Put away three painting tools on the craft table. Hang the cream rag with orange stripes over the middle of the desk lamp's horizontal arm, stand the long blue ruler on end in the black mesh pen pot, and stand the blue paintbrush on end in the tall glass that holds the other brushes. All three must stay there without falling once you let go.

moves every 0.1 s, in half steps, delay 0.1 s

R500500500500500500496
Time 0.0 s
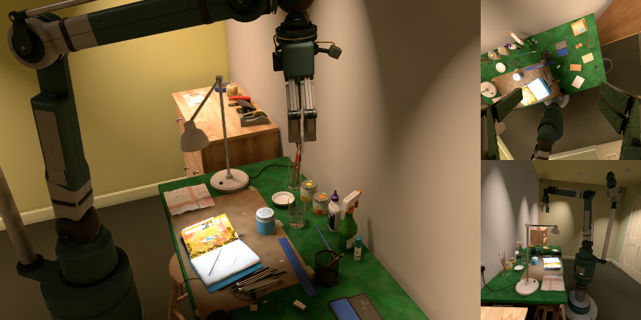C530 R527615491502600501498501400164e370562526

R500498513496496499500
R502498532493490496489
R502496556487484494500
R502496573482478490483
R502496587480474489500
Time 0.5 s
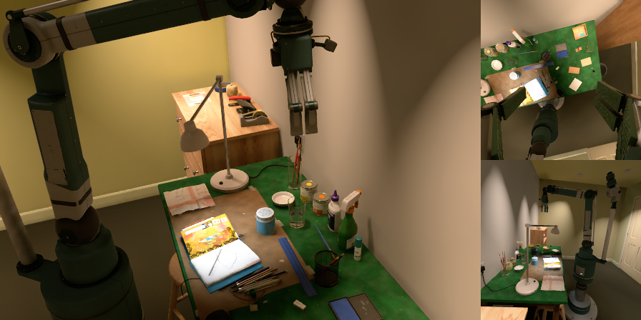C530 R528614502507599492510491401145e364562528

R501496589480472489491
R502496592480470489500
R499494595483470488490
R500496597484470490500
R498496599486470493490
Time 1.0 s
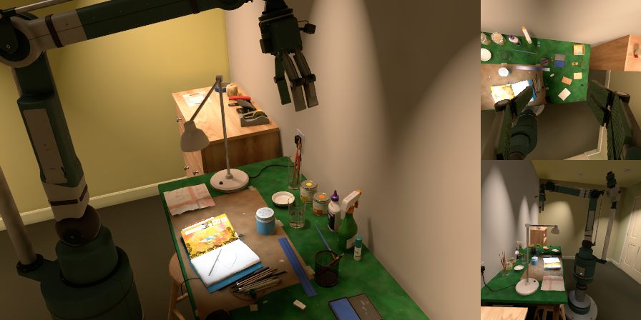C530 R528613528521595476535469411127e353561529

R496496602487468494500
R494496604487468495489
R493496606487466495500
R489496606488466498489
R481496604490466499500
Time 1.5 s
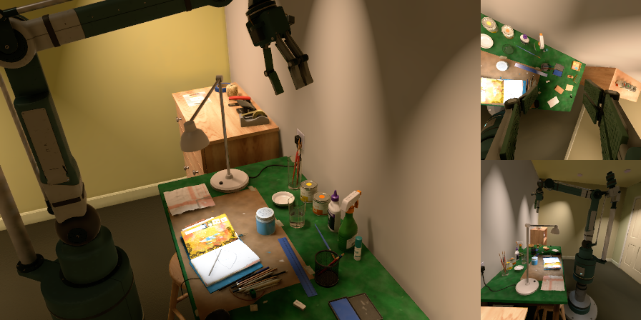C530 R526611558534589469558454432098e350561528

R481500604489466501489
R472500600491466501500
R469502597494466500490
R457502589497464497500
R452504583499462496490
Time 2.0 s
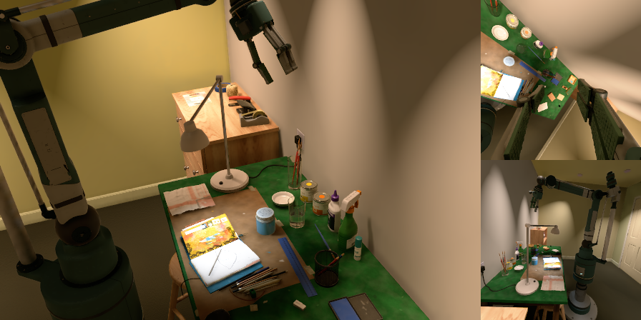C530 R520611583544585471573447457078e348562526

R445504574499464496500
R443504567502464494491
R439506561502462494500
R436508558504462495492
R433512559504462495500
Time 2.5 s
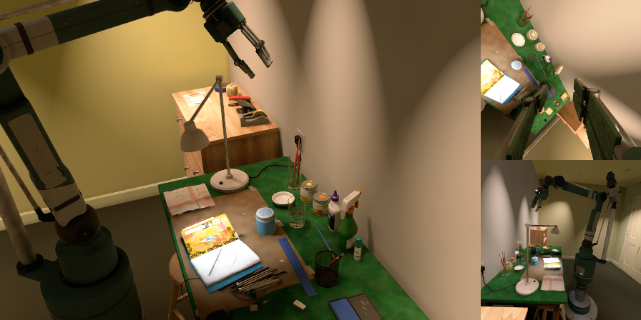C530 R504612603557581486580441486056e335563515

R429512554503462497493
R427514553505462498500
R428516549505464498496
R425518546503462497500
R424522548503462499500
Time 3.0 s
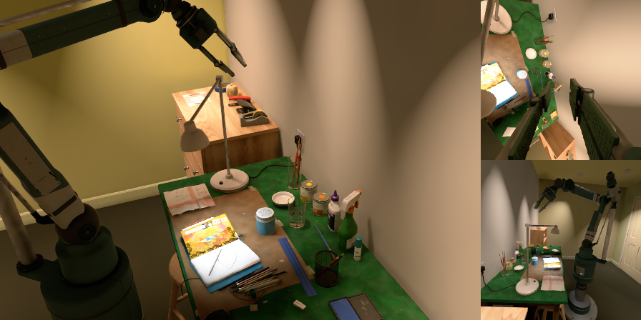C530 R482616620563577510575436516042e322569496

R420524547503462499500
R422528547503462499500
R422530543503462499500
R424536544500460500500
R425540540500460500500
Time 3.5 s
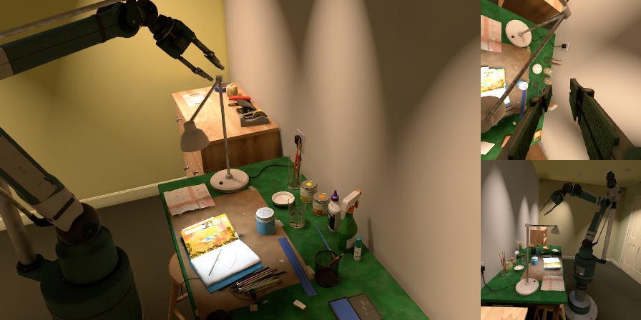C530 R460624633559574531562434541042e317574481

R427544540500462500500
R428550539498462499500
R429558539496462499500
R434562537494462498500
R439568536494462498500
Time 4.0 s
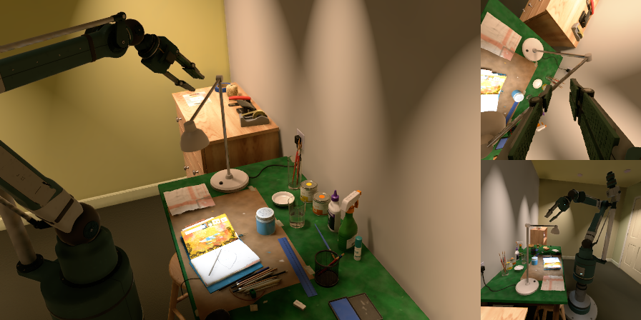C530 R441639644550573546540433563042e318578471

R444572534495462496500
R448578535493462496500
R451582532491464497500
R454586531489464496500
R459588528489464496500
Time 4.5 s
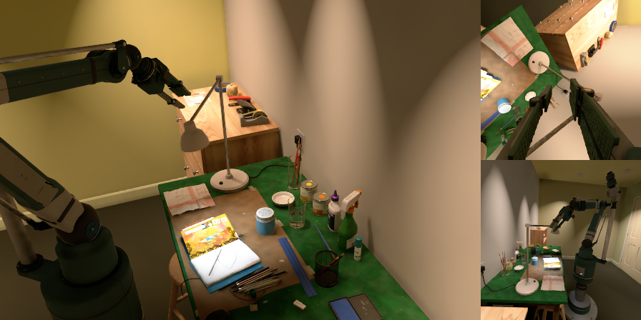C530 R427661653538574555511437577042e323577471

R463592527487464495500
R464594526485466495500
R467596522485466495500
R478570516488474498500
R492528506
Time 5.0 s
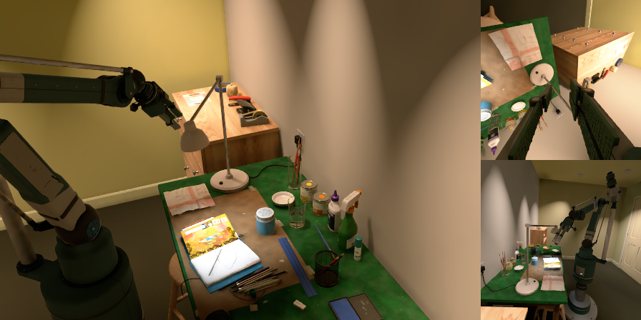C530 R418685660527578557483446582042e331571482

R498504499
R500500500497500503500
hold
hold
R492526506494490498500
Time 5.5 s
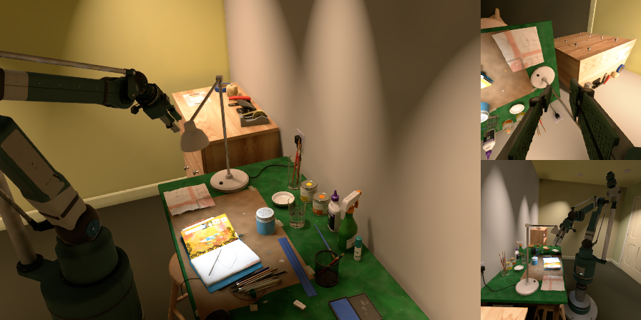C530 R417685660525579555483447583042e331571483

R480566514489478494500
R476588521486470493500
R473592516481468493500
R476590515479470495500
R476586513478470497500
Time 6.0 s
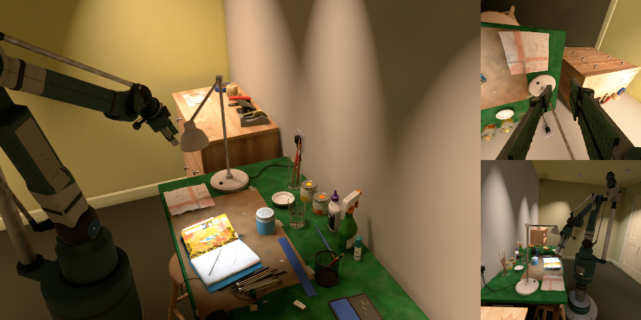C530 R412706664519584551460459582042e339566497

R478584514475470498500
R479580512475470498500
R481580512475470498500
R482576511475470500500
R482574509472472501500
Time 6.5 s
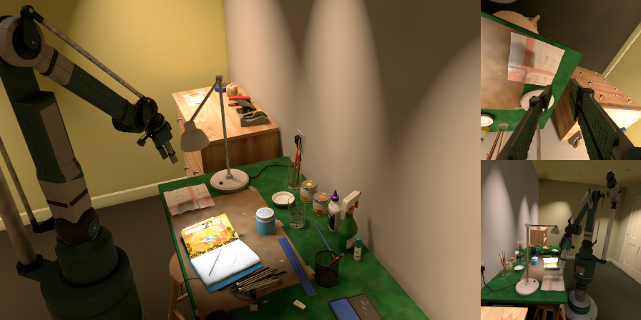C530 R405731668509593535434479572042e355561531

R483572507472472501500
R484570509472472501500
R485568507472474503500
R487570506471474505500
R487576506471474505500
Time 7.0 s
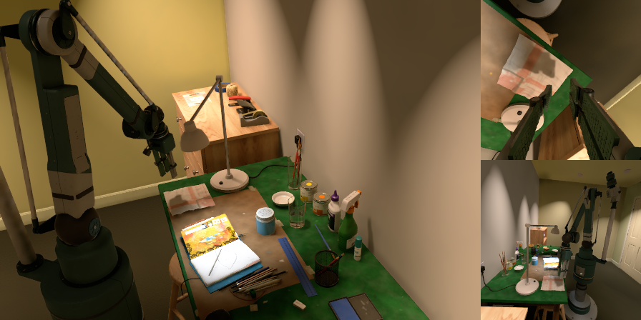C530 R401752670502599513417495555042e365565562

R489582507476480502500
R492584504482486502500
R496572501490492503500
R499552502
R500528500497500501500
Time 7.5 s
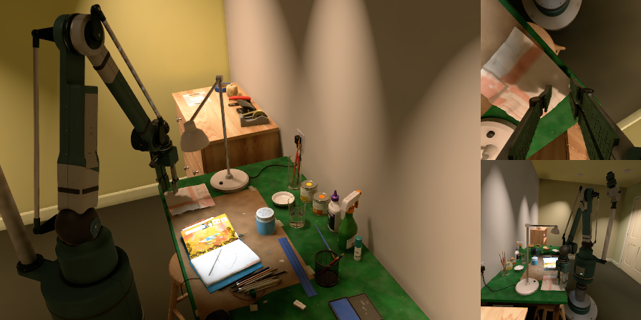C530 R399773671500600501411500545042e373575588

R500512500
hold
hold
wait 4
R500502500
R500506500
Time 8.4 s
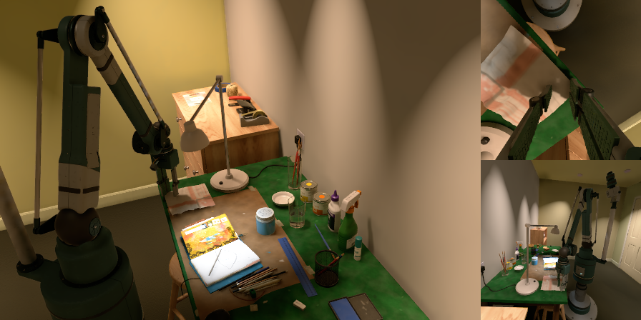C530 R399774671500600500411500545042e373576590

R499510502
R499512502
R500512500
R500500500
hold
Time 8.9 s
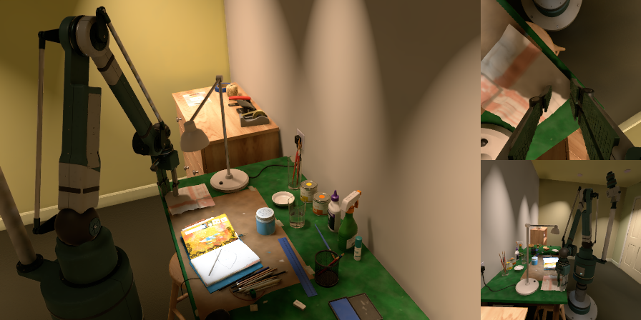C530 R399775671500600500411500545042e374576591

hold
hold
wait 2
R502502501
R502504501500500500490
R500502500500500500490
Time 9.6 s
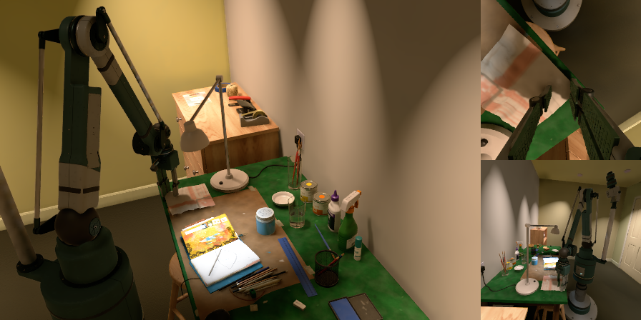C530 R399776671500600500411500545042e374576591

R500502500501500498490
hold
hold
R500502500500500500490
R500502500500500500490
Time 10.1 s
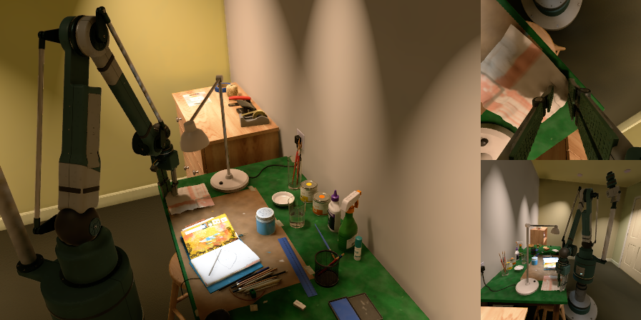C530 R399776671500600500411500545028e374576591

R500502500498500499490
R500502500498500499490
R500502500500500500493
R500500500500500500493
hold
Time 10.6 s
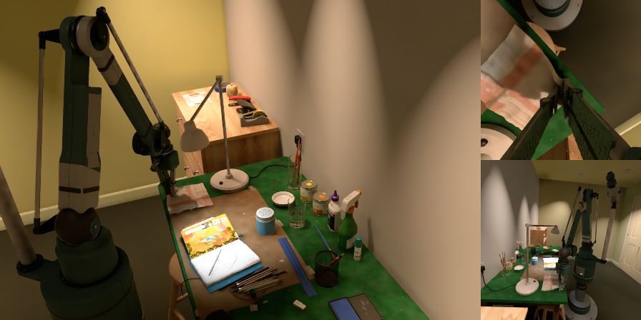C530 R399776671500600500411500545006e374576592

R500500500500500500495
hold
hold
hold
R508478496
R517452493
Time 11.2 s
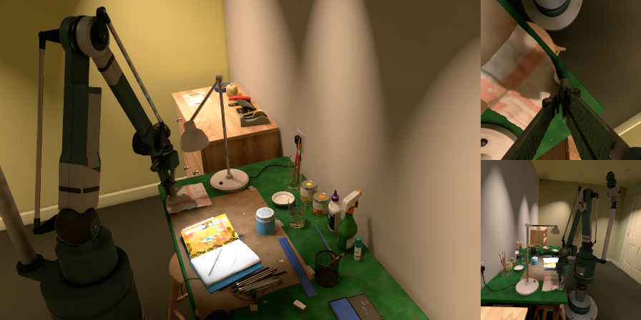C530 R399775671500600500411500545002e373575589

R524428487
R528412486503502499500
R528402486508508501500
R523402489511514504500
R513412492517522506500
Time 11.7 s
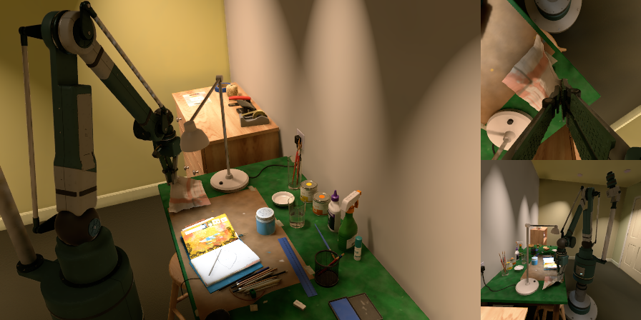C530 R406752668498600502413497548002e368566563

R503428497521528507500
R499442497521530507500
R496450499521530507500
R496452501522530510500
R496450501521532512500
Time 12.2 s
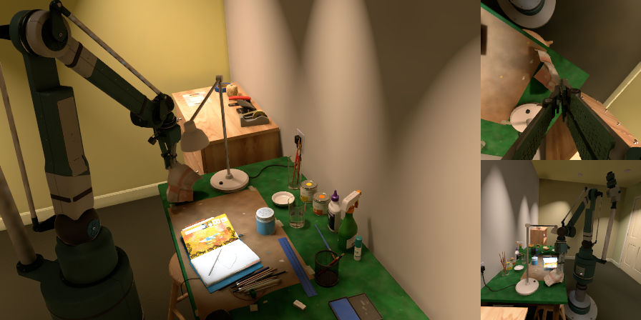C530 R406735667494598518427483566002e361562544

R499450497519532513500
R501450498517532512500
R501452498517532512500
R501452496516532514500
R502450494516532514500
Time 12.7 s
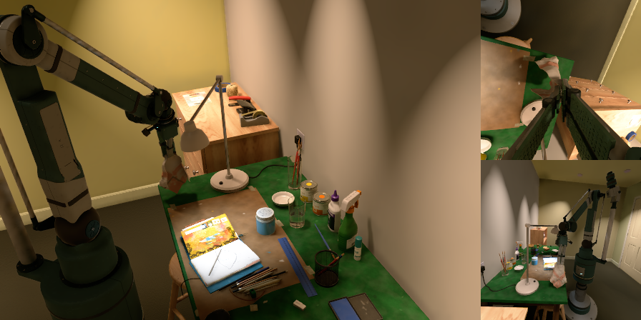C530 R406720666491592538455462581002e350562522

R504450495514534513500
R506450494512534515500
R506450494511532517500
R507450492511532517500
R509452492511534517500
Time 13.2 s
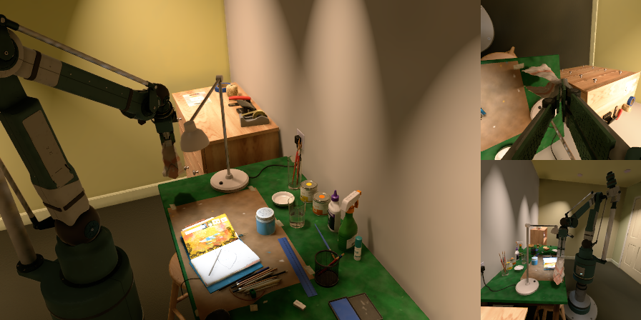C530 R407705665492586550488449585002e340564508

R509452492509534516500
R510450491507534515500
R512450489507534515500
R514450490509532518500
R514450490507532517500
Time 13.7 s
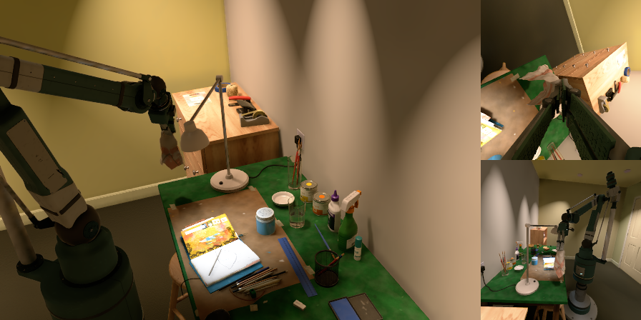C530 R410691662496582557523445580002e331567496

R512450489505534516500
R512450489505534516500
R515450488506534519500
R515450488504534518500
R515450488502532518500
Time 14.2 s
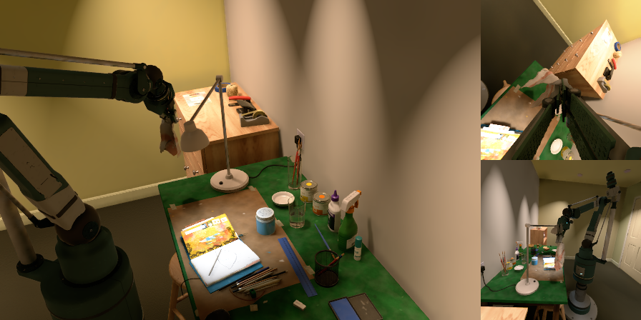C530 R413679659500579561553448567002e325570488

R515450488502532518500
R515450486502534518500
R515450486502534518500
R515450486502532518500
R515450486500532519500
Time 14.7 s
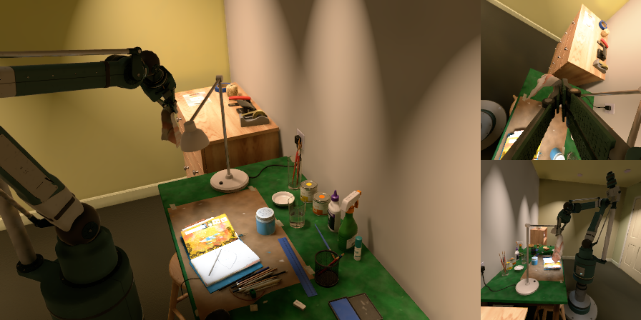C530 R418663655505579561581461543002e318574482

R515448486500534519500
R515450486500534519500
R516450484498532518500
R516450484498532518500
R513450486496532518500
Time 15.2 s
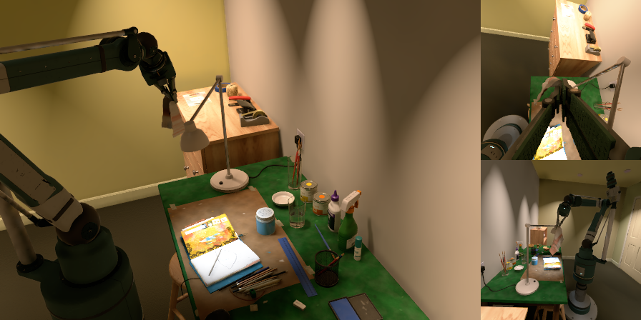C530 R422648651509581557596478516002e315575481

R513450486497532516500
R515452486496532518500
R513454486496530518500
R513458487495528515500
R508468490496522511500
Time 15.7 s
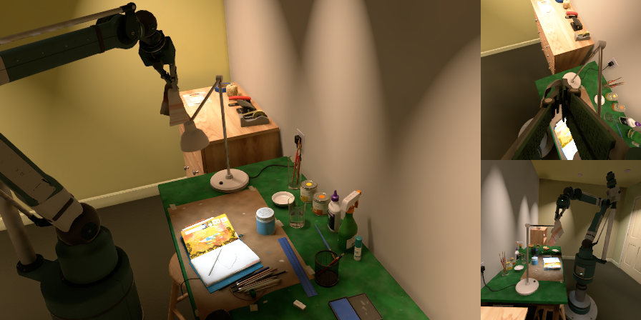C530 R426635646511585551599496486002e316574482

R506480494497514508500
R503490497
R500498500500502500500
R500500500
hold
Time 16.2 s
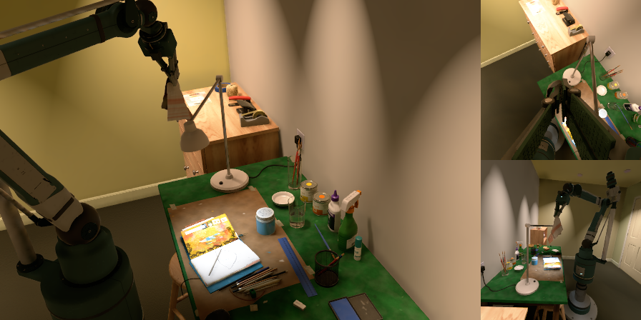C530 R427631645511587549597500477002e316574483

hold
hold
hold
hold
hold
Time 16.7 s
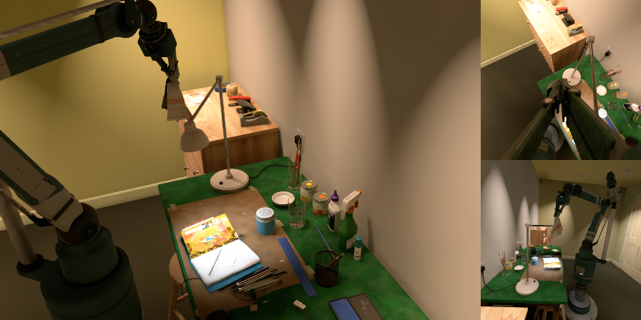C530 R427631645511587549597500477002e316574483

hold
hold
hold
hold
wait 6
R521496495
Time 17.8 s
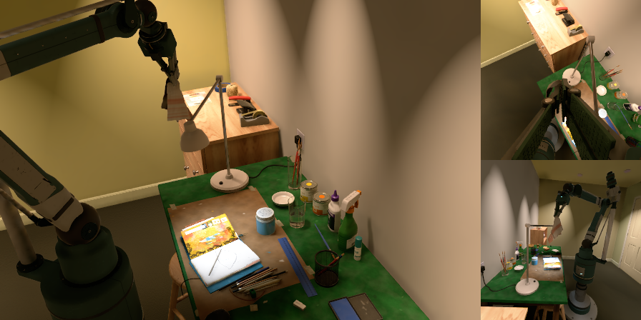C530 R427631645511587549597500477002e316574483

R544490490
R559488489
R564488486
R567490485
R567494485
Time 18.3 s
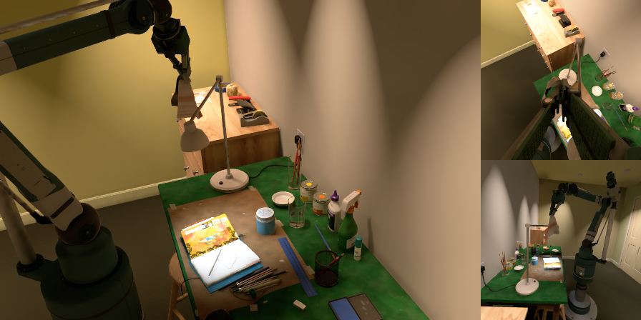C530 R442628641510586549598501478002e316571494

R568500485
R569504484
R565510484
R558518486
R553524488
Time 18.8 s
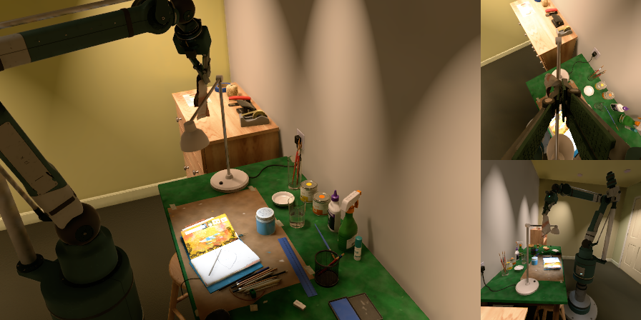C530 R460629637510586549598501478002e321567506

R550530490
R546536490
R539542490
R530548491
R523552493
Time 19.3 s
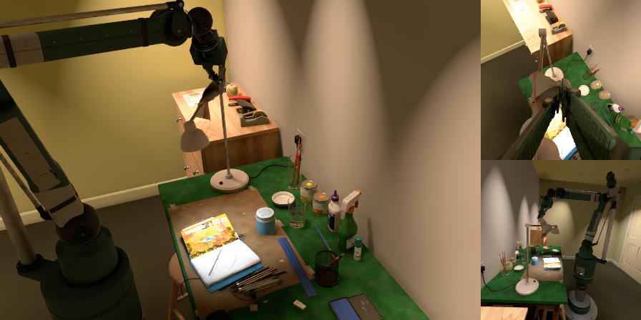C530 R472641634511586549597501478002e326565513

R514554496
R507556498
R496556501
R487554502
R482546504
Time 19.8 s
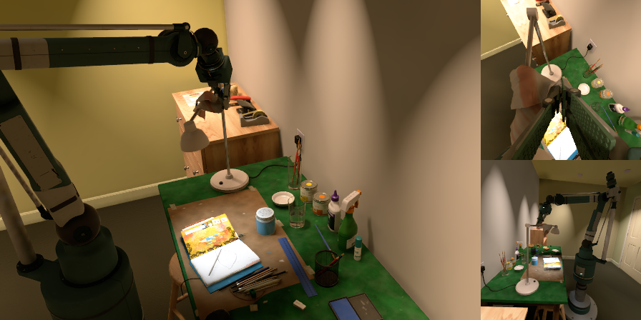C530 R473656634512586549597500477002e328564514

R484534503497500501522
R491516501
hold
R498500499
R500500500500500500500
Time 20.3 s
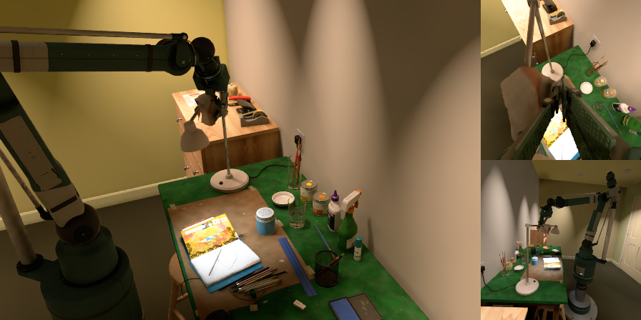C530 R470661635511587548597500477020e328565513

hold
hold
hold
hold
hold
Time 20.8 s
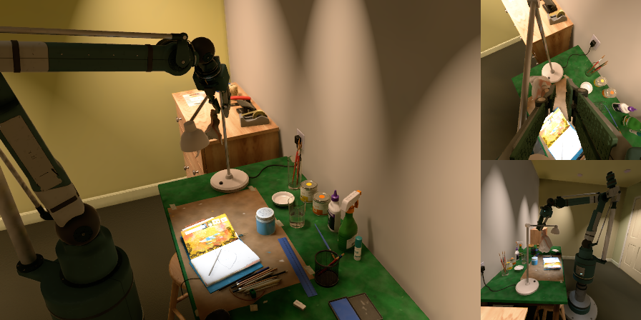C530 R471661635511587548597500477024e328565513

hold
hold
hold
hold
R508486501501496492500
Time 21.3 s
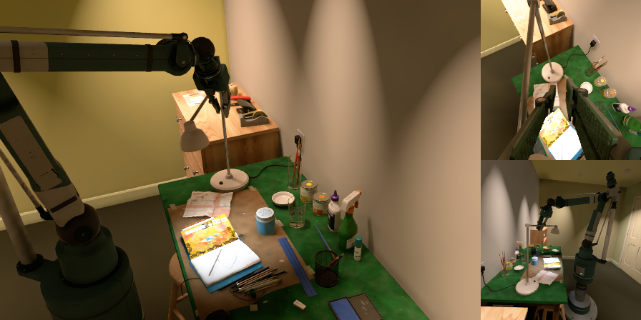C530 R471661635511587548597500477024e328565513

R518470504501490484503
R520454505503486480500
R518444508503482473504
R502438511502478471500
R485436518502476471500
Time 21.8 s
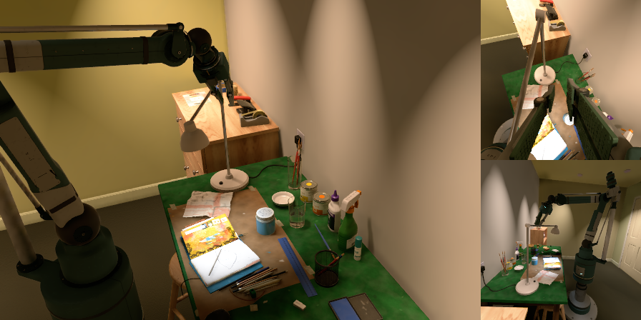C530 R474648637521583552598480493028e324566510

R469442521503474472500
R454450522503472473503
R445462525500472475500
R436474527498472476500
R431490527499470478500
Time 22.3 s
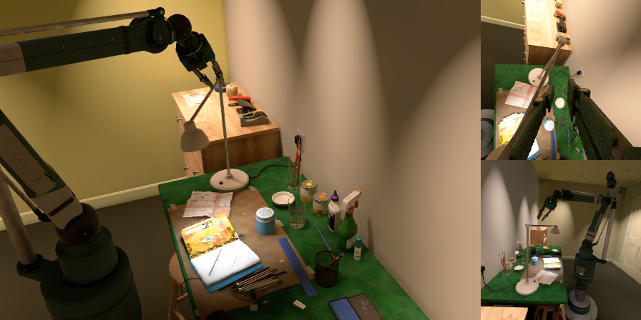C530 R462635643527578556588456518031e316570498

R429504528498468480504
R428518530496468480500
R428528530494468481500
R433540528493466483500
R440552528493466483503
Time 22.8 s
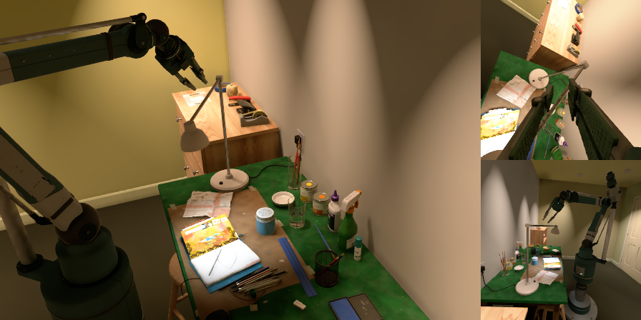C530 R443641651526576559568442545035e315573486

R445564525491468482500
R452572524489468483500
R462584523488468485500
R469592523486468485503
R475598523484468486500
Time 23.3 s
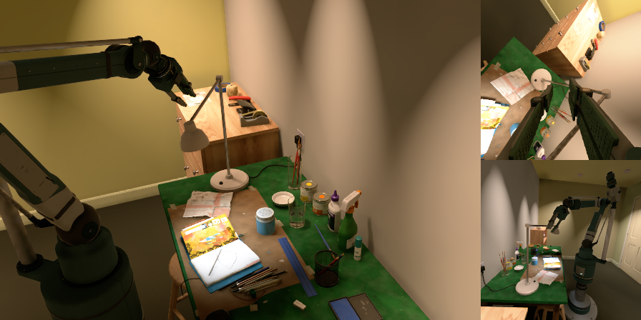C530 R432659658523577559543438565040e320573484

R478600520483470488500
R483598519481470487500
R485598518479470487503
R490598518479470488500
R490596516478470490500
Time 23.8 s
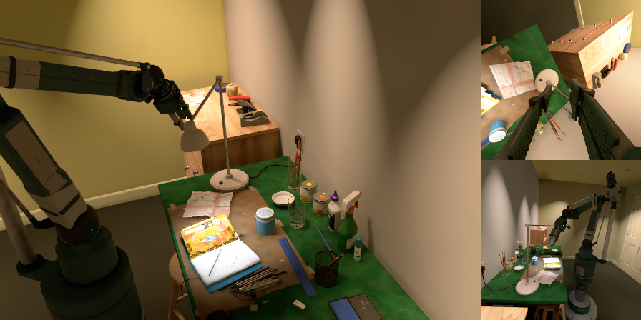C530 R427688664519583552512445583044e333567496

R493594514477470492500
R495592513477470492500
R496590511475472493500
R496588511474472495500
R501586509473472497500
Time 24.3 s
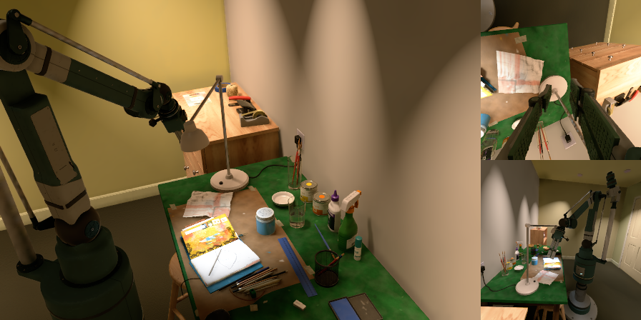C530 R425717668514591538480465592044e351561525

R502582505472472497500
R504582501471472498500
R506582500472474501500
R510582497473474504500
R511584491472474507500
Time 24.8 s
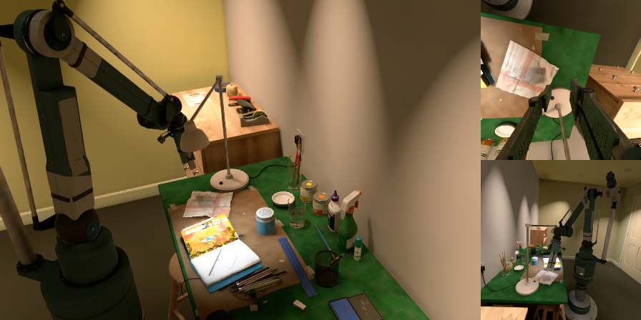C530 R427741668508598518454488588044e367564553

R515588488472474507500
R517592489474476508500
R511590491481484506500
R506582496490494505500
R501564496495498502500
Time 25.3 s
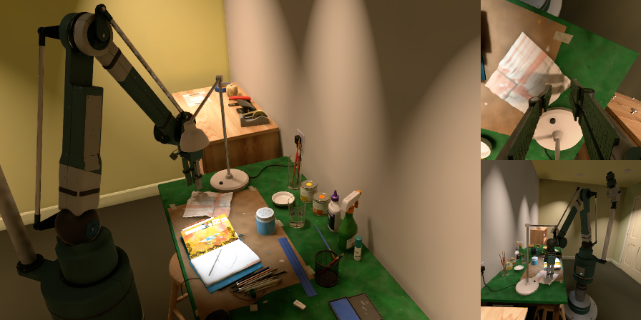C530 R430764666501600502440499580044e380572577

R503546499
R500522500
hold
hold
hold
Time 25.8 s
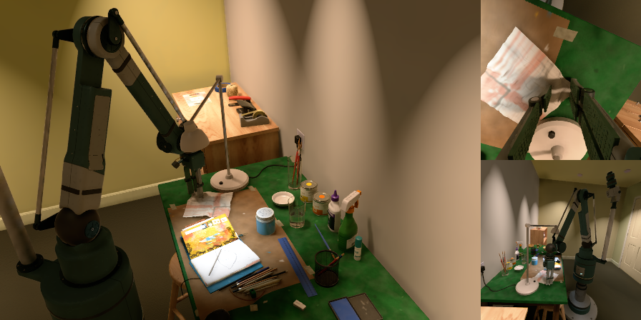C530 R430773665500600500439500579044e386577587

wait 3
R500502500
R500508500
R500510500
R500510500
R500510500
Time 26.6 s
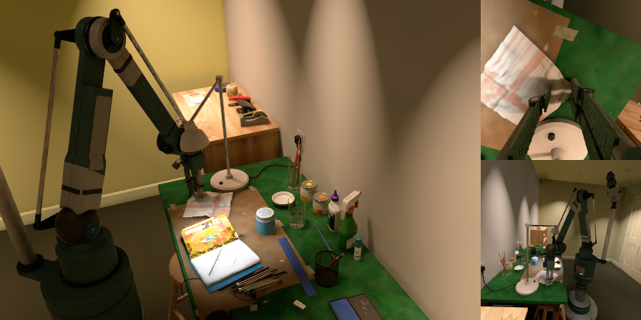C530 R430774665500600500439500579044e387577588

R500512500
R500510500
R500502500
hold
hold
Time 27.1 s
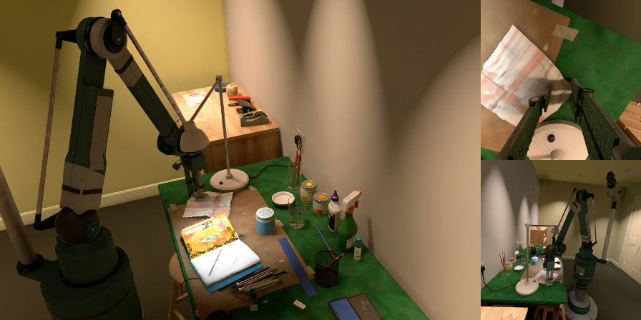C530 R430775665500600500439500579044e387578589

hold
hold
hold
hold
R500502500500500500490
R500504500500500500490
R500504500500500500490
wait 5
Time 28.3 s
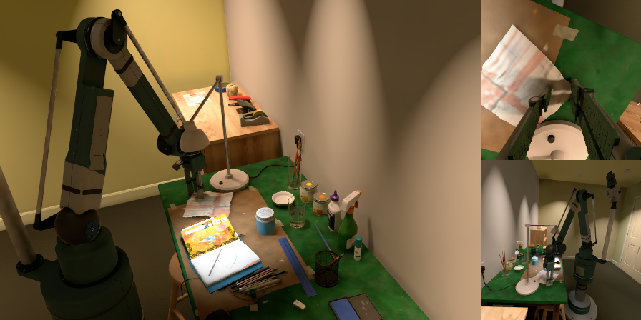C530 R430776665500600500439500579043e387578589

R500504500500500500490
R500504500498500499490
R500502500498500499490
R500502500500500500490
R500502500500500500491
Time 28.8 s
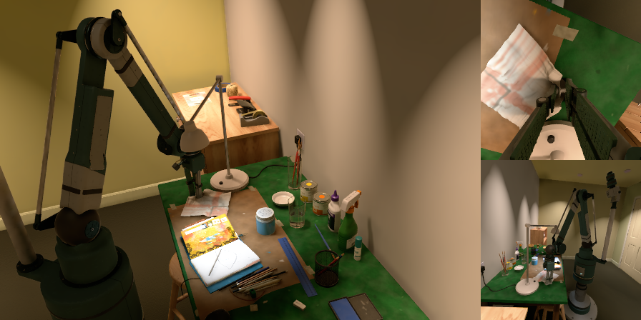C530 R430776665500600500439500579016e387578589

R500500500500500500492
R502500501500500500495
R500500500
hold
hold
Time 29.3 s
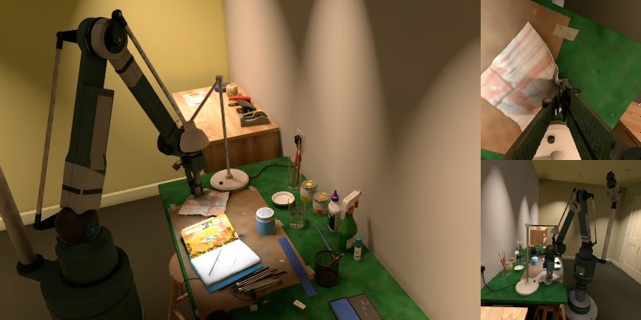C530 R430776665500600500439500579002e388578589

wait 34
R497478501
R495452502
R492434504503502499500
R491428508505504498500
R483424511512510496500
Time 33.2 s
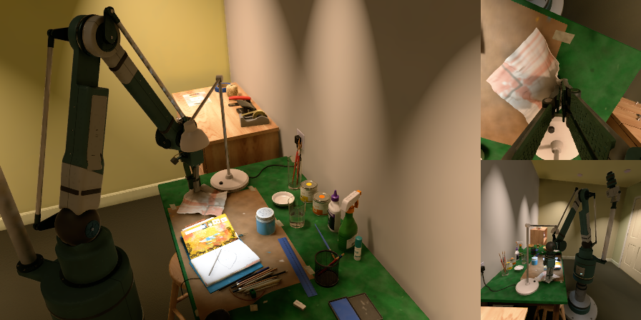C530 R429764666500600500440500580002e380572578

R477424517520518492500
R475432519524522491500
R476442519527524490500
R479444518528526493500
R480442514528526497500
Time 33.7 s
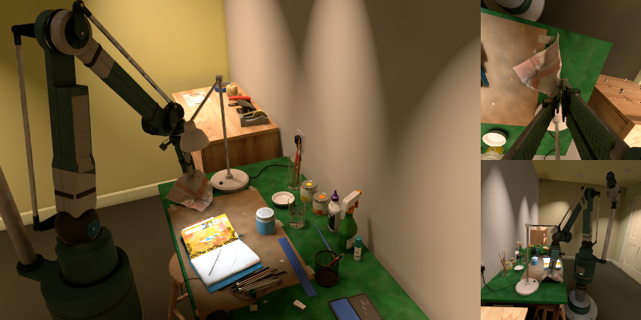C530 R423745671509598517456489589002e366564556

R487446508530526500500
R488446504529526502500
R490446503528526503500
R493446502527526507500
R495444496525526508500
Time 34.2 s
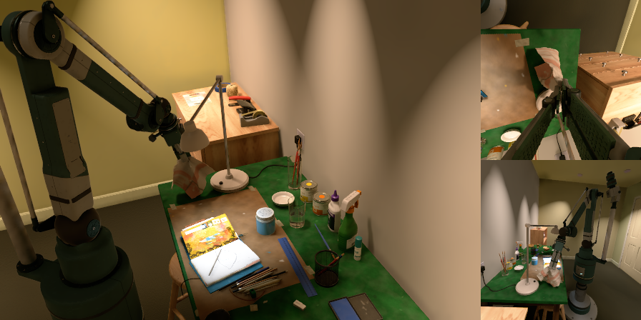C530 R420731673515592535477469592002e358562539

R498444495524528510500
R501444492524528510500
R503444491523528512500
R501442490521528513500
R504442489520528515500
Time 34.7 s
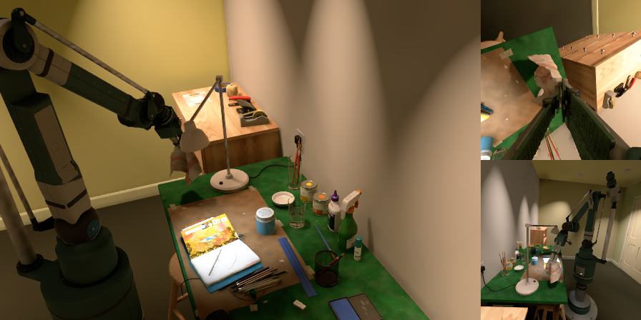C530 R419714671517585550509448585002e347562515

R505442485520528515500
R508442484518530517500
R505442485515530518500
R507442486515528518500
R510440484513528517500
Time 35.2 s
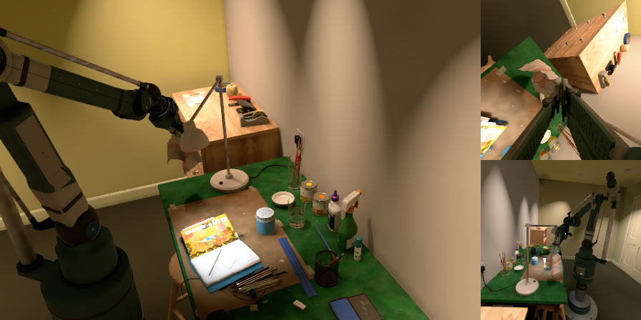C530 R420697667518580557540441570002e336566498

R510440482512530519500
R508440482512530519500
R509440480512528519500
R508440482510528520500
R510440482508530520500
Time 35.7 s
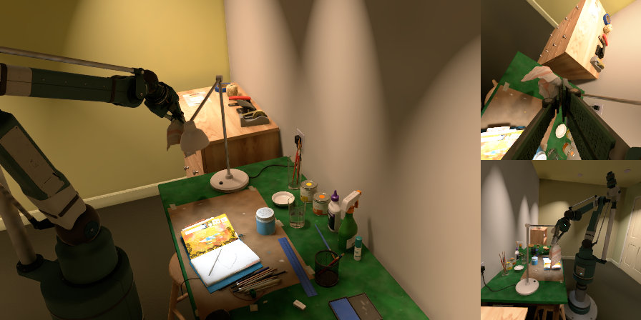C530 R423680661519578560568445549002e327570487

R511442480508530520500
R509440480507528522500
R509440480507528522500
R511440480505530521500
R509440480503530522500
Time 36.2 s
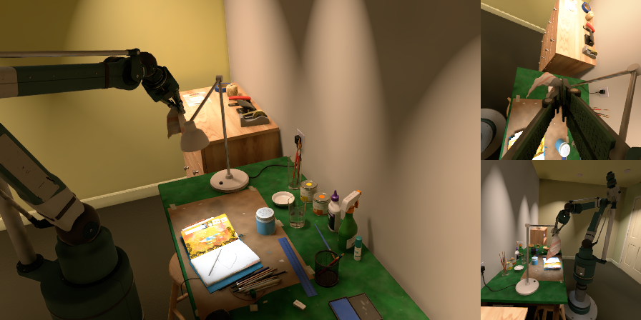C530 R425665656519578559587458528002e321573482

R509440480502528524500
R509442480501528522500
R509442480499528521500
R507442479499528523500
R509442480499528523500
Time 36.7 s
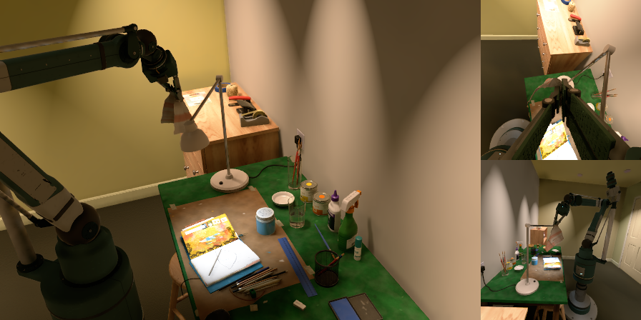C530 R427648650517582555598478502002e317575480

R508446482497526522500
R506452483495524520500
R505462487497518516500
R503474491499512510500
R503488497498506506500
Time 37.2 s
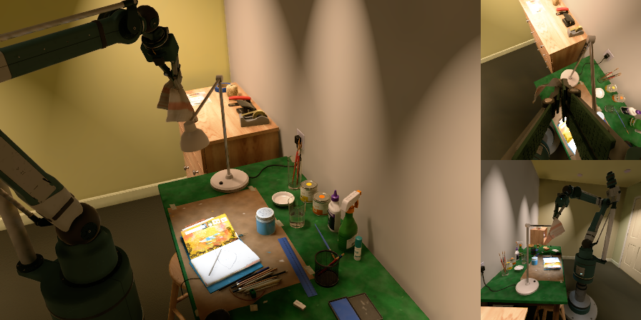C530 R429634645512586549598498479002e316574484

hold
R500500500
hold
hold
hold
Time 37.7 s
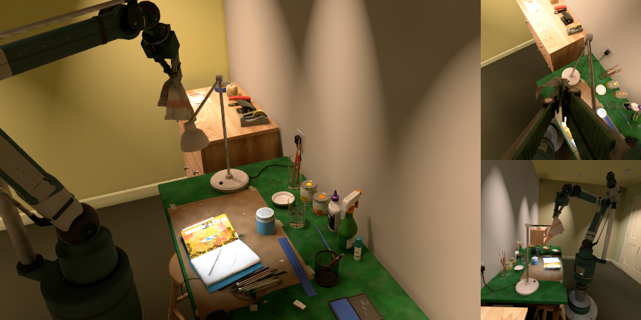C530 R429632645511587548597500477002e316573485

hold
hold
hold
hold
hold
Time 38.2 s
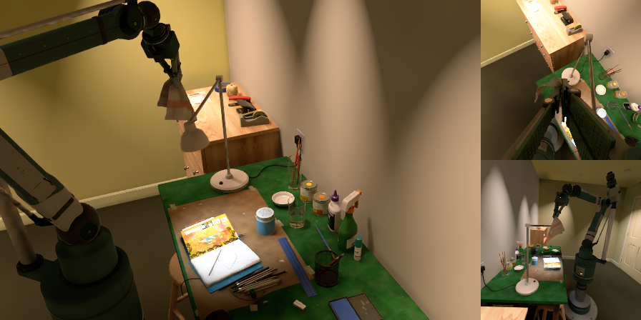C530 R429632645512587548597500477002e316573485

hold
hold
hold
hold
hold
hold
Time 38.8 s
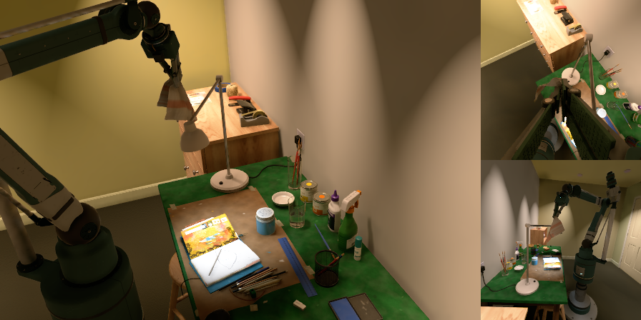C530 R429632645512587548597500477002e316573485

hold
R520496496
R541492491
R551490488
R551490488
R554494489
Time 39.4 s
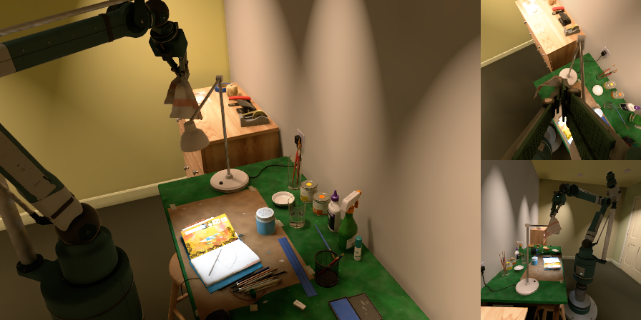C530 R438631642511587549597501477002e316572490

R555496487
R553496487
R553500488
R553506488
R551512488
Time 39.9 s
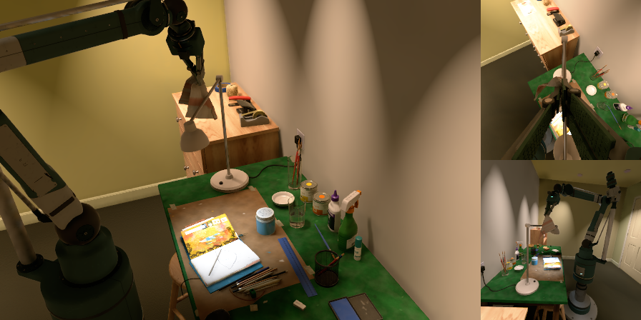C530 R455630639510587549597501477002e319568502

R544516488
R543520492
R539522490
R537526492
R532532494
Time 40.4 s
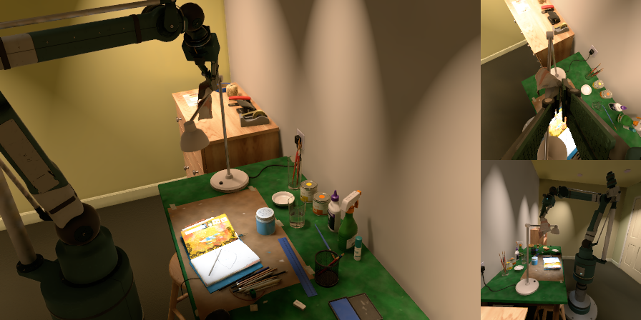C530 R466636636511587549597501477002e324566509

R528536493
R521540495
R516542495
R510544497
R503546499
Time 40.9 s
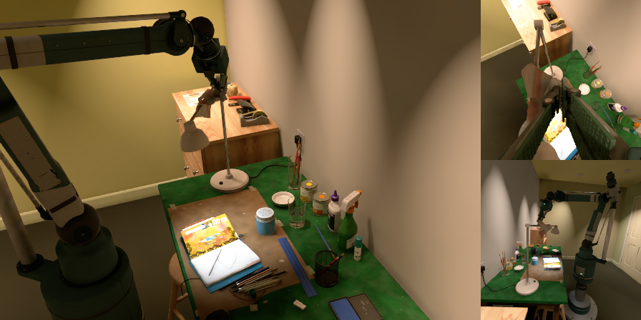C530 R472646634511587549597501477002e326565512

R496544501
R491542501
R484538503
R484532503
R489518502
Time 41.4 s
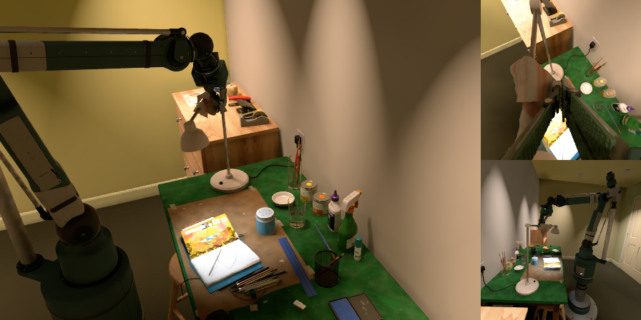C530 R469658635512587549597500477002e327565512

hold
hold
hold
hold
hold
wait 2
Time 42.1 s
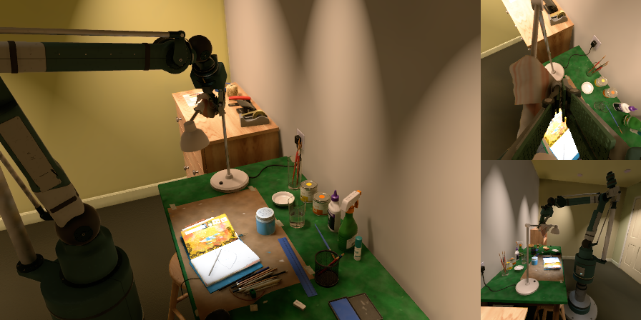C530 R468660635512587548597500477002e327565512

hold
hold
hold
R500500500500500500522
hold
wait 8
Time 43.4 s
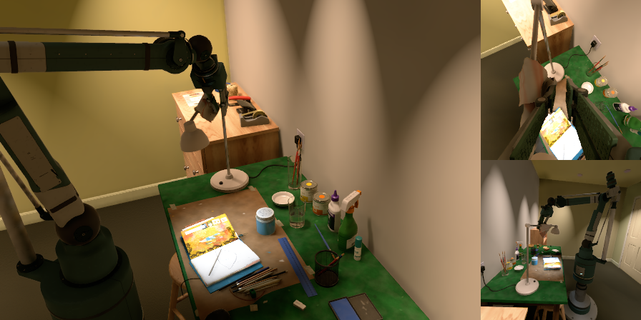C530 R468660635511587548597500477024e327565512

hold
hold
hold
hold
hold
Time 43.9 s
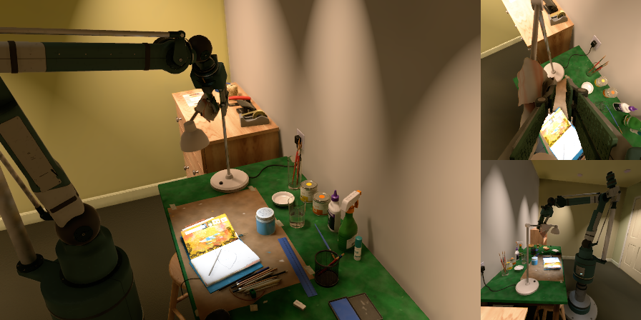C530 R468660635512587548597500477024e327565512

hold
hold
hold
hold
hold
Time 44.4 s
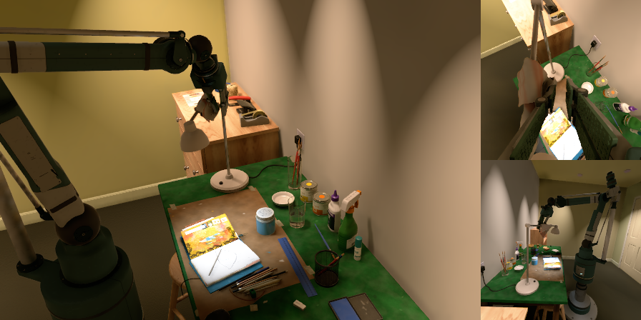C530 R468660635512587548597500477024e327565512

hold
hold
hold
hold
R501490492
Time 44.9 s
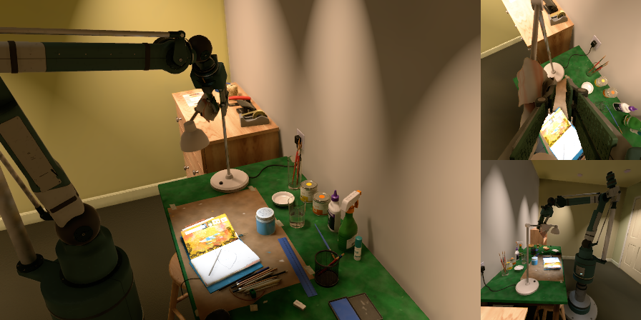C530 R468660635511587548597500477024e327565512

R503478486
R501472484
R503474484
R503476486
R502482488
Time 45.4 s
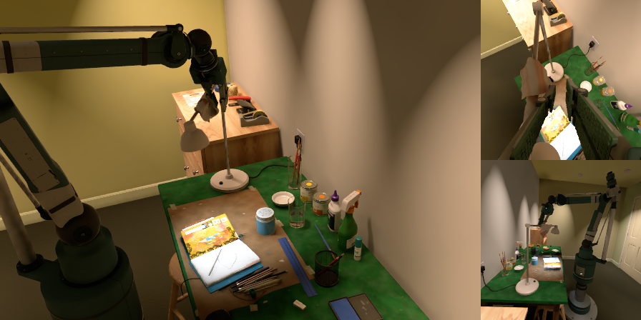C530 R469653631511587548597500477024e324566511

R500490494
hold
hold
hold
hold
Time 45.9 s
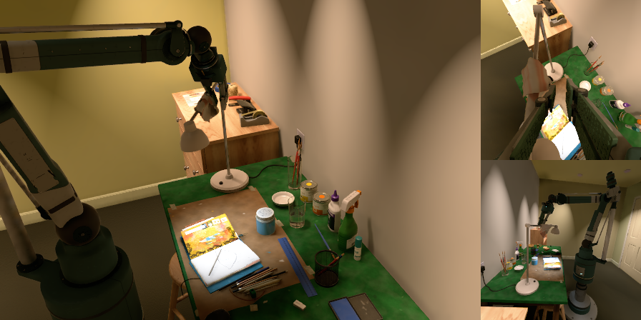C530 R469651630511587548597500477024e323566511

hold
hold
hold
hold
hold
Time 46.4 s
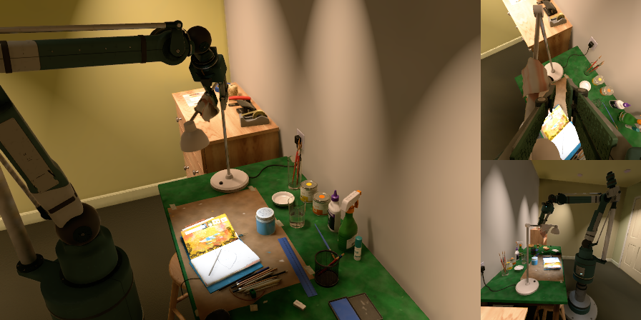C530 R469651630512587548597500477024e323566511

hold
hold
hold
hold
hold
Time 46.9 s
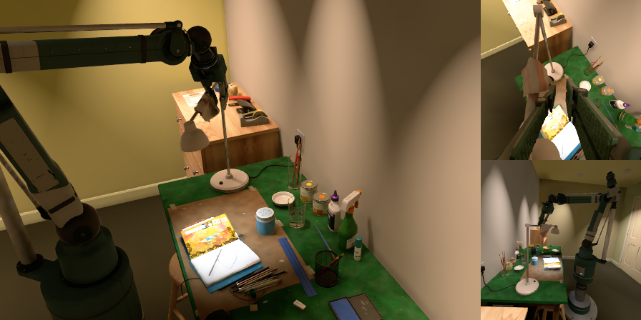C530 R469651630512587548597500477024e323566511

hold
hold
R520506511501500496500
R542512525503498491504
R565520537503496486500
R574530542504496482508
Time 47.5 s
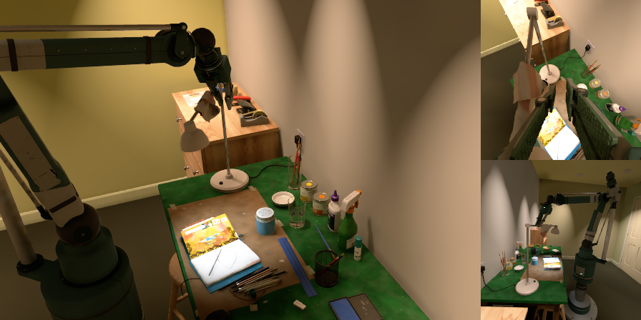C530 R477654635516585550597495478024e329564515

R578548544503496480500
R571564533503494480504
R564576516502494482500
R554584495501494485503
R545584473500494487500
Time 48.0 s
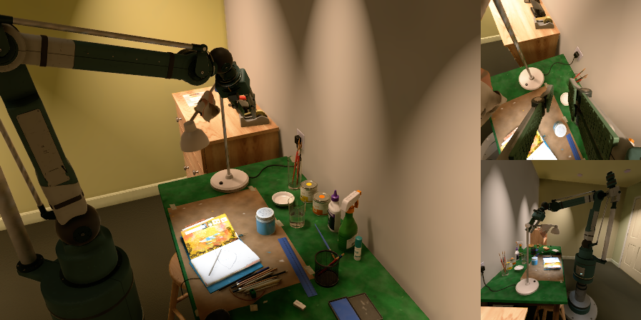C530 R495670642525581553597481484038e343562523

R542582453502494488503
R535576440501494490500
R534576433496494492503
R529572428494496494500
R529572428491496495503
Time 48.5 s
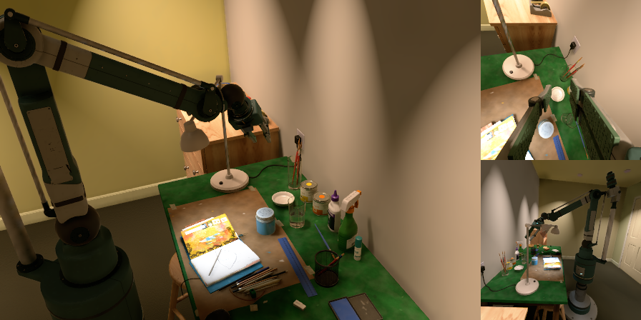C530 R507694625529577557595471490044e355561530

R527570427489496496500
R528570425488496498500
R526568424485494499500
R526570424481494500500
R526570424478496501500
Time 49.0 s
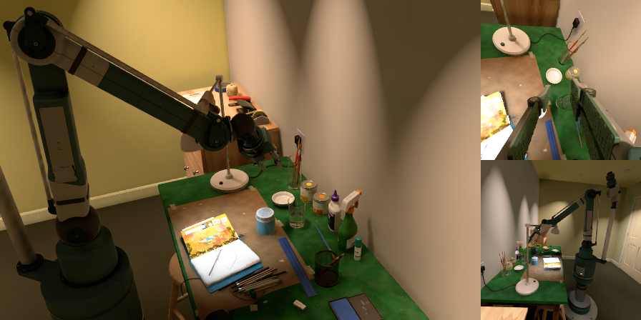C530 R513712607529580553595467498047e366562533

R527568422478496503503
R527568422473494505500
R525568422470492509500
R524568424466492512500
R524566424463492515500
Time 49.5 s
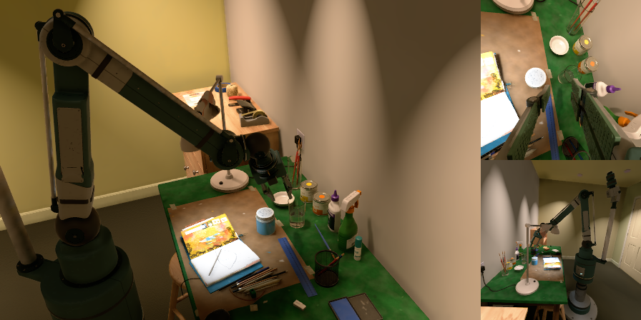C530 R521733583521591536595473512050e387565535

R522560429463492517500
R518554434462492519500
R516554440464494519500
R516558448466494518500
R511566462472494514500
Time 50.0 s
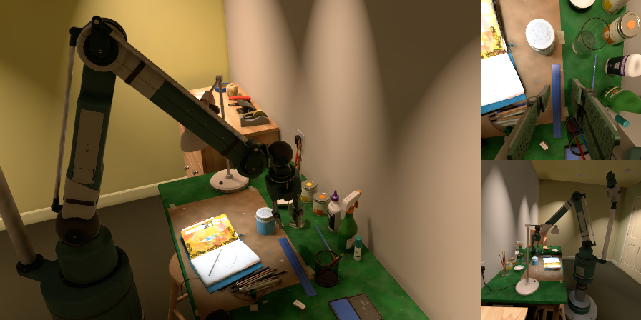C530 R525748566506599511597492524050e404570538

R506572477480498508500
R501562490490500505500
R501544498
R500522500
hold
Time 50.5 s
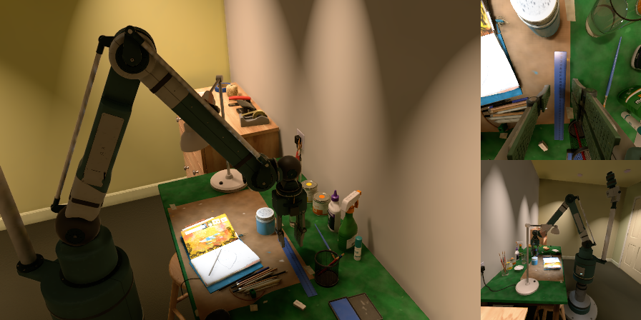C530 R527764562500600500597500526050e422578542

hold
hold
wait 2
R497516501
R497534501
R497540501
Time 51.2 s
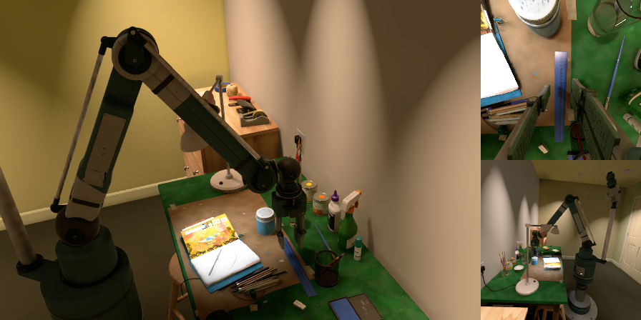C530 R526768562500600500597500526050e425580543

R497536503
R497530501
R500524500
R500516500
R500508500
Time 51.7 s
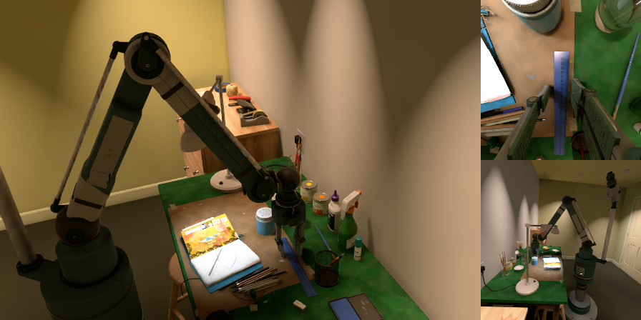C530 R526776563500600500597500526050e430583544

R500506500
R500506500500500500490
R500506500500500500490
R500506500500500500490
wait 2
R500506500500500500478
hold
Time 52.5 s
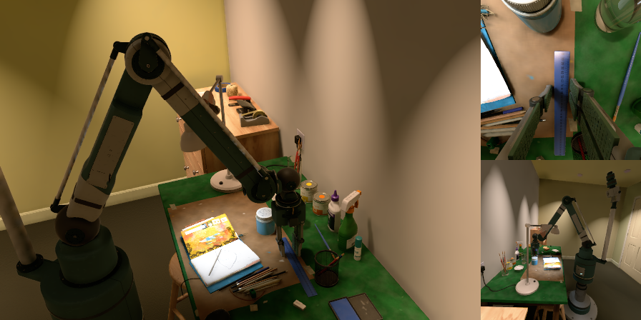C530 R526776563500600500597500526033e431584544

hold
hold
hold
R500482500
R501458498
R503434492510506497500
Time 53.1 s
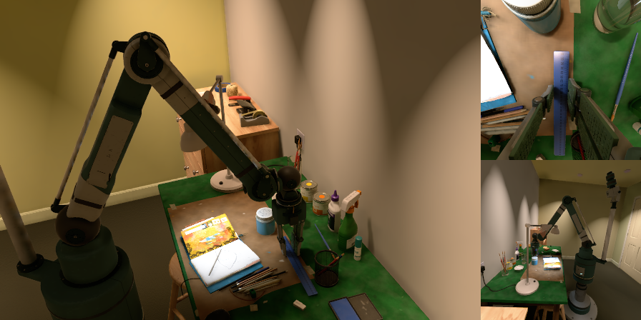C530 R526773563499600500597501526033e430583544

R507424486517514493500
R506424477523518493500
R510432476526520492500
R513438475529522491500
R515438475529522489500
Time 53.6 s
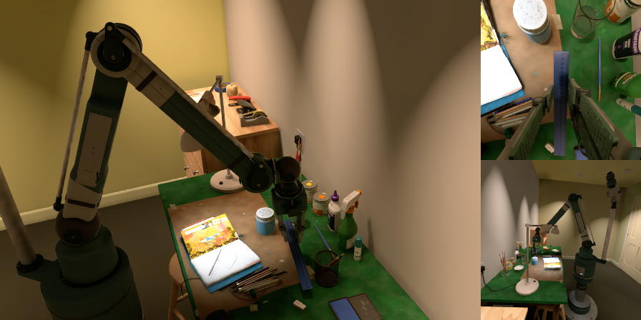C530 R528753558506598518599492511033e414574535

R515438475529520489500
R517436476527520490500
R520436477527520490500
R522436478529520489500
R521436476529522489500
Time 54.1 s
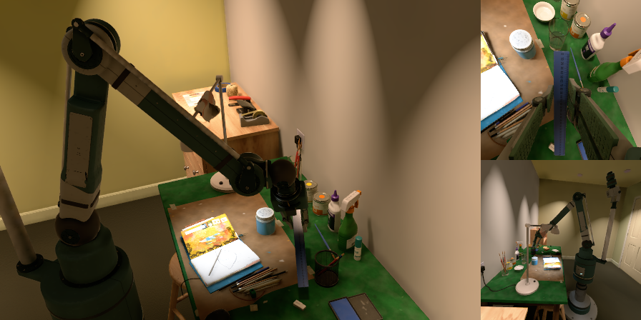C530 R533734551521588543598484486033e398568526

R521436476529522489500
R523436476529520489500
R523436476530520487500
R523436476528520486500
R523436476527522488500
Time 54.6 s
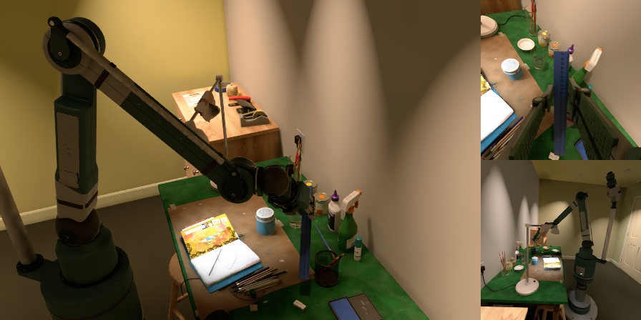C530 R539716544539571559591481463033e390566523

R523438476529522489500
R523440476530520487500
R525444477530520487500
R525446477530520487500
R525452477530520487500
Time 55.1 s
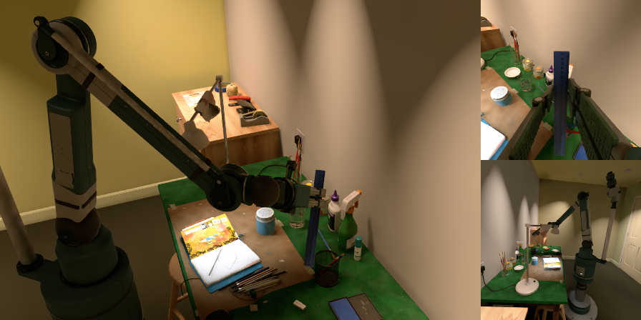C530 R546700537557550566580486442033e386565520

R524460479530520487500
R526468479530520487500
R527476477530518487500
R526488479528516486500
R522496480525516489500
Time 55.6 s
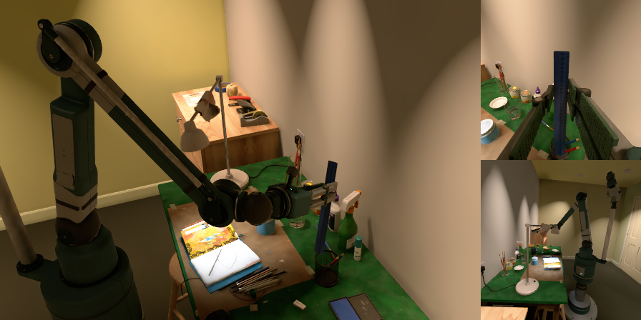C530 R552692532571527565569494428033e390566518

R518500485518512491500
R511502491511508493500
R506502496505504498500
R501500498502502501500
hold
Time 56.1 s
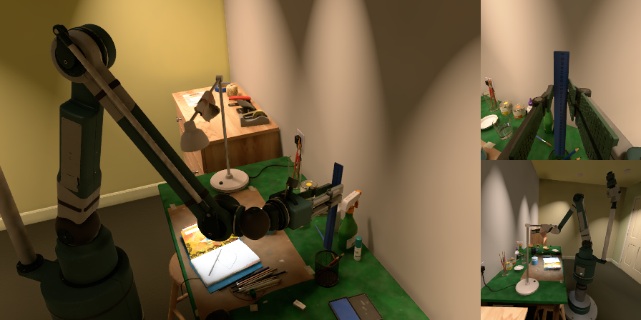C530 R555692529578514561562500422033e399569515

hold
hold
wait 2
R506516506504498495500
R513534511508494490500
R512552508507494492500
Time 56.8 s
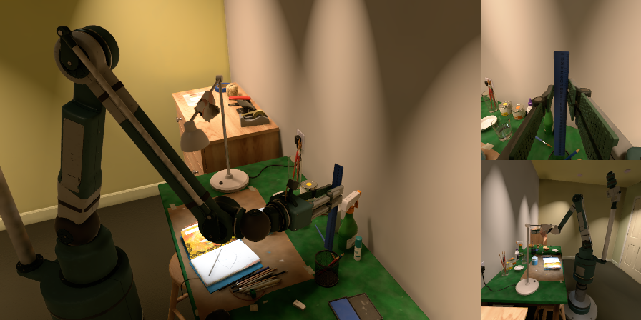C530 R557696530578509563563500422033e407572512

R505562504
R501566503499498502500
R500566500
R500560500497498501500
R500554500
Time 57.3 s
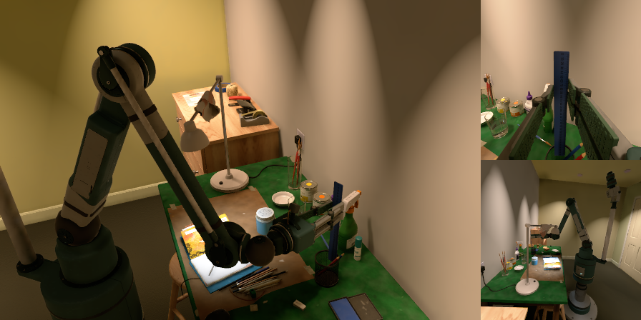C530 R557714531577505564564500423033e427583506

R499548497499500502500
R499544497
R500534500499498502500
R500522500499498502516
R500512500
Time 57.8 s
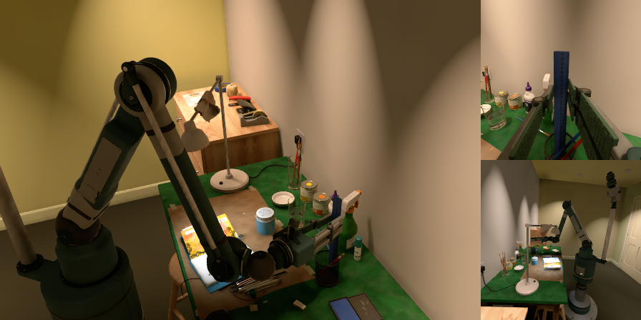C530 R557724530577505564564500423033e437590502

hold
hold
hold
hold
hold
hold
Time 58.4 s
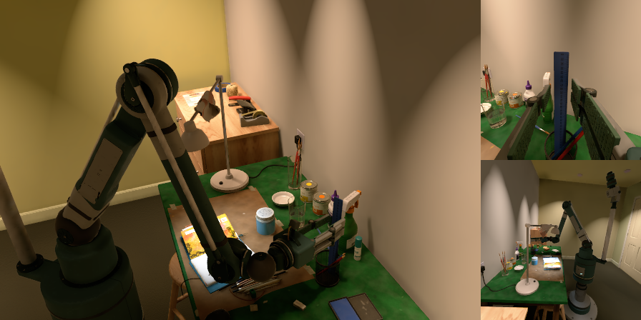C530 R557725530577505564564500423049e437590502

R486486487
R473468474496500501497
R472450471487498500497
R479440474481498500500
R486434474478500501500
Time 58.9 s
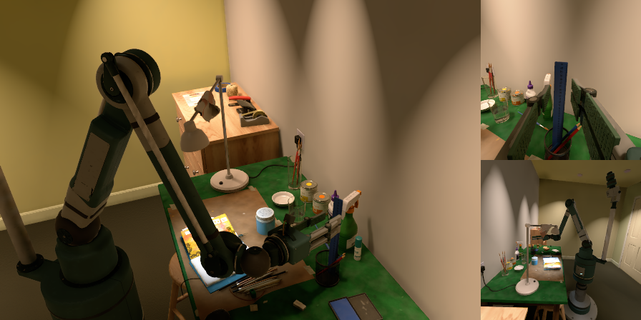C530 R552716525576511565565495424049e427583502

R496434480475500500500
R503432486473500499496
R513430494470498500500
R522430503468498502497
R531436515467498503500
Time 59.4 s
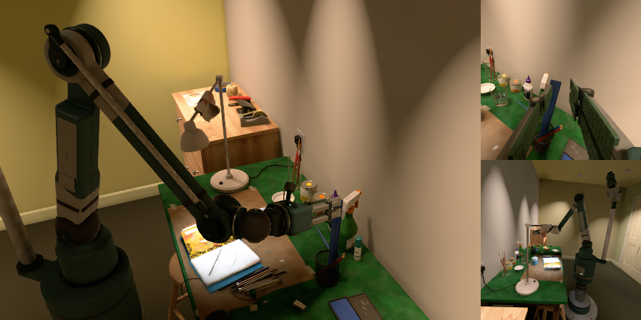C530 R553697521572532562569477431040e396569513

R535444529467496503500
R539458539468496502500
R537470551468494502495
R532486560467492503500
R527502564467490503500
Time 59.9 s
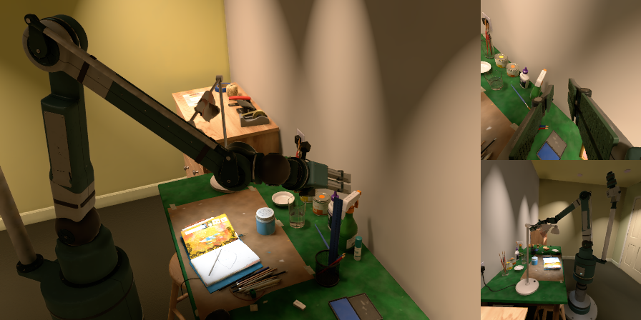C530 R563685532564558550576460449034e380564524

R520518566469490504500
R511530565468488506495
R501544564468486506500
R492556561470486509497
R484568554471484511500
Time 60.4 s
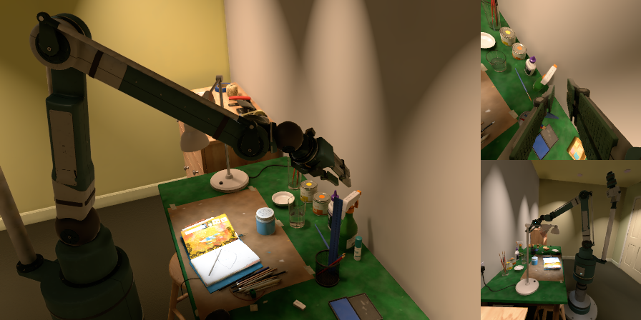C530 R565695550554576537584453473026e383564528

R476578547471484511500
R469586540470482513500
R465590534471482516495
R467596522473484518500
R468598514473484518497
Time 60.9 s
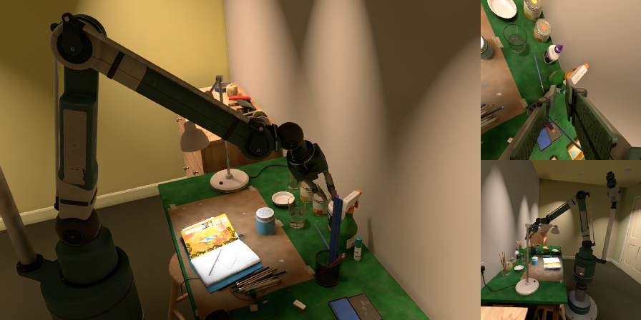C530 R557720561540589521591459499021e395567533

R478602507475484519500
R491604501478484522500
R506604494481486525500
R518600491483488524500
R525592494488492517500
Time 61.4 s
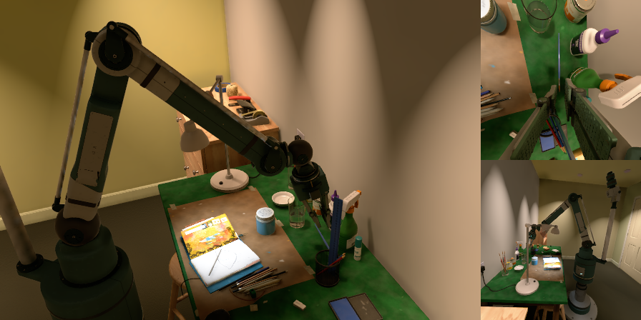C530 R556749561522597506595477519019e419577539

R526582498494496511497
R520562503498498506500
R516544503
R508522501
hold
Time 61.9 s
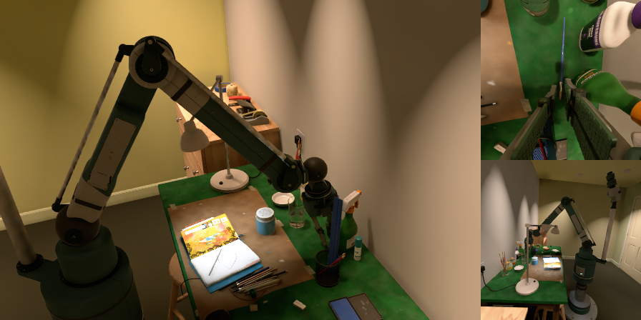C530 R561765561517598504596482522016e435586541

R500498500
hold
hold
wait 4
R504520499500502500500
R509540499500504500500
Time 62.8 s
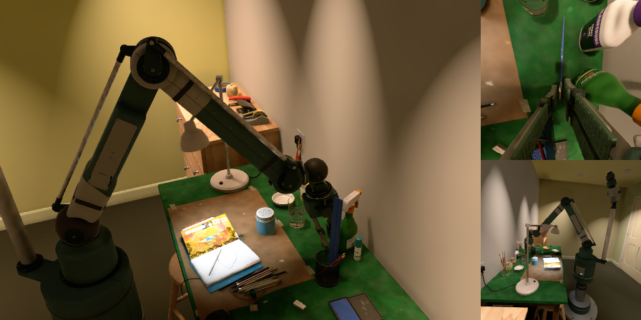C530 R561765561517598504596482522016e436587541

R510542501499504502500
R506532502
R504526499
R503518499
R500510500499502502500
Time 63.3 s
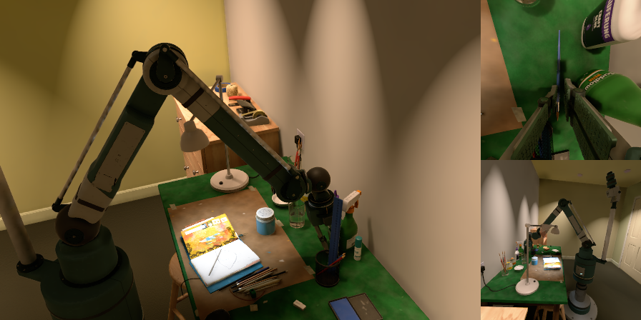C530 R563774561517599504597483520015e443591542

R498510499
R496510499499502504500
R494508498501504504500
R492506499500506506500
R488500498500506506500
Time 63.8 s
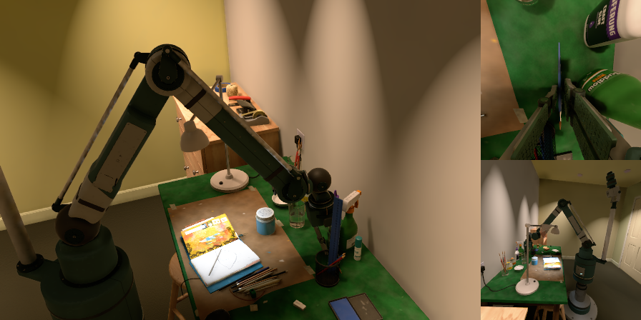C530 R562775560514599502597486517016e443592543

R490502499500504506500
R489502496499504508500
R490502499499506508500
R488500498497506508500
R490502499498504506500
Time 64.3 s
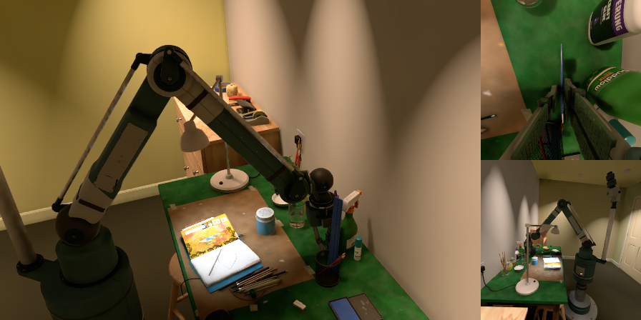C530 R559776560508600501599492512016e444593543

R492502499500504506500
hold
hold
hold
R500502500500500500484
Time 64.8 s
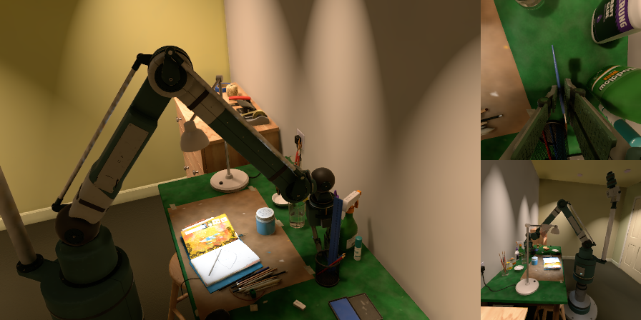C530 R557776560504600500599496509016e445593543

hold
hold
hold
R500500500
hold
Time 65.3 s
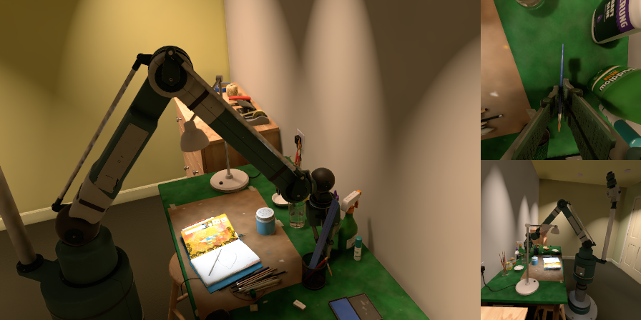C530 R557776560504600500599496510007e445593543

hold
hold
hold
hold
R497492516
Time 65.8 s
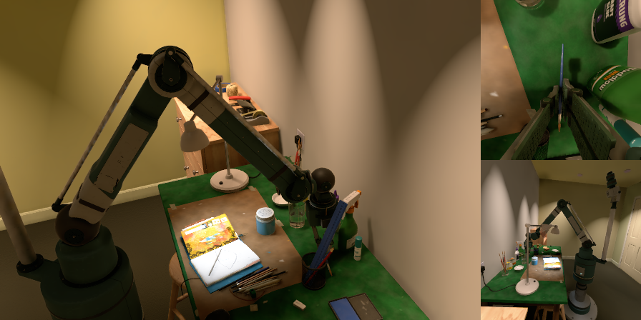C530 R557776560504600500599496509007e445593543

R494484536
R491488556
R489498568
R490502566
R491502556
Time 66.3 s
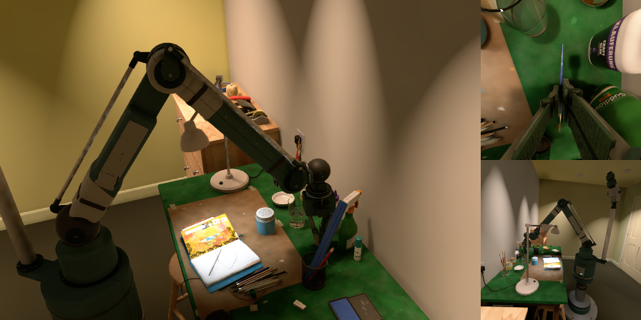C530 R555774575504600499599496509007e443593550

R493508540
R496512524502500501513
R499510510
hold
hold
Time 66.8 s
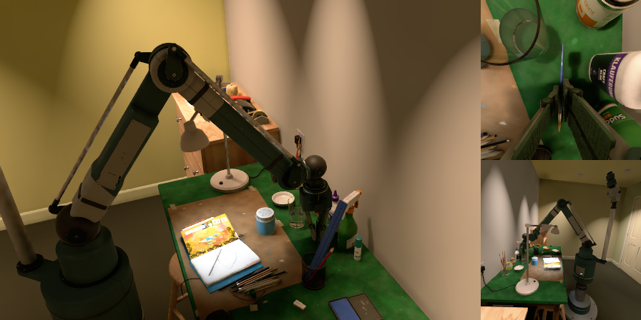C530 R554776581504600500599496509015e444594553

hold
hold
R500500500
hold
hold
R498478499
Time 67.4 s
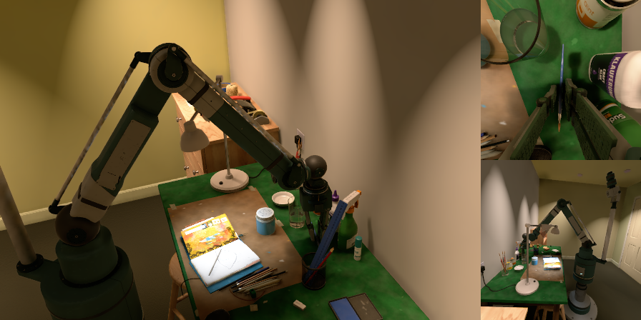C530 R554776581503600500599497509020e444594553

R492454497
R482438483509506499500
R474438470518512496503
R467448455523518493500
R466460450525520494509
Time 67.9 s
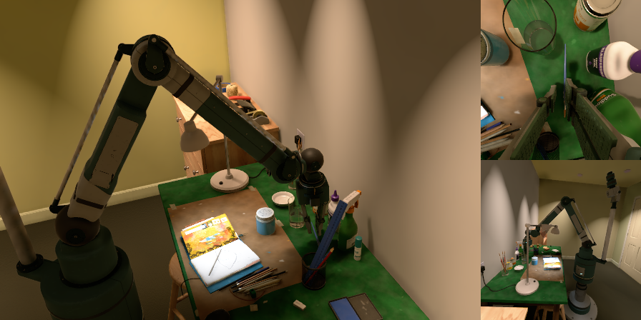C530 R548761575506599511600493501020e430583544

R466466446528522493500
R465466448528522493511
R468464447528520493500
R468464447526520492510
R468466445524522491500
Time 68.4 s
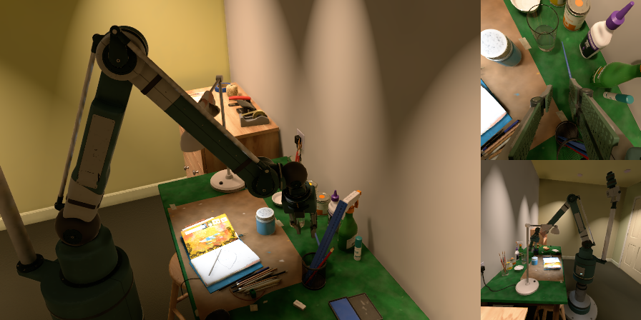C530 R540752562517593532597489480043e417576533

R469466443524524491511
R470468439522526491500
R473472438520526490511
R475478437518528491500
R477484433515530493510
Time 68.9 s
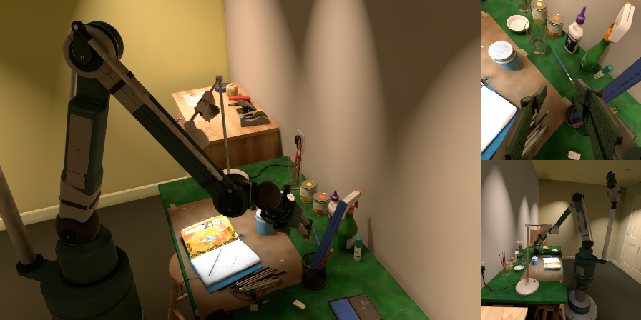C530 R530743543538580546587487451068e400569523

R481492432513530494500
R484500431511532498511
R489508435510534501500
R495518441508534503511
R506530451507534504500
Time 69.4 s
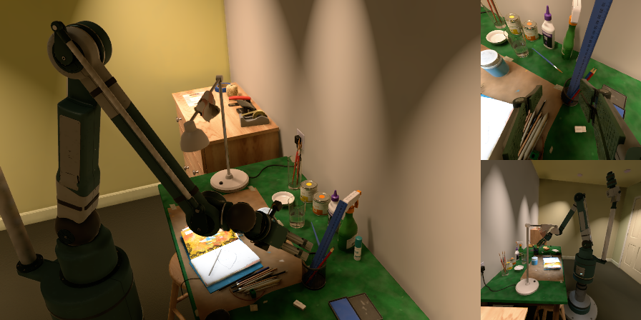C530 R526743524554573542567493426097e397568517

R515540463507532504507
R527552482504526506500
R537558498504520506500
R535550508
R525534513499502504500
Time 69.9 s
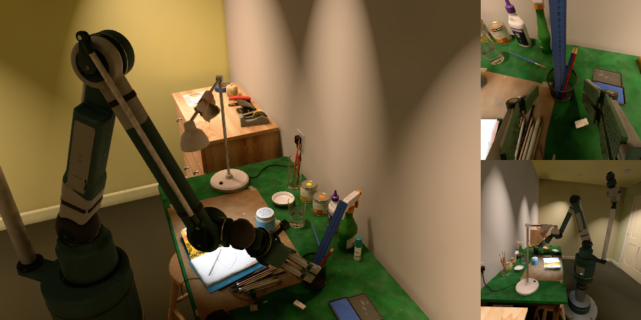C530 R533756520560572534549500413104e414575514

R512516508
hold
hold
hold
hold
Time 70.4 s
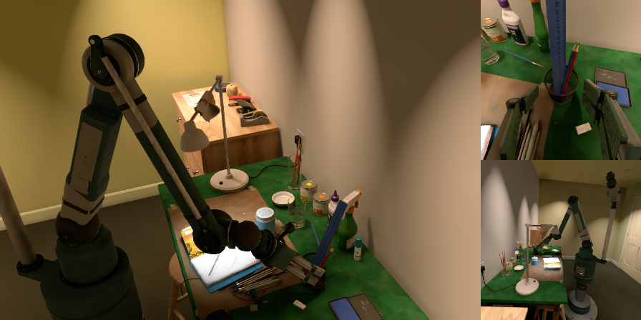C530 R535758521559573534549500413104e416576514

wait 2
R504478501500500500492
R505454504500500500478
R508432507
R517420512501498496465
R529414521504494495500
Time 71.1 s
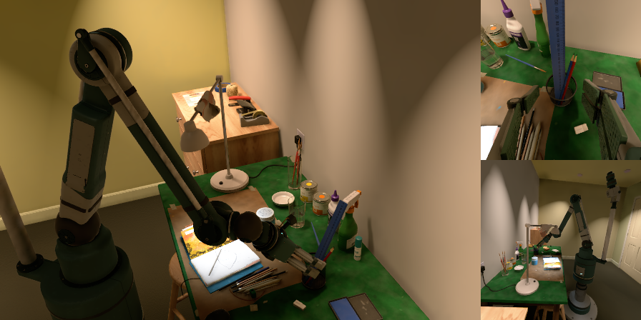C530 R537747522558574534550500413084e402570518

R543418530505492491484
R553424537508490490500
R557432539510490489491
R555446536510490489500
R547462535508492490500
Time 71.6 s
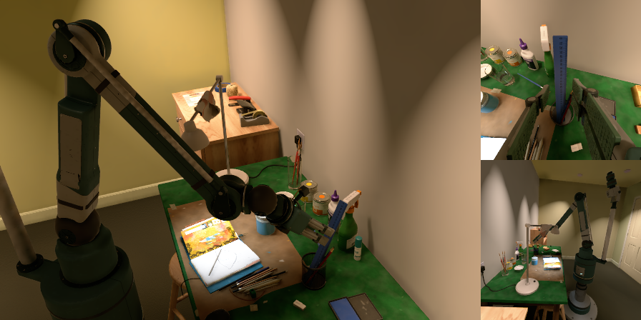C530 R548727530558570541556502417050e395568521

R537488528504496493500
R527510520504498495500
R513512511
R503504503
hold
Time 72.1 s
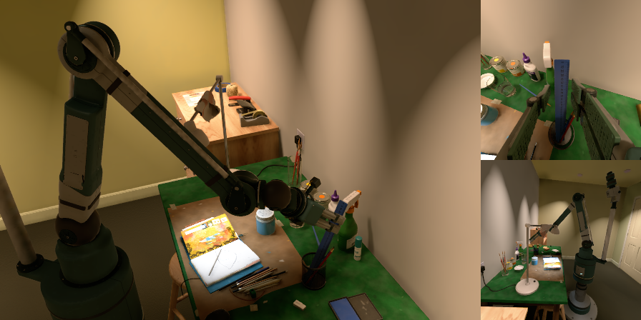C530 R557724537559567546560502420050e401569521

hold
hold
hold
hold
R510510508
R518520515497500501500
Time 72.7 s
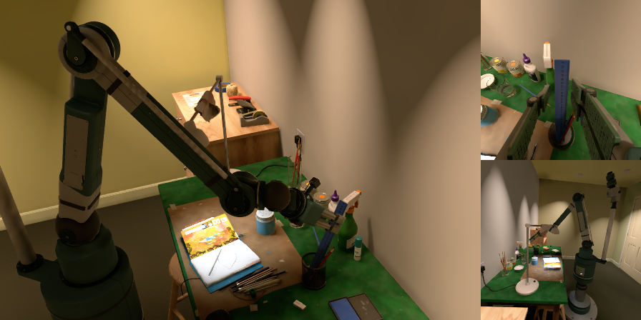C530 R558725537559566546560502420050e402570521

R520522515497502501500
R514518513
R510512508
hold
hold
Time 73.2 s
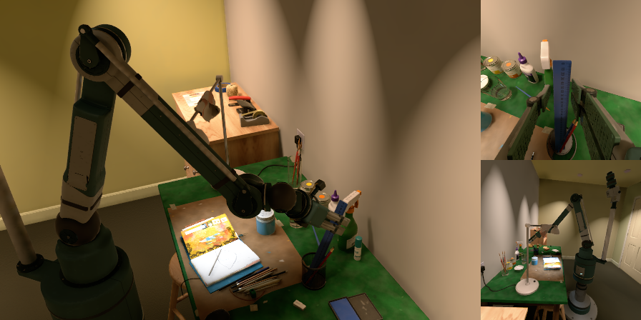C530 R561729540559567545559501419050e407572522

R500500500500500500474
hold
hold
hold
hold
hold
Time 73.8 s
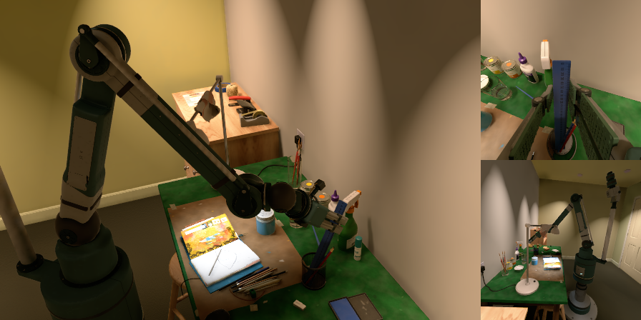C530 R561729540559567545559501419032e407571522

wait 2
R499496496501502498500
R500494494501506496500
R499494491501506496500
R501496492499508496500
R503496491501510496500
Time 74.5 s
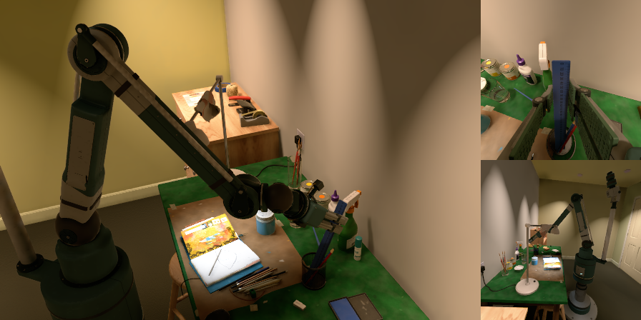C530 R561728538563565543556501417032e406571522

R503496492501512498500
R503498491501512498500
R503498492498512499500
R503500491498512499500
R503498492500512500500
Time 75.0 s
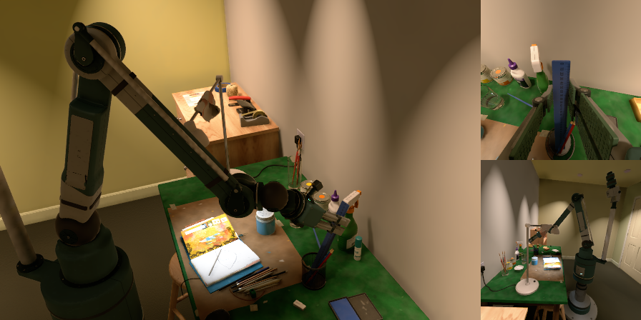C530 R562727536569564535546500411032e404570523

R503500491500514500500
R503500491500514500500
R503498492501512498500
R503498492500512500500
R503500492500512500500
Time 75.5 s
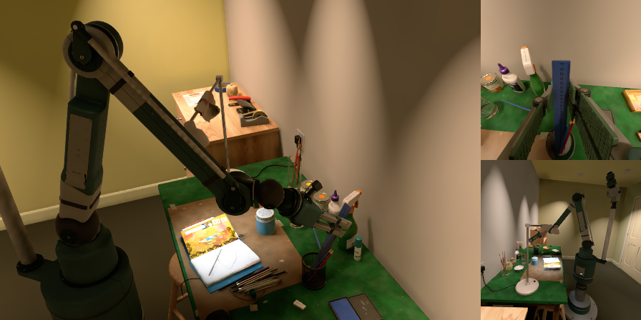C530 R563727533573563527535500406032e402569524

R503500491500512500500
R503500491498514499500
R503500492498514499500
R503500492500512500500
R501500492500512500500
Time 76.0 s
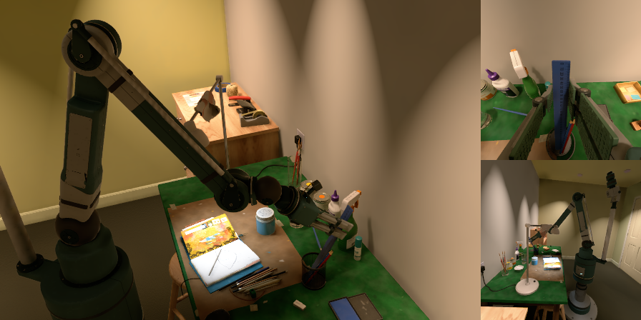C530 R564727531575563518523500403032e401569526

R501498492501512498500
R499496491499512497500
R497496490499512496500
R494494492501510492500
R489492494502506488500
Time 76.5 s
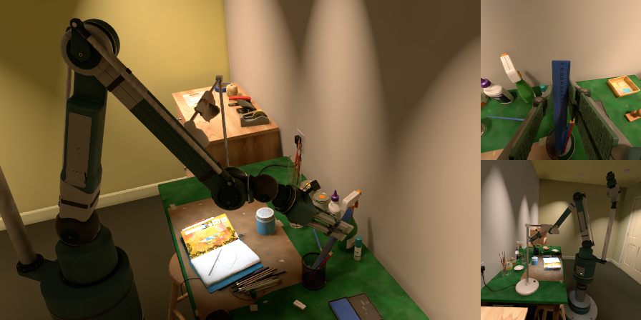C530 R564726529579561510513500401032e400569527

R484488497503502484500
R482488498501500484500
R484488499501500484500
R484490499501500484500
R482492496501500484500
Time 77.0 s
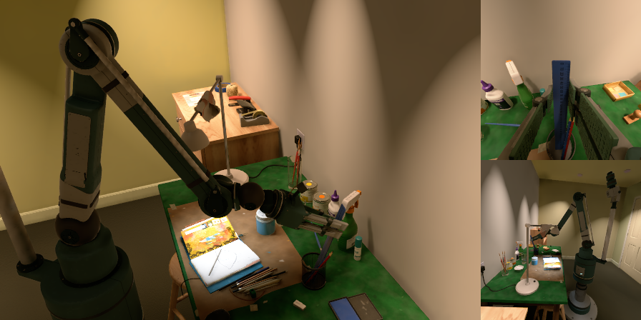C530 R559723528588547510511499401032e400569526

R482492498503500484500
R482494498503500484500
R482496498501500484500
R482496498501500484500
R485496499503500486500
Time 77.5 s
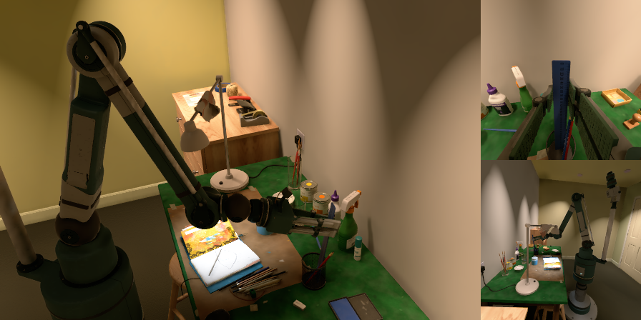C530 R553721527594531510511500401032e406571525

R488498498501500490500
R492502497501500492500
R492502497500500494500
hold
hold
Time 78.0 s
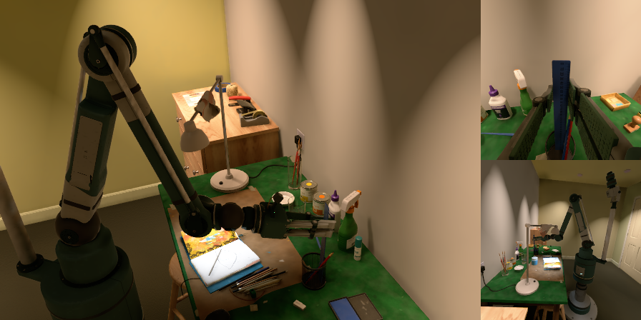C530 R551721527597524510511500401032e411573525

hold
hold
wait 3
R499500502501500498500
hold
R502500501501498496500
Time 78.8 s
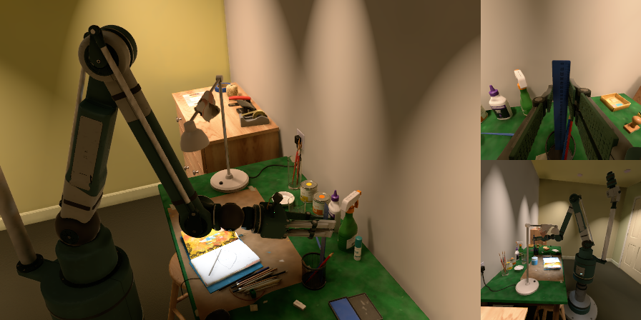C530 R551721527597524510511500401032e411573525

R500500500501498496517
hold
hold
hold
hold
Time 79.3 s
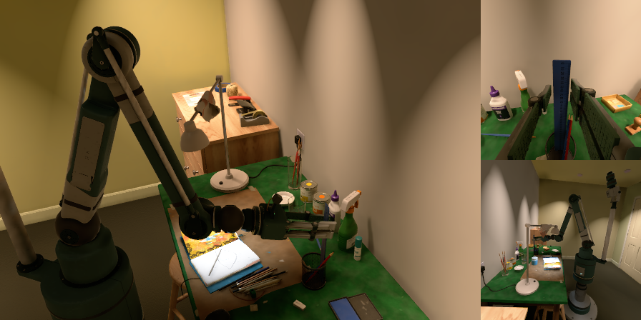C530 R551721527597522511512500401049e413574524

hold
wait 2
R478500497500500500505
R453502494499500502515
R444518491496494511500
R451540488495488521524
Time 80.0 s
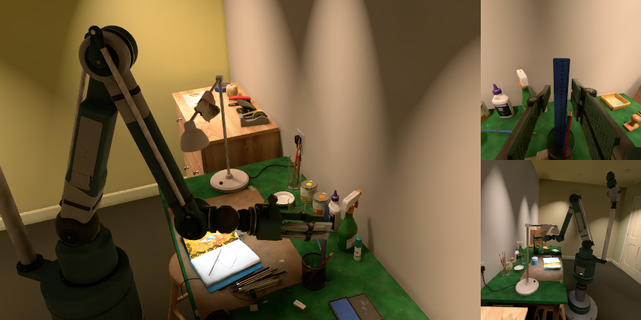C530 R546721526597522511512500401049e411573524

R467552486493486527500
R478558490491484531520
R482562490490484535500
R483560488490484535509
R482560490490482535500
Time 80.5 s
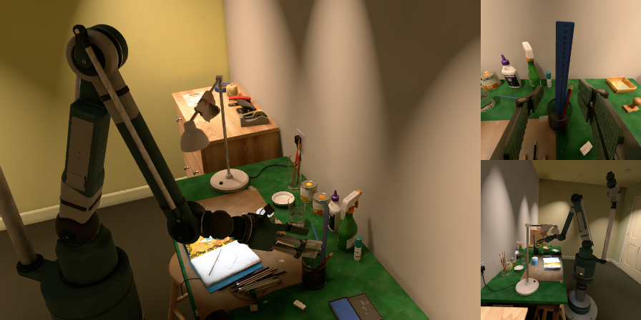C530 R537735523587545522525497403082e405571520

R485560488491482533509
R490566492489484532500
R501570498490486530500
R516566508493490521500
R531560515495496513500
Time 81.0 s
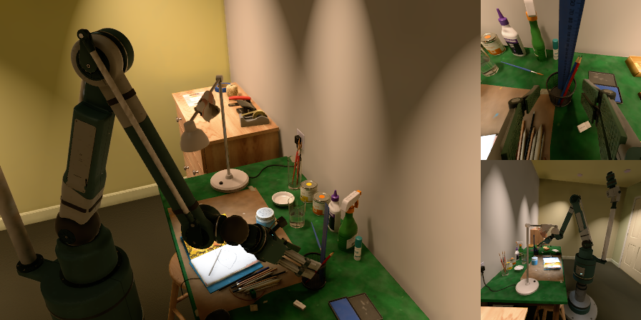C530 R534756522565570529542499409099e415575516

R538554519
R538546519
R529534514
R520524509
R511512506
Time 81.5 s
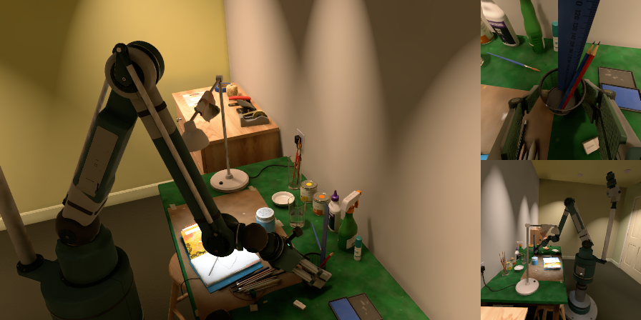C530 R543768526562573529543500410099e431583516

hold
hold
hold
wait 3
R501500496500500500489
R502500494500500500474
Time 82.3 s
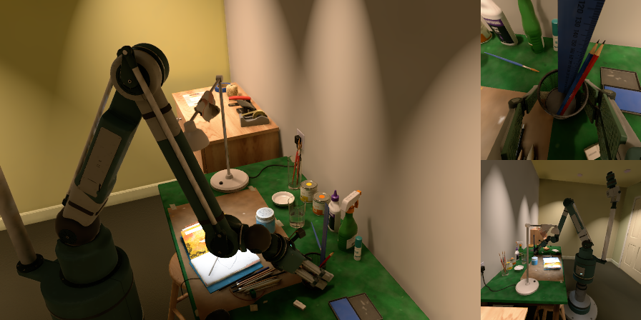C530 R544769526562573529543500410099e431584516

R501500496
hold
hold
hold
hold
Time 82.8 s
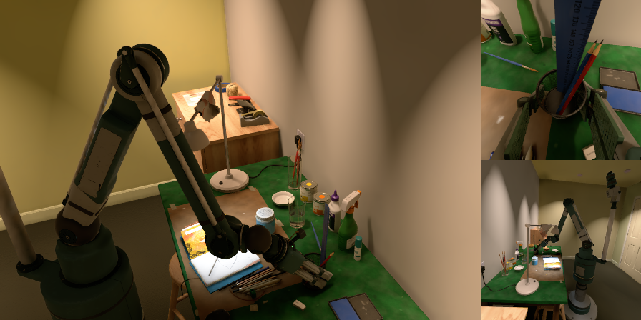C530 R544769526562573529543500410077e431584516

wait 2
R502500501
R504500501500502500500
R506500500500504500500
R510500501500506500500
R514500503500508500500
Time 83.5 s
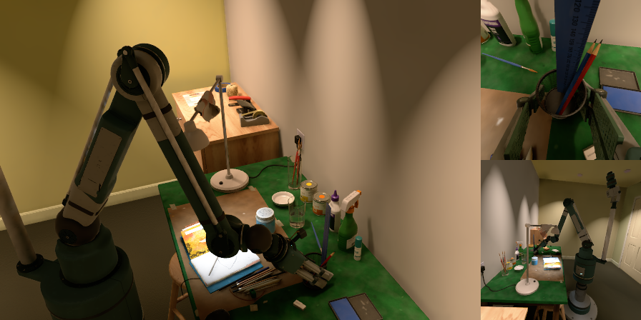C530 R546769526562573528541500409077e432584516

R515500505500510500500
R518500504500514500500
R521500505500516500500
R523500506501516498500
R524500504501514498500
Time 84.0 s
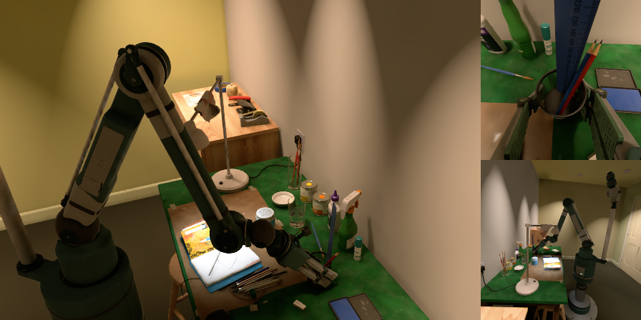C530 R551769527565574520529500404077e433584521

R520500505500512500500
R518500504500512500500
R511500504501510498500
R509500503501506498500
R506500500500504500500
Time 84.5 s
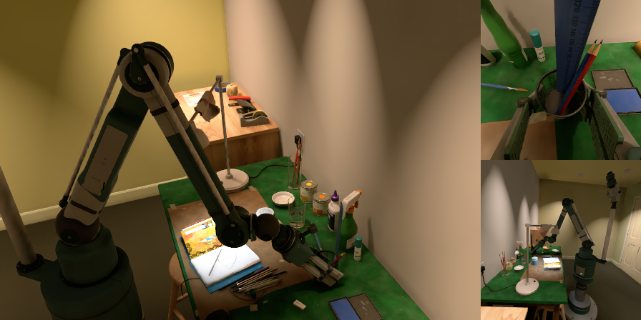C530 R555769528567574513519500402077e434585523

R504500499500504500522
hold
hold
hold
hold
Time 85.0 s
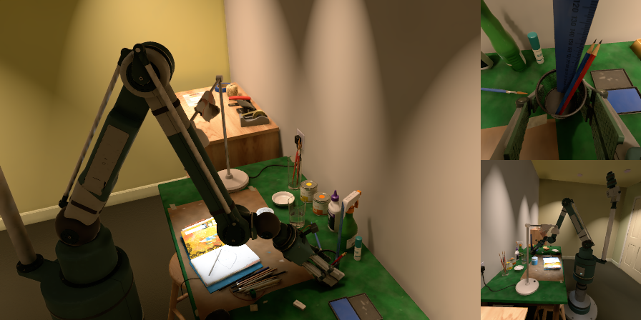C530 R556769528567573511516500401097e434585524

hold
hold
hold
R484482497
R466464495
R449446493
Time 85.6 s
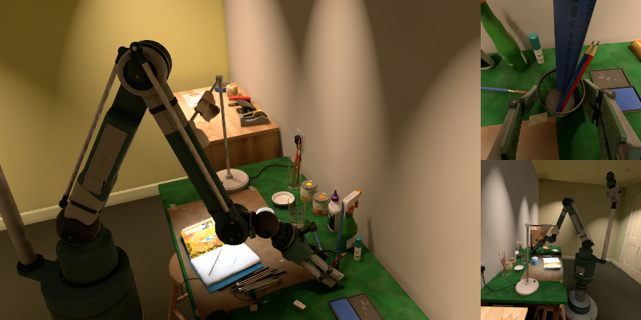C530 R552765527567573511516500401099e429582524

R446442492498498499500
R442440495495492502500
R449448500490484505495
R457460508485476506500
R467470516483472507487
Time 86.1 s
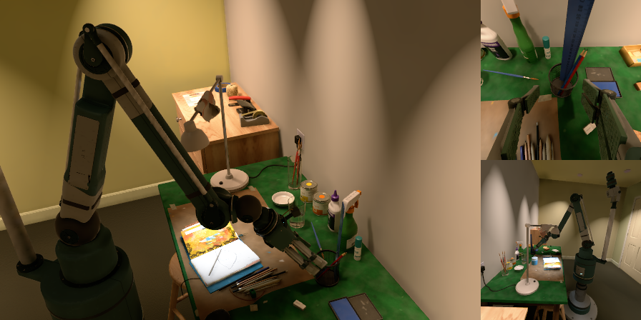C530 R539751526563577513525495403099e408572525

R479478524484470509500
R488484530483468511479
R493490533483468511500
R496492537486468510470
R500494538488468511500
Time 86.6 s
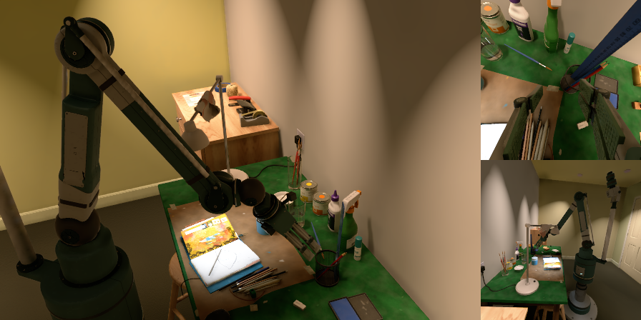C530 R534746534550585516554484417075e397568527

R503496541488468511491
R505500540488468511500
R508504539488468511491
R510506537488468511500
R512510538488468511491
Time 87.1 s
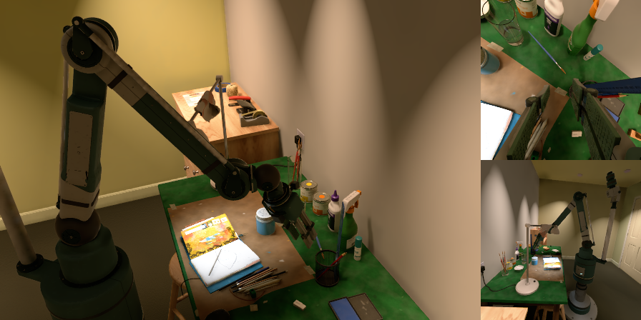C530 R536746546534592517580481443052e400569531

R515514537485468512500
R520516534485468512491
R522518533487468513500
R525522532487468513491
R528524531487468513500
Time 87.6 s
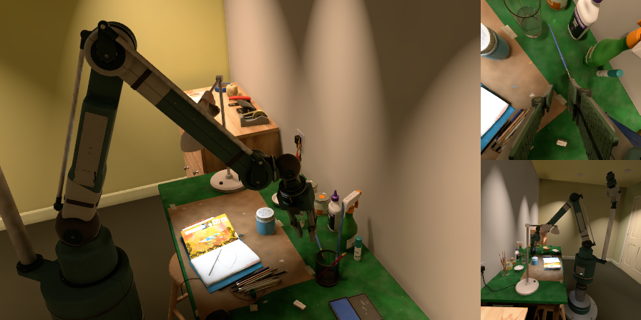C530 R542751556518598512595486473027e414574535

R531522527487468513496
R540522526487470513500
R545522524485470512500
R542536519488474511500
R535550514490480509500
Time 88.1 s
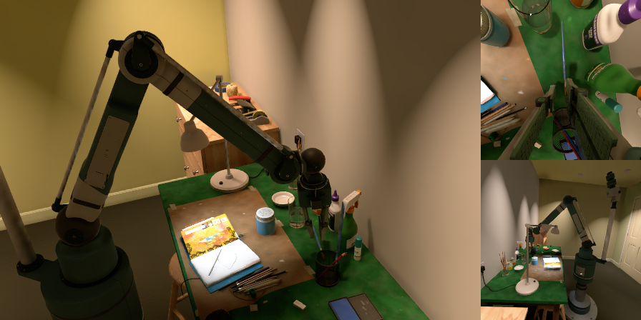C530 R552759563504600502600496503023e432584542

R523552508
R507542504
R498522499501500498500
hold
hold
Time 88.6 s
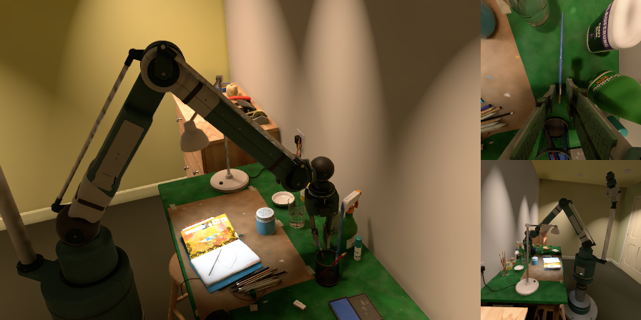C530 R555768564502600500600498508023e440590544

R500500500
hold
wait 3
R499518497
R498534495
R499536496500502500500
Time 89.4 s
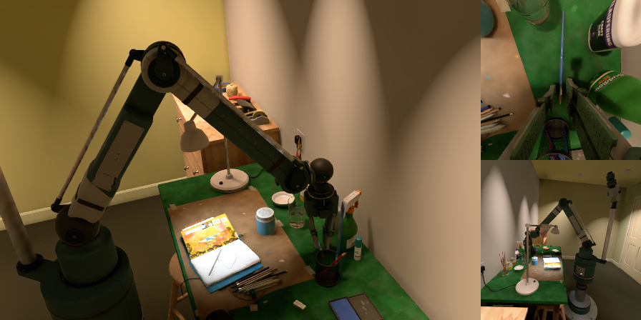C530 R555771563502600500600498508023e441590544

R499526497
R501520498
R500512500
hold
hold
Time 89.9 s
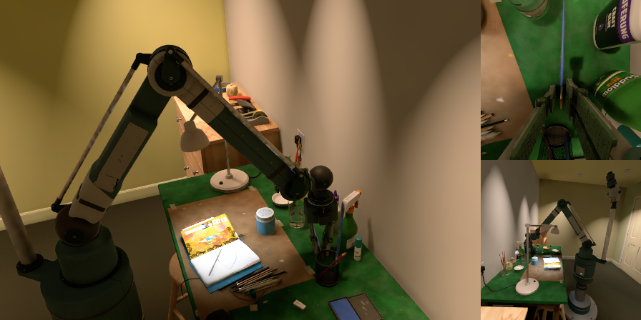C530 R555776563502600500600498507023e445593545

R502504501500500500477
hold
hold
hold
hold
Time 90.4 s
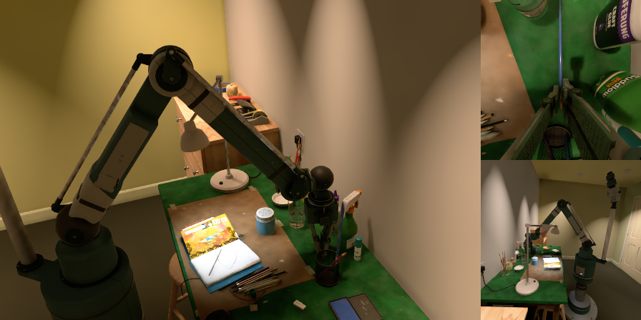C530 R555776563502600500600498507006e445594545

hold
hold
hold
R499478502
R501450503501498496500
R505426510506496487500
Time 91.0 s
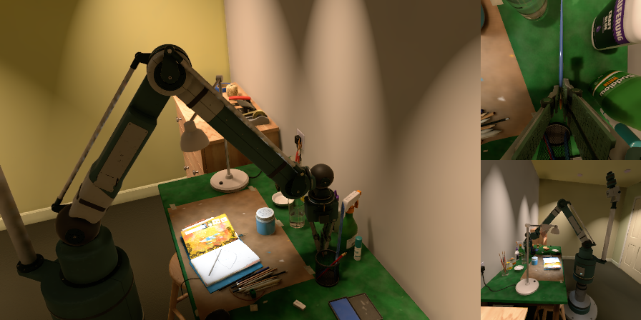C530 R555771563502600500600498508006e441591544

R511416518512496477500
R510418527516492472500
R510428531517488468500
R506440538515484467500
R496446543514480471500
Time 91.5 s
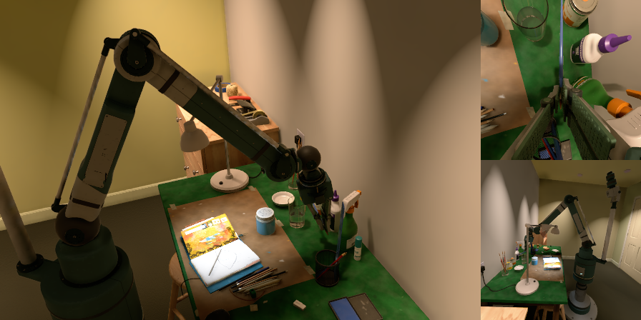C530 R558752570523597512596476514006e425580541

R488452547513476475500
R483456549510472476500
R479462550508470477500
R475466548507468479500
R474468550507468481500
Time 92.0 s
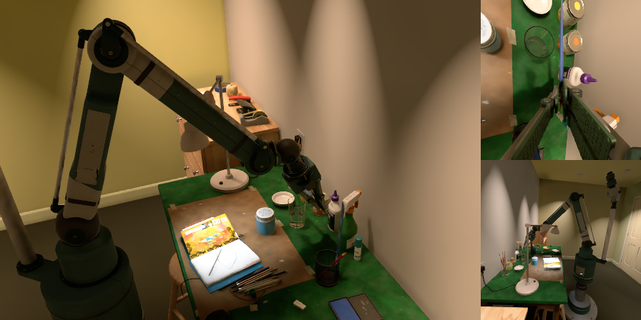C530 R553738585539587529580452536006e407572540

R472470552505468480500
R469472553505468480500
R469474553504468482500
R469476553504468482500
R469476553504468482500
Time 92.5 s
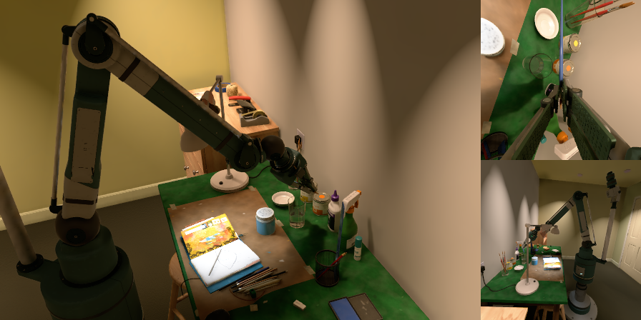C530 R545730599544579543556439556006e399569540

R469476553505466480500
R472478552505466480500
R472478550505468480500
R472476550505470480500
R474476550503470480500
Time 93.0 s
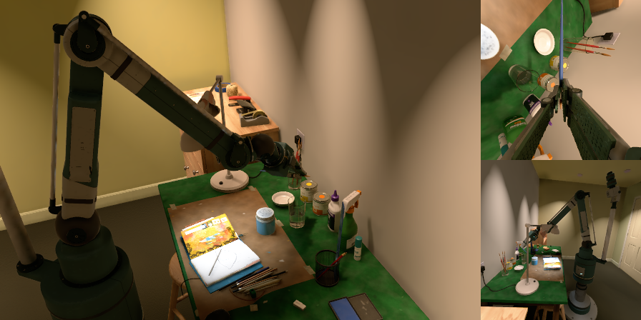C530 R537724614543570557524430567006e394567540

R476478551503470478500
R479476550504470476500
R484472547504472476500
R488470547506474477500
R493470544507474475500
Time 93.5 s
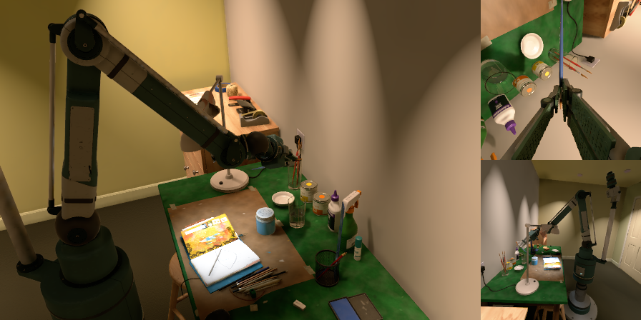C530 R532716627541560569490428568006e392567541

R496472541505476472500
R498474535505480474500
R499478527505486480500
R500486519505490487500
R499494510
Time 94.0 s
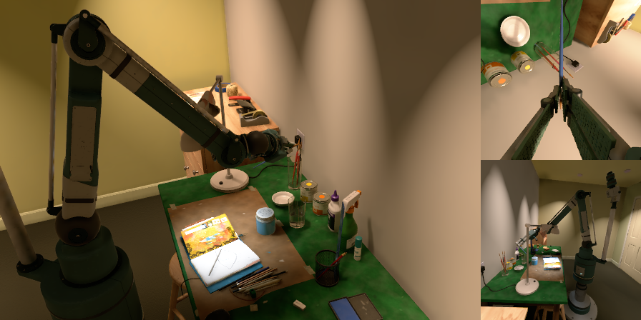C530 R531710636540550577465431563006e393567542

R499498502
hold
hold
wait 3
R501492511501494492500
R501482522501490484500
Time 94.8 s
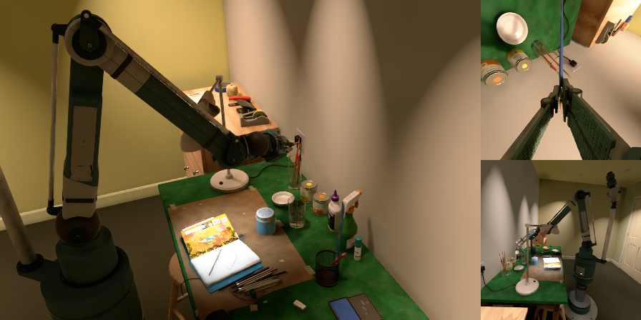C530 R531709637540548578463431562006e394568543

R504476531503486478500
R505470535505482472500
R505468540507482468500
R503466539507482467500
R505468542507482467500
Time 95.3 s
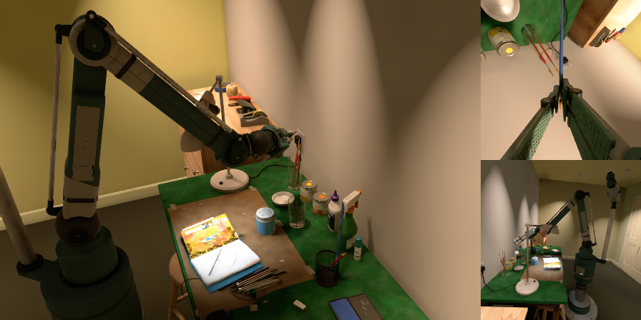C530 R532701647538537585438442553006e398569545

R505470540507484467500
R503474539508484465500
R502476539506486464500
R501480540505486466500
R502486539505486466500
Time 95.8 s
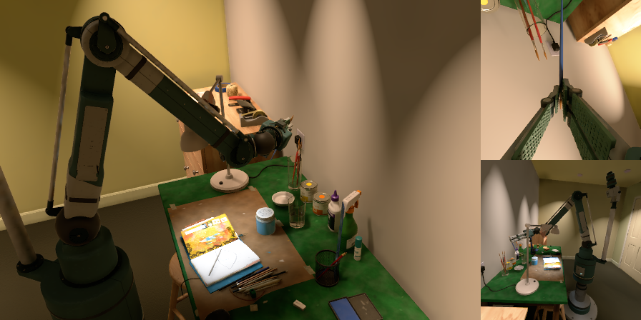C530 R533694657535522591417463541006e403571548

R504492537506488464500
R502496537506488464500
R500502536505488466500
R502508532505490466500
R502526526503492472500
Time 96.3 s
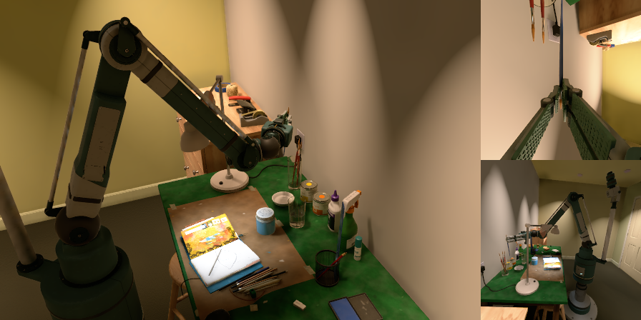C530 R534692668529506596404495529006e416578556

R500548517502494482500
R501564509501496492500
R499572502
R500574500
R499574502
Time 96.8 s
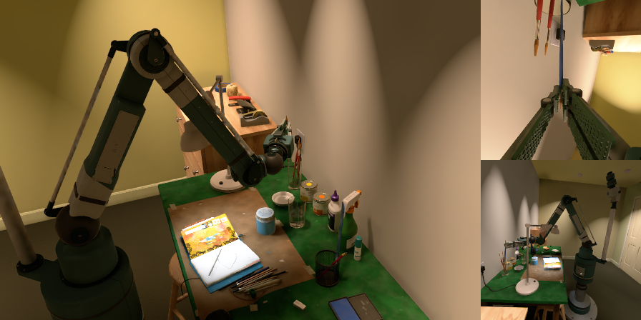C530 R534708671526499597404507526006e433589564

R499574502
R500574500
R502568501
R502558501
R500542500
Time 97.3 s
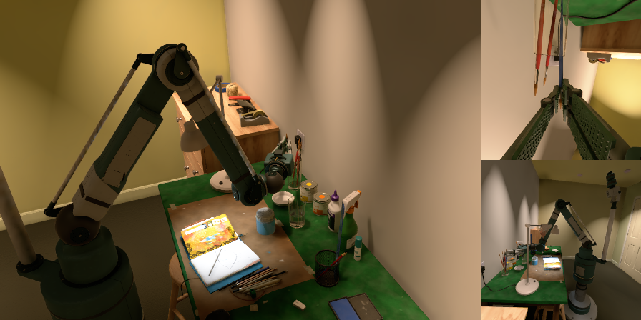C530 R534728672526500597404507526006e447602570

R500528500496500501511
R500514500
hold
hold
hold
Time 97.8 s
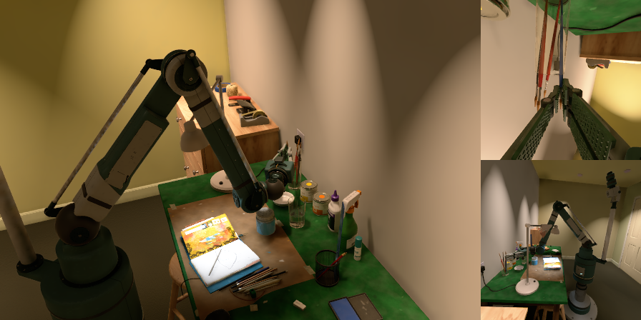C530 R534733672526501597404507526006e449604570

hold
hold
hold
R496492482
R492484463500500500506
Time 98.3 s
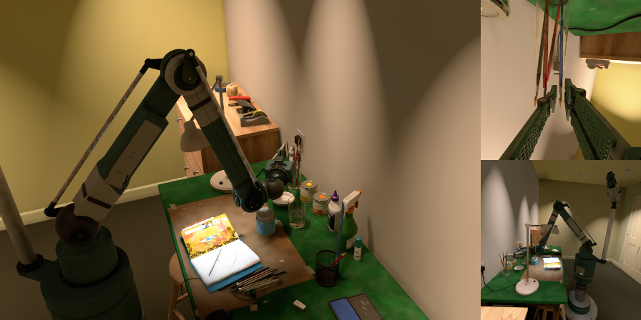C530 R534733671526502597404507526018e449603570

R485474444
R484470437500498500527
R482462435
R485462444502500501529
R489466458
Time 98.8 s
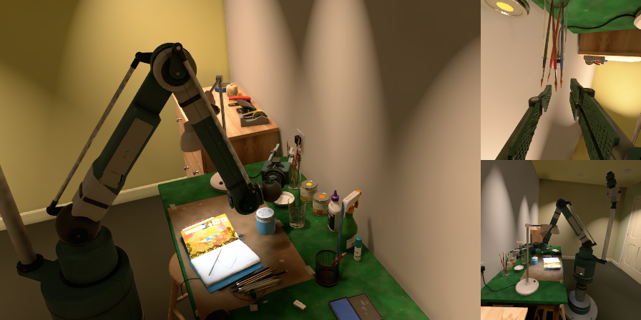C530 R530725655525502597403507525049e444596560

R494478475
R496488486
hold
hold
hold
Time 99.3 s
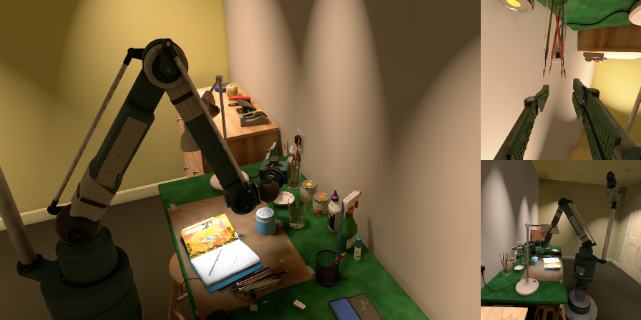C530 R528721650526502597404506526057e439591555

hold
hold
hold
hold
hold
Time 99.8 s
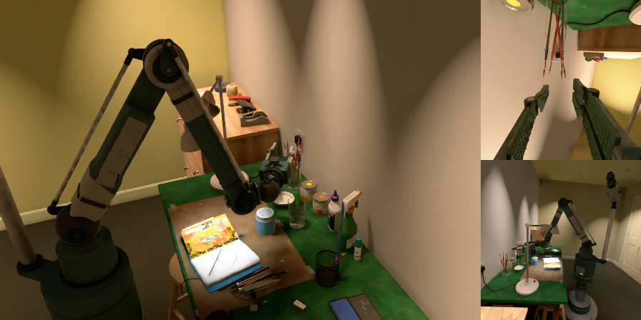C530 R528721650526501597404506526057e440591555

hold
hold
hold
hold
hold
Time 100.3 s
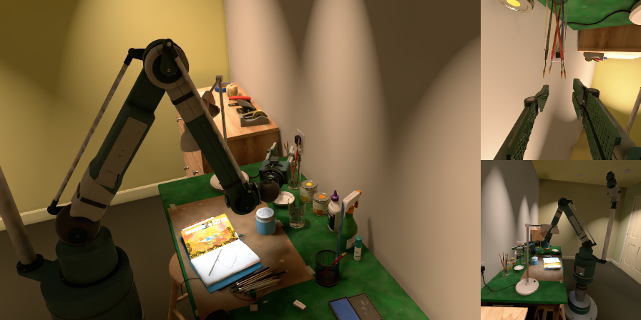C530 R528721650526501597404506526057e440591555

done
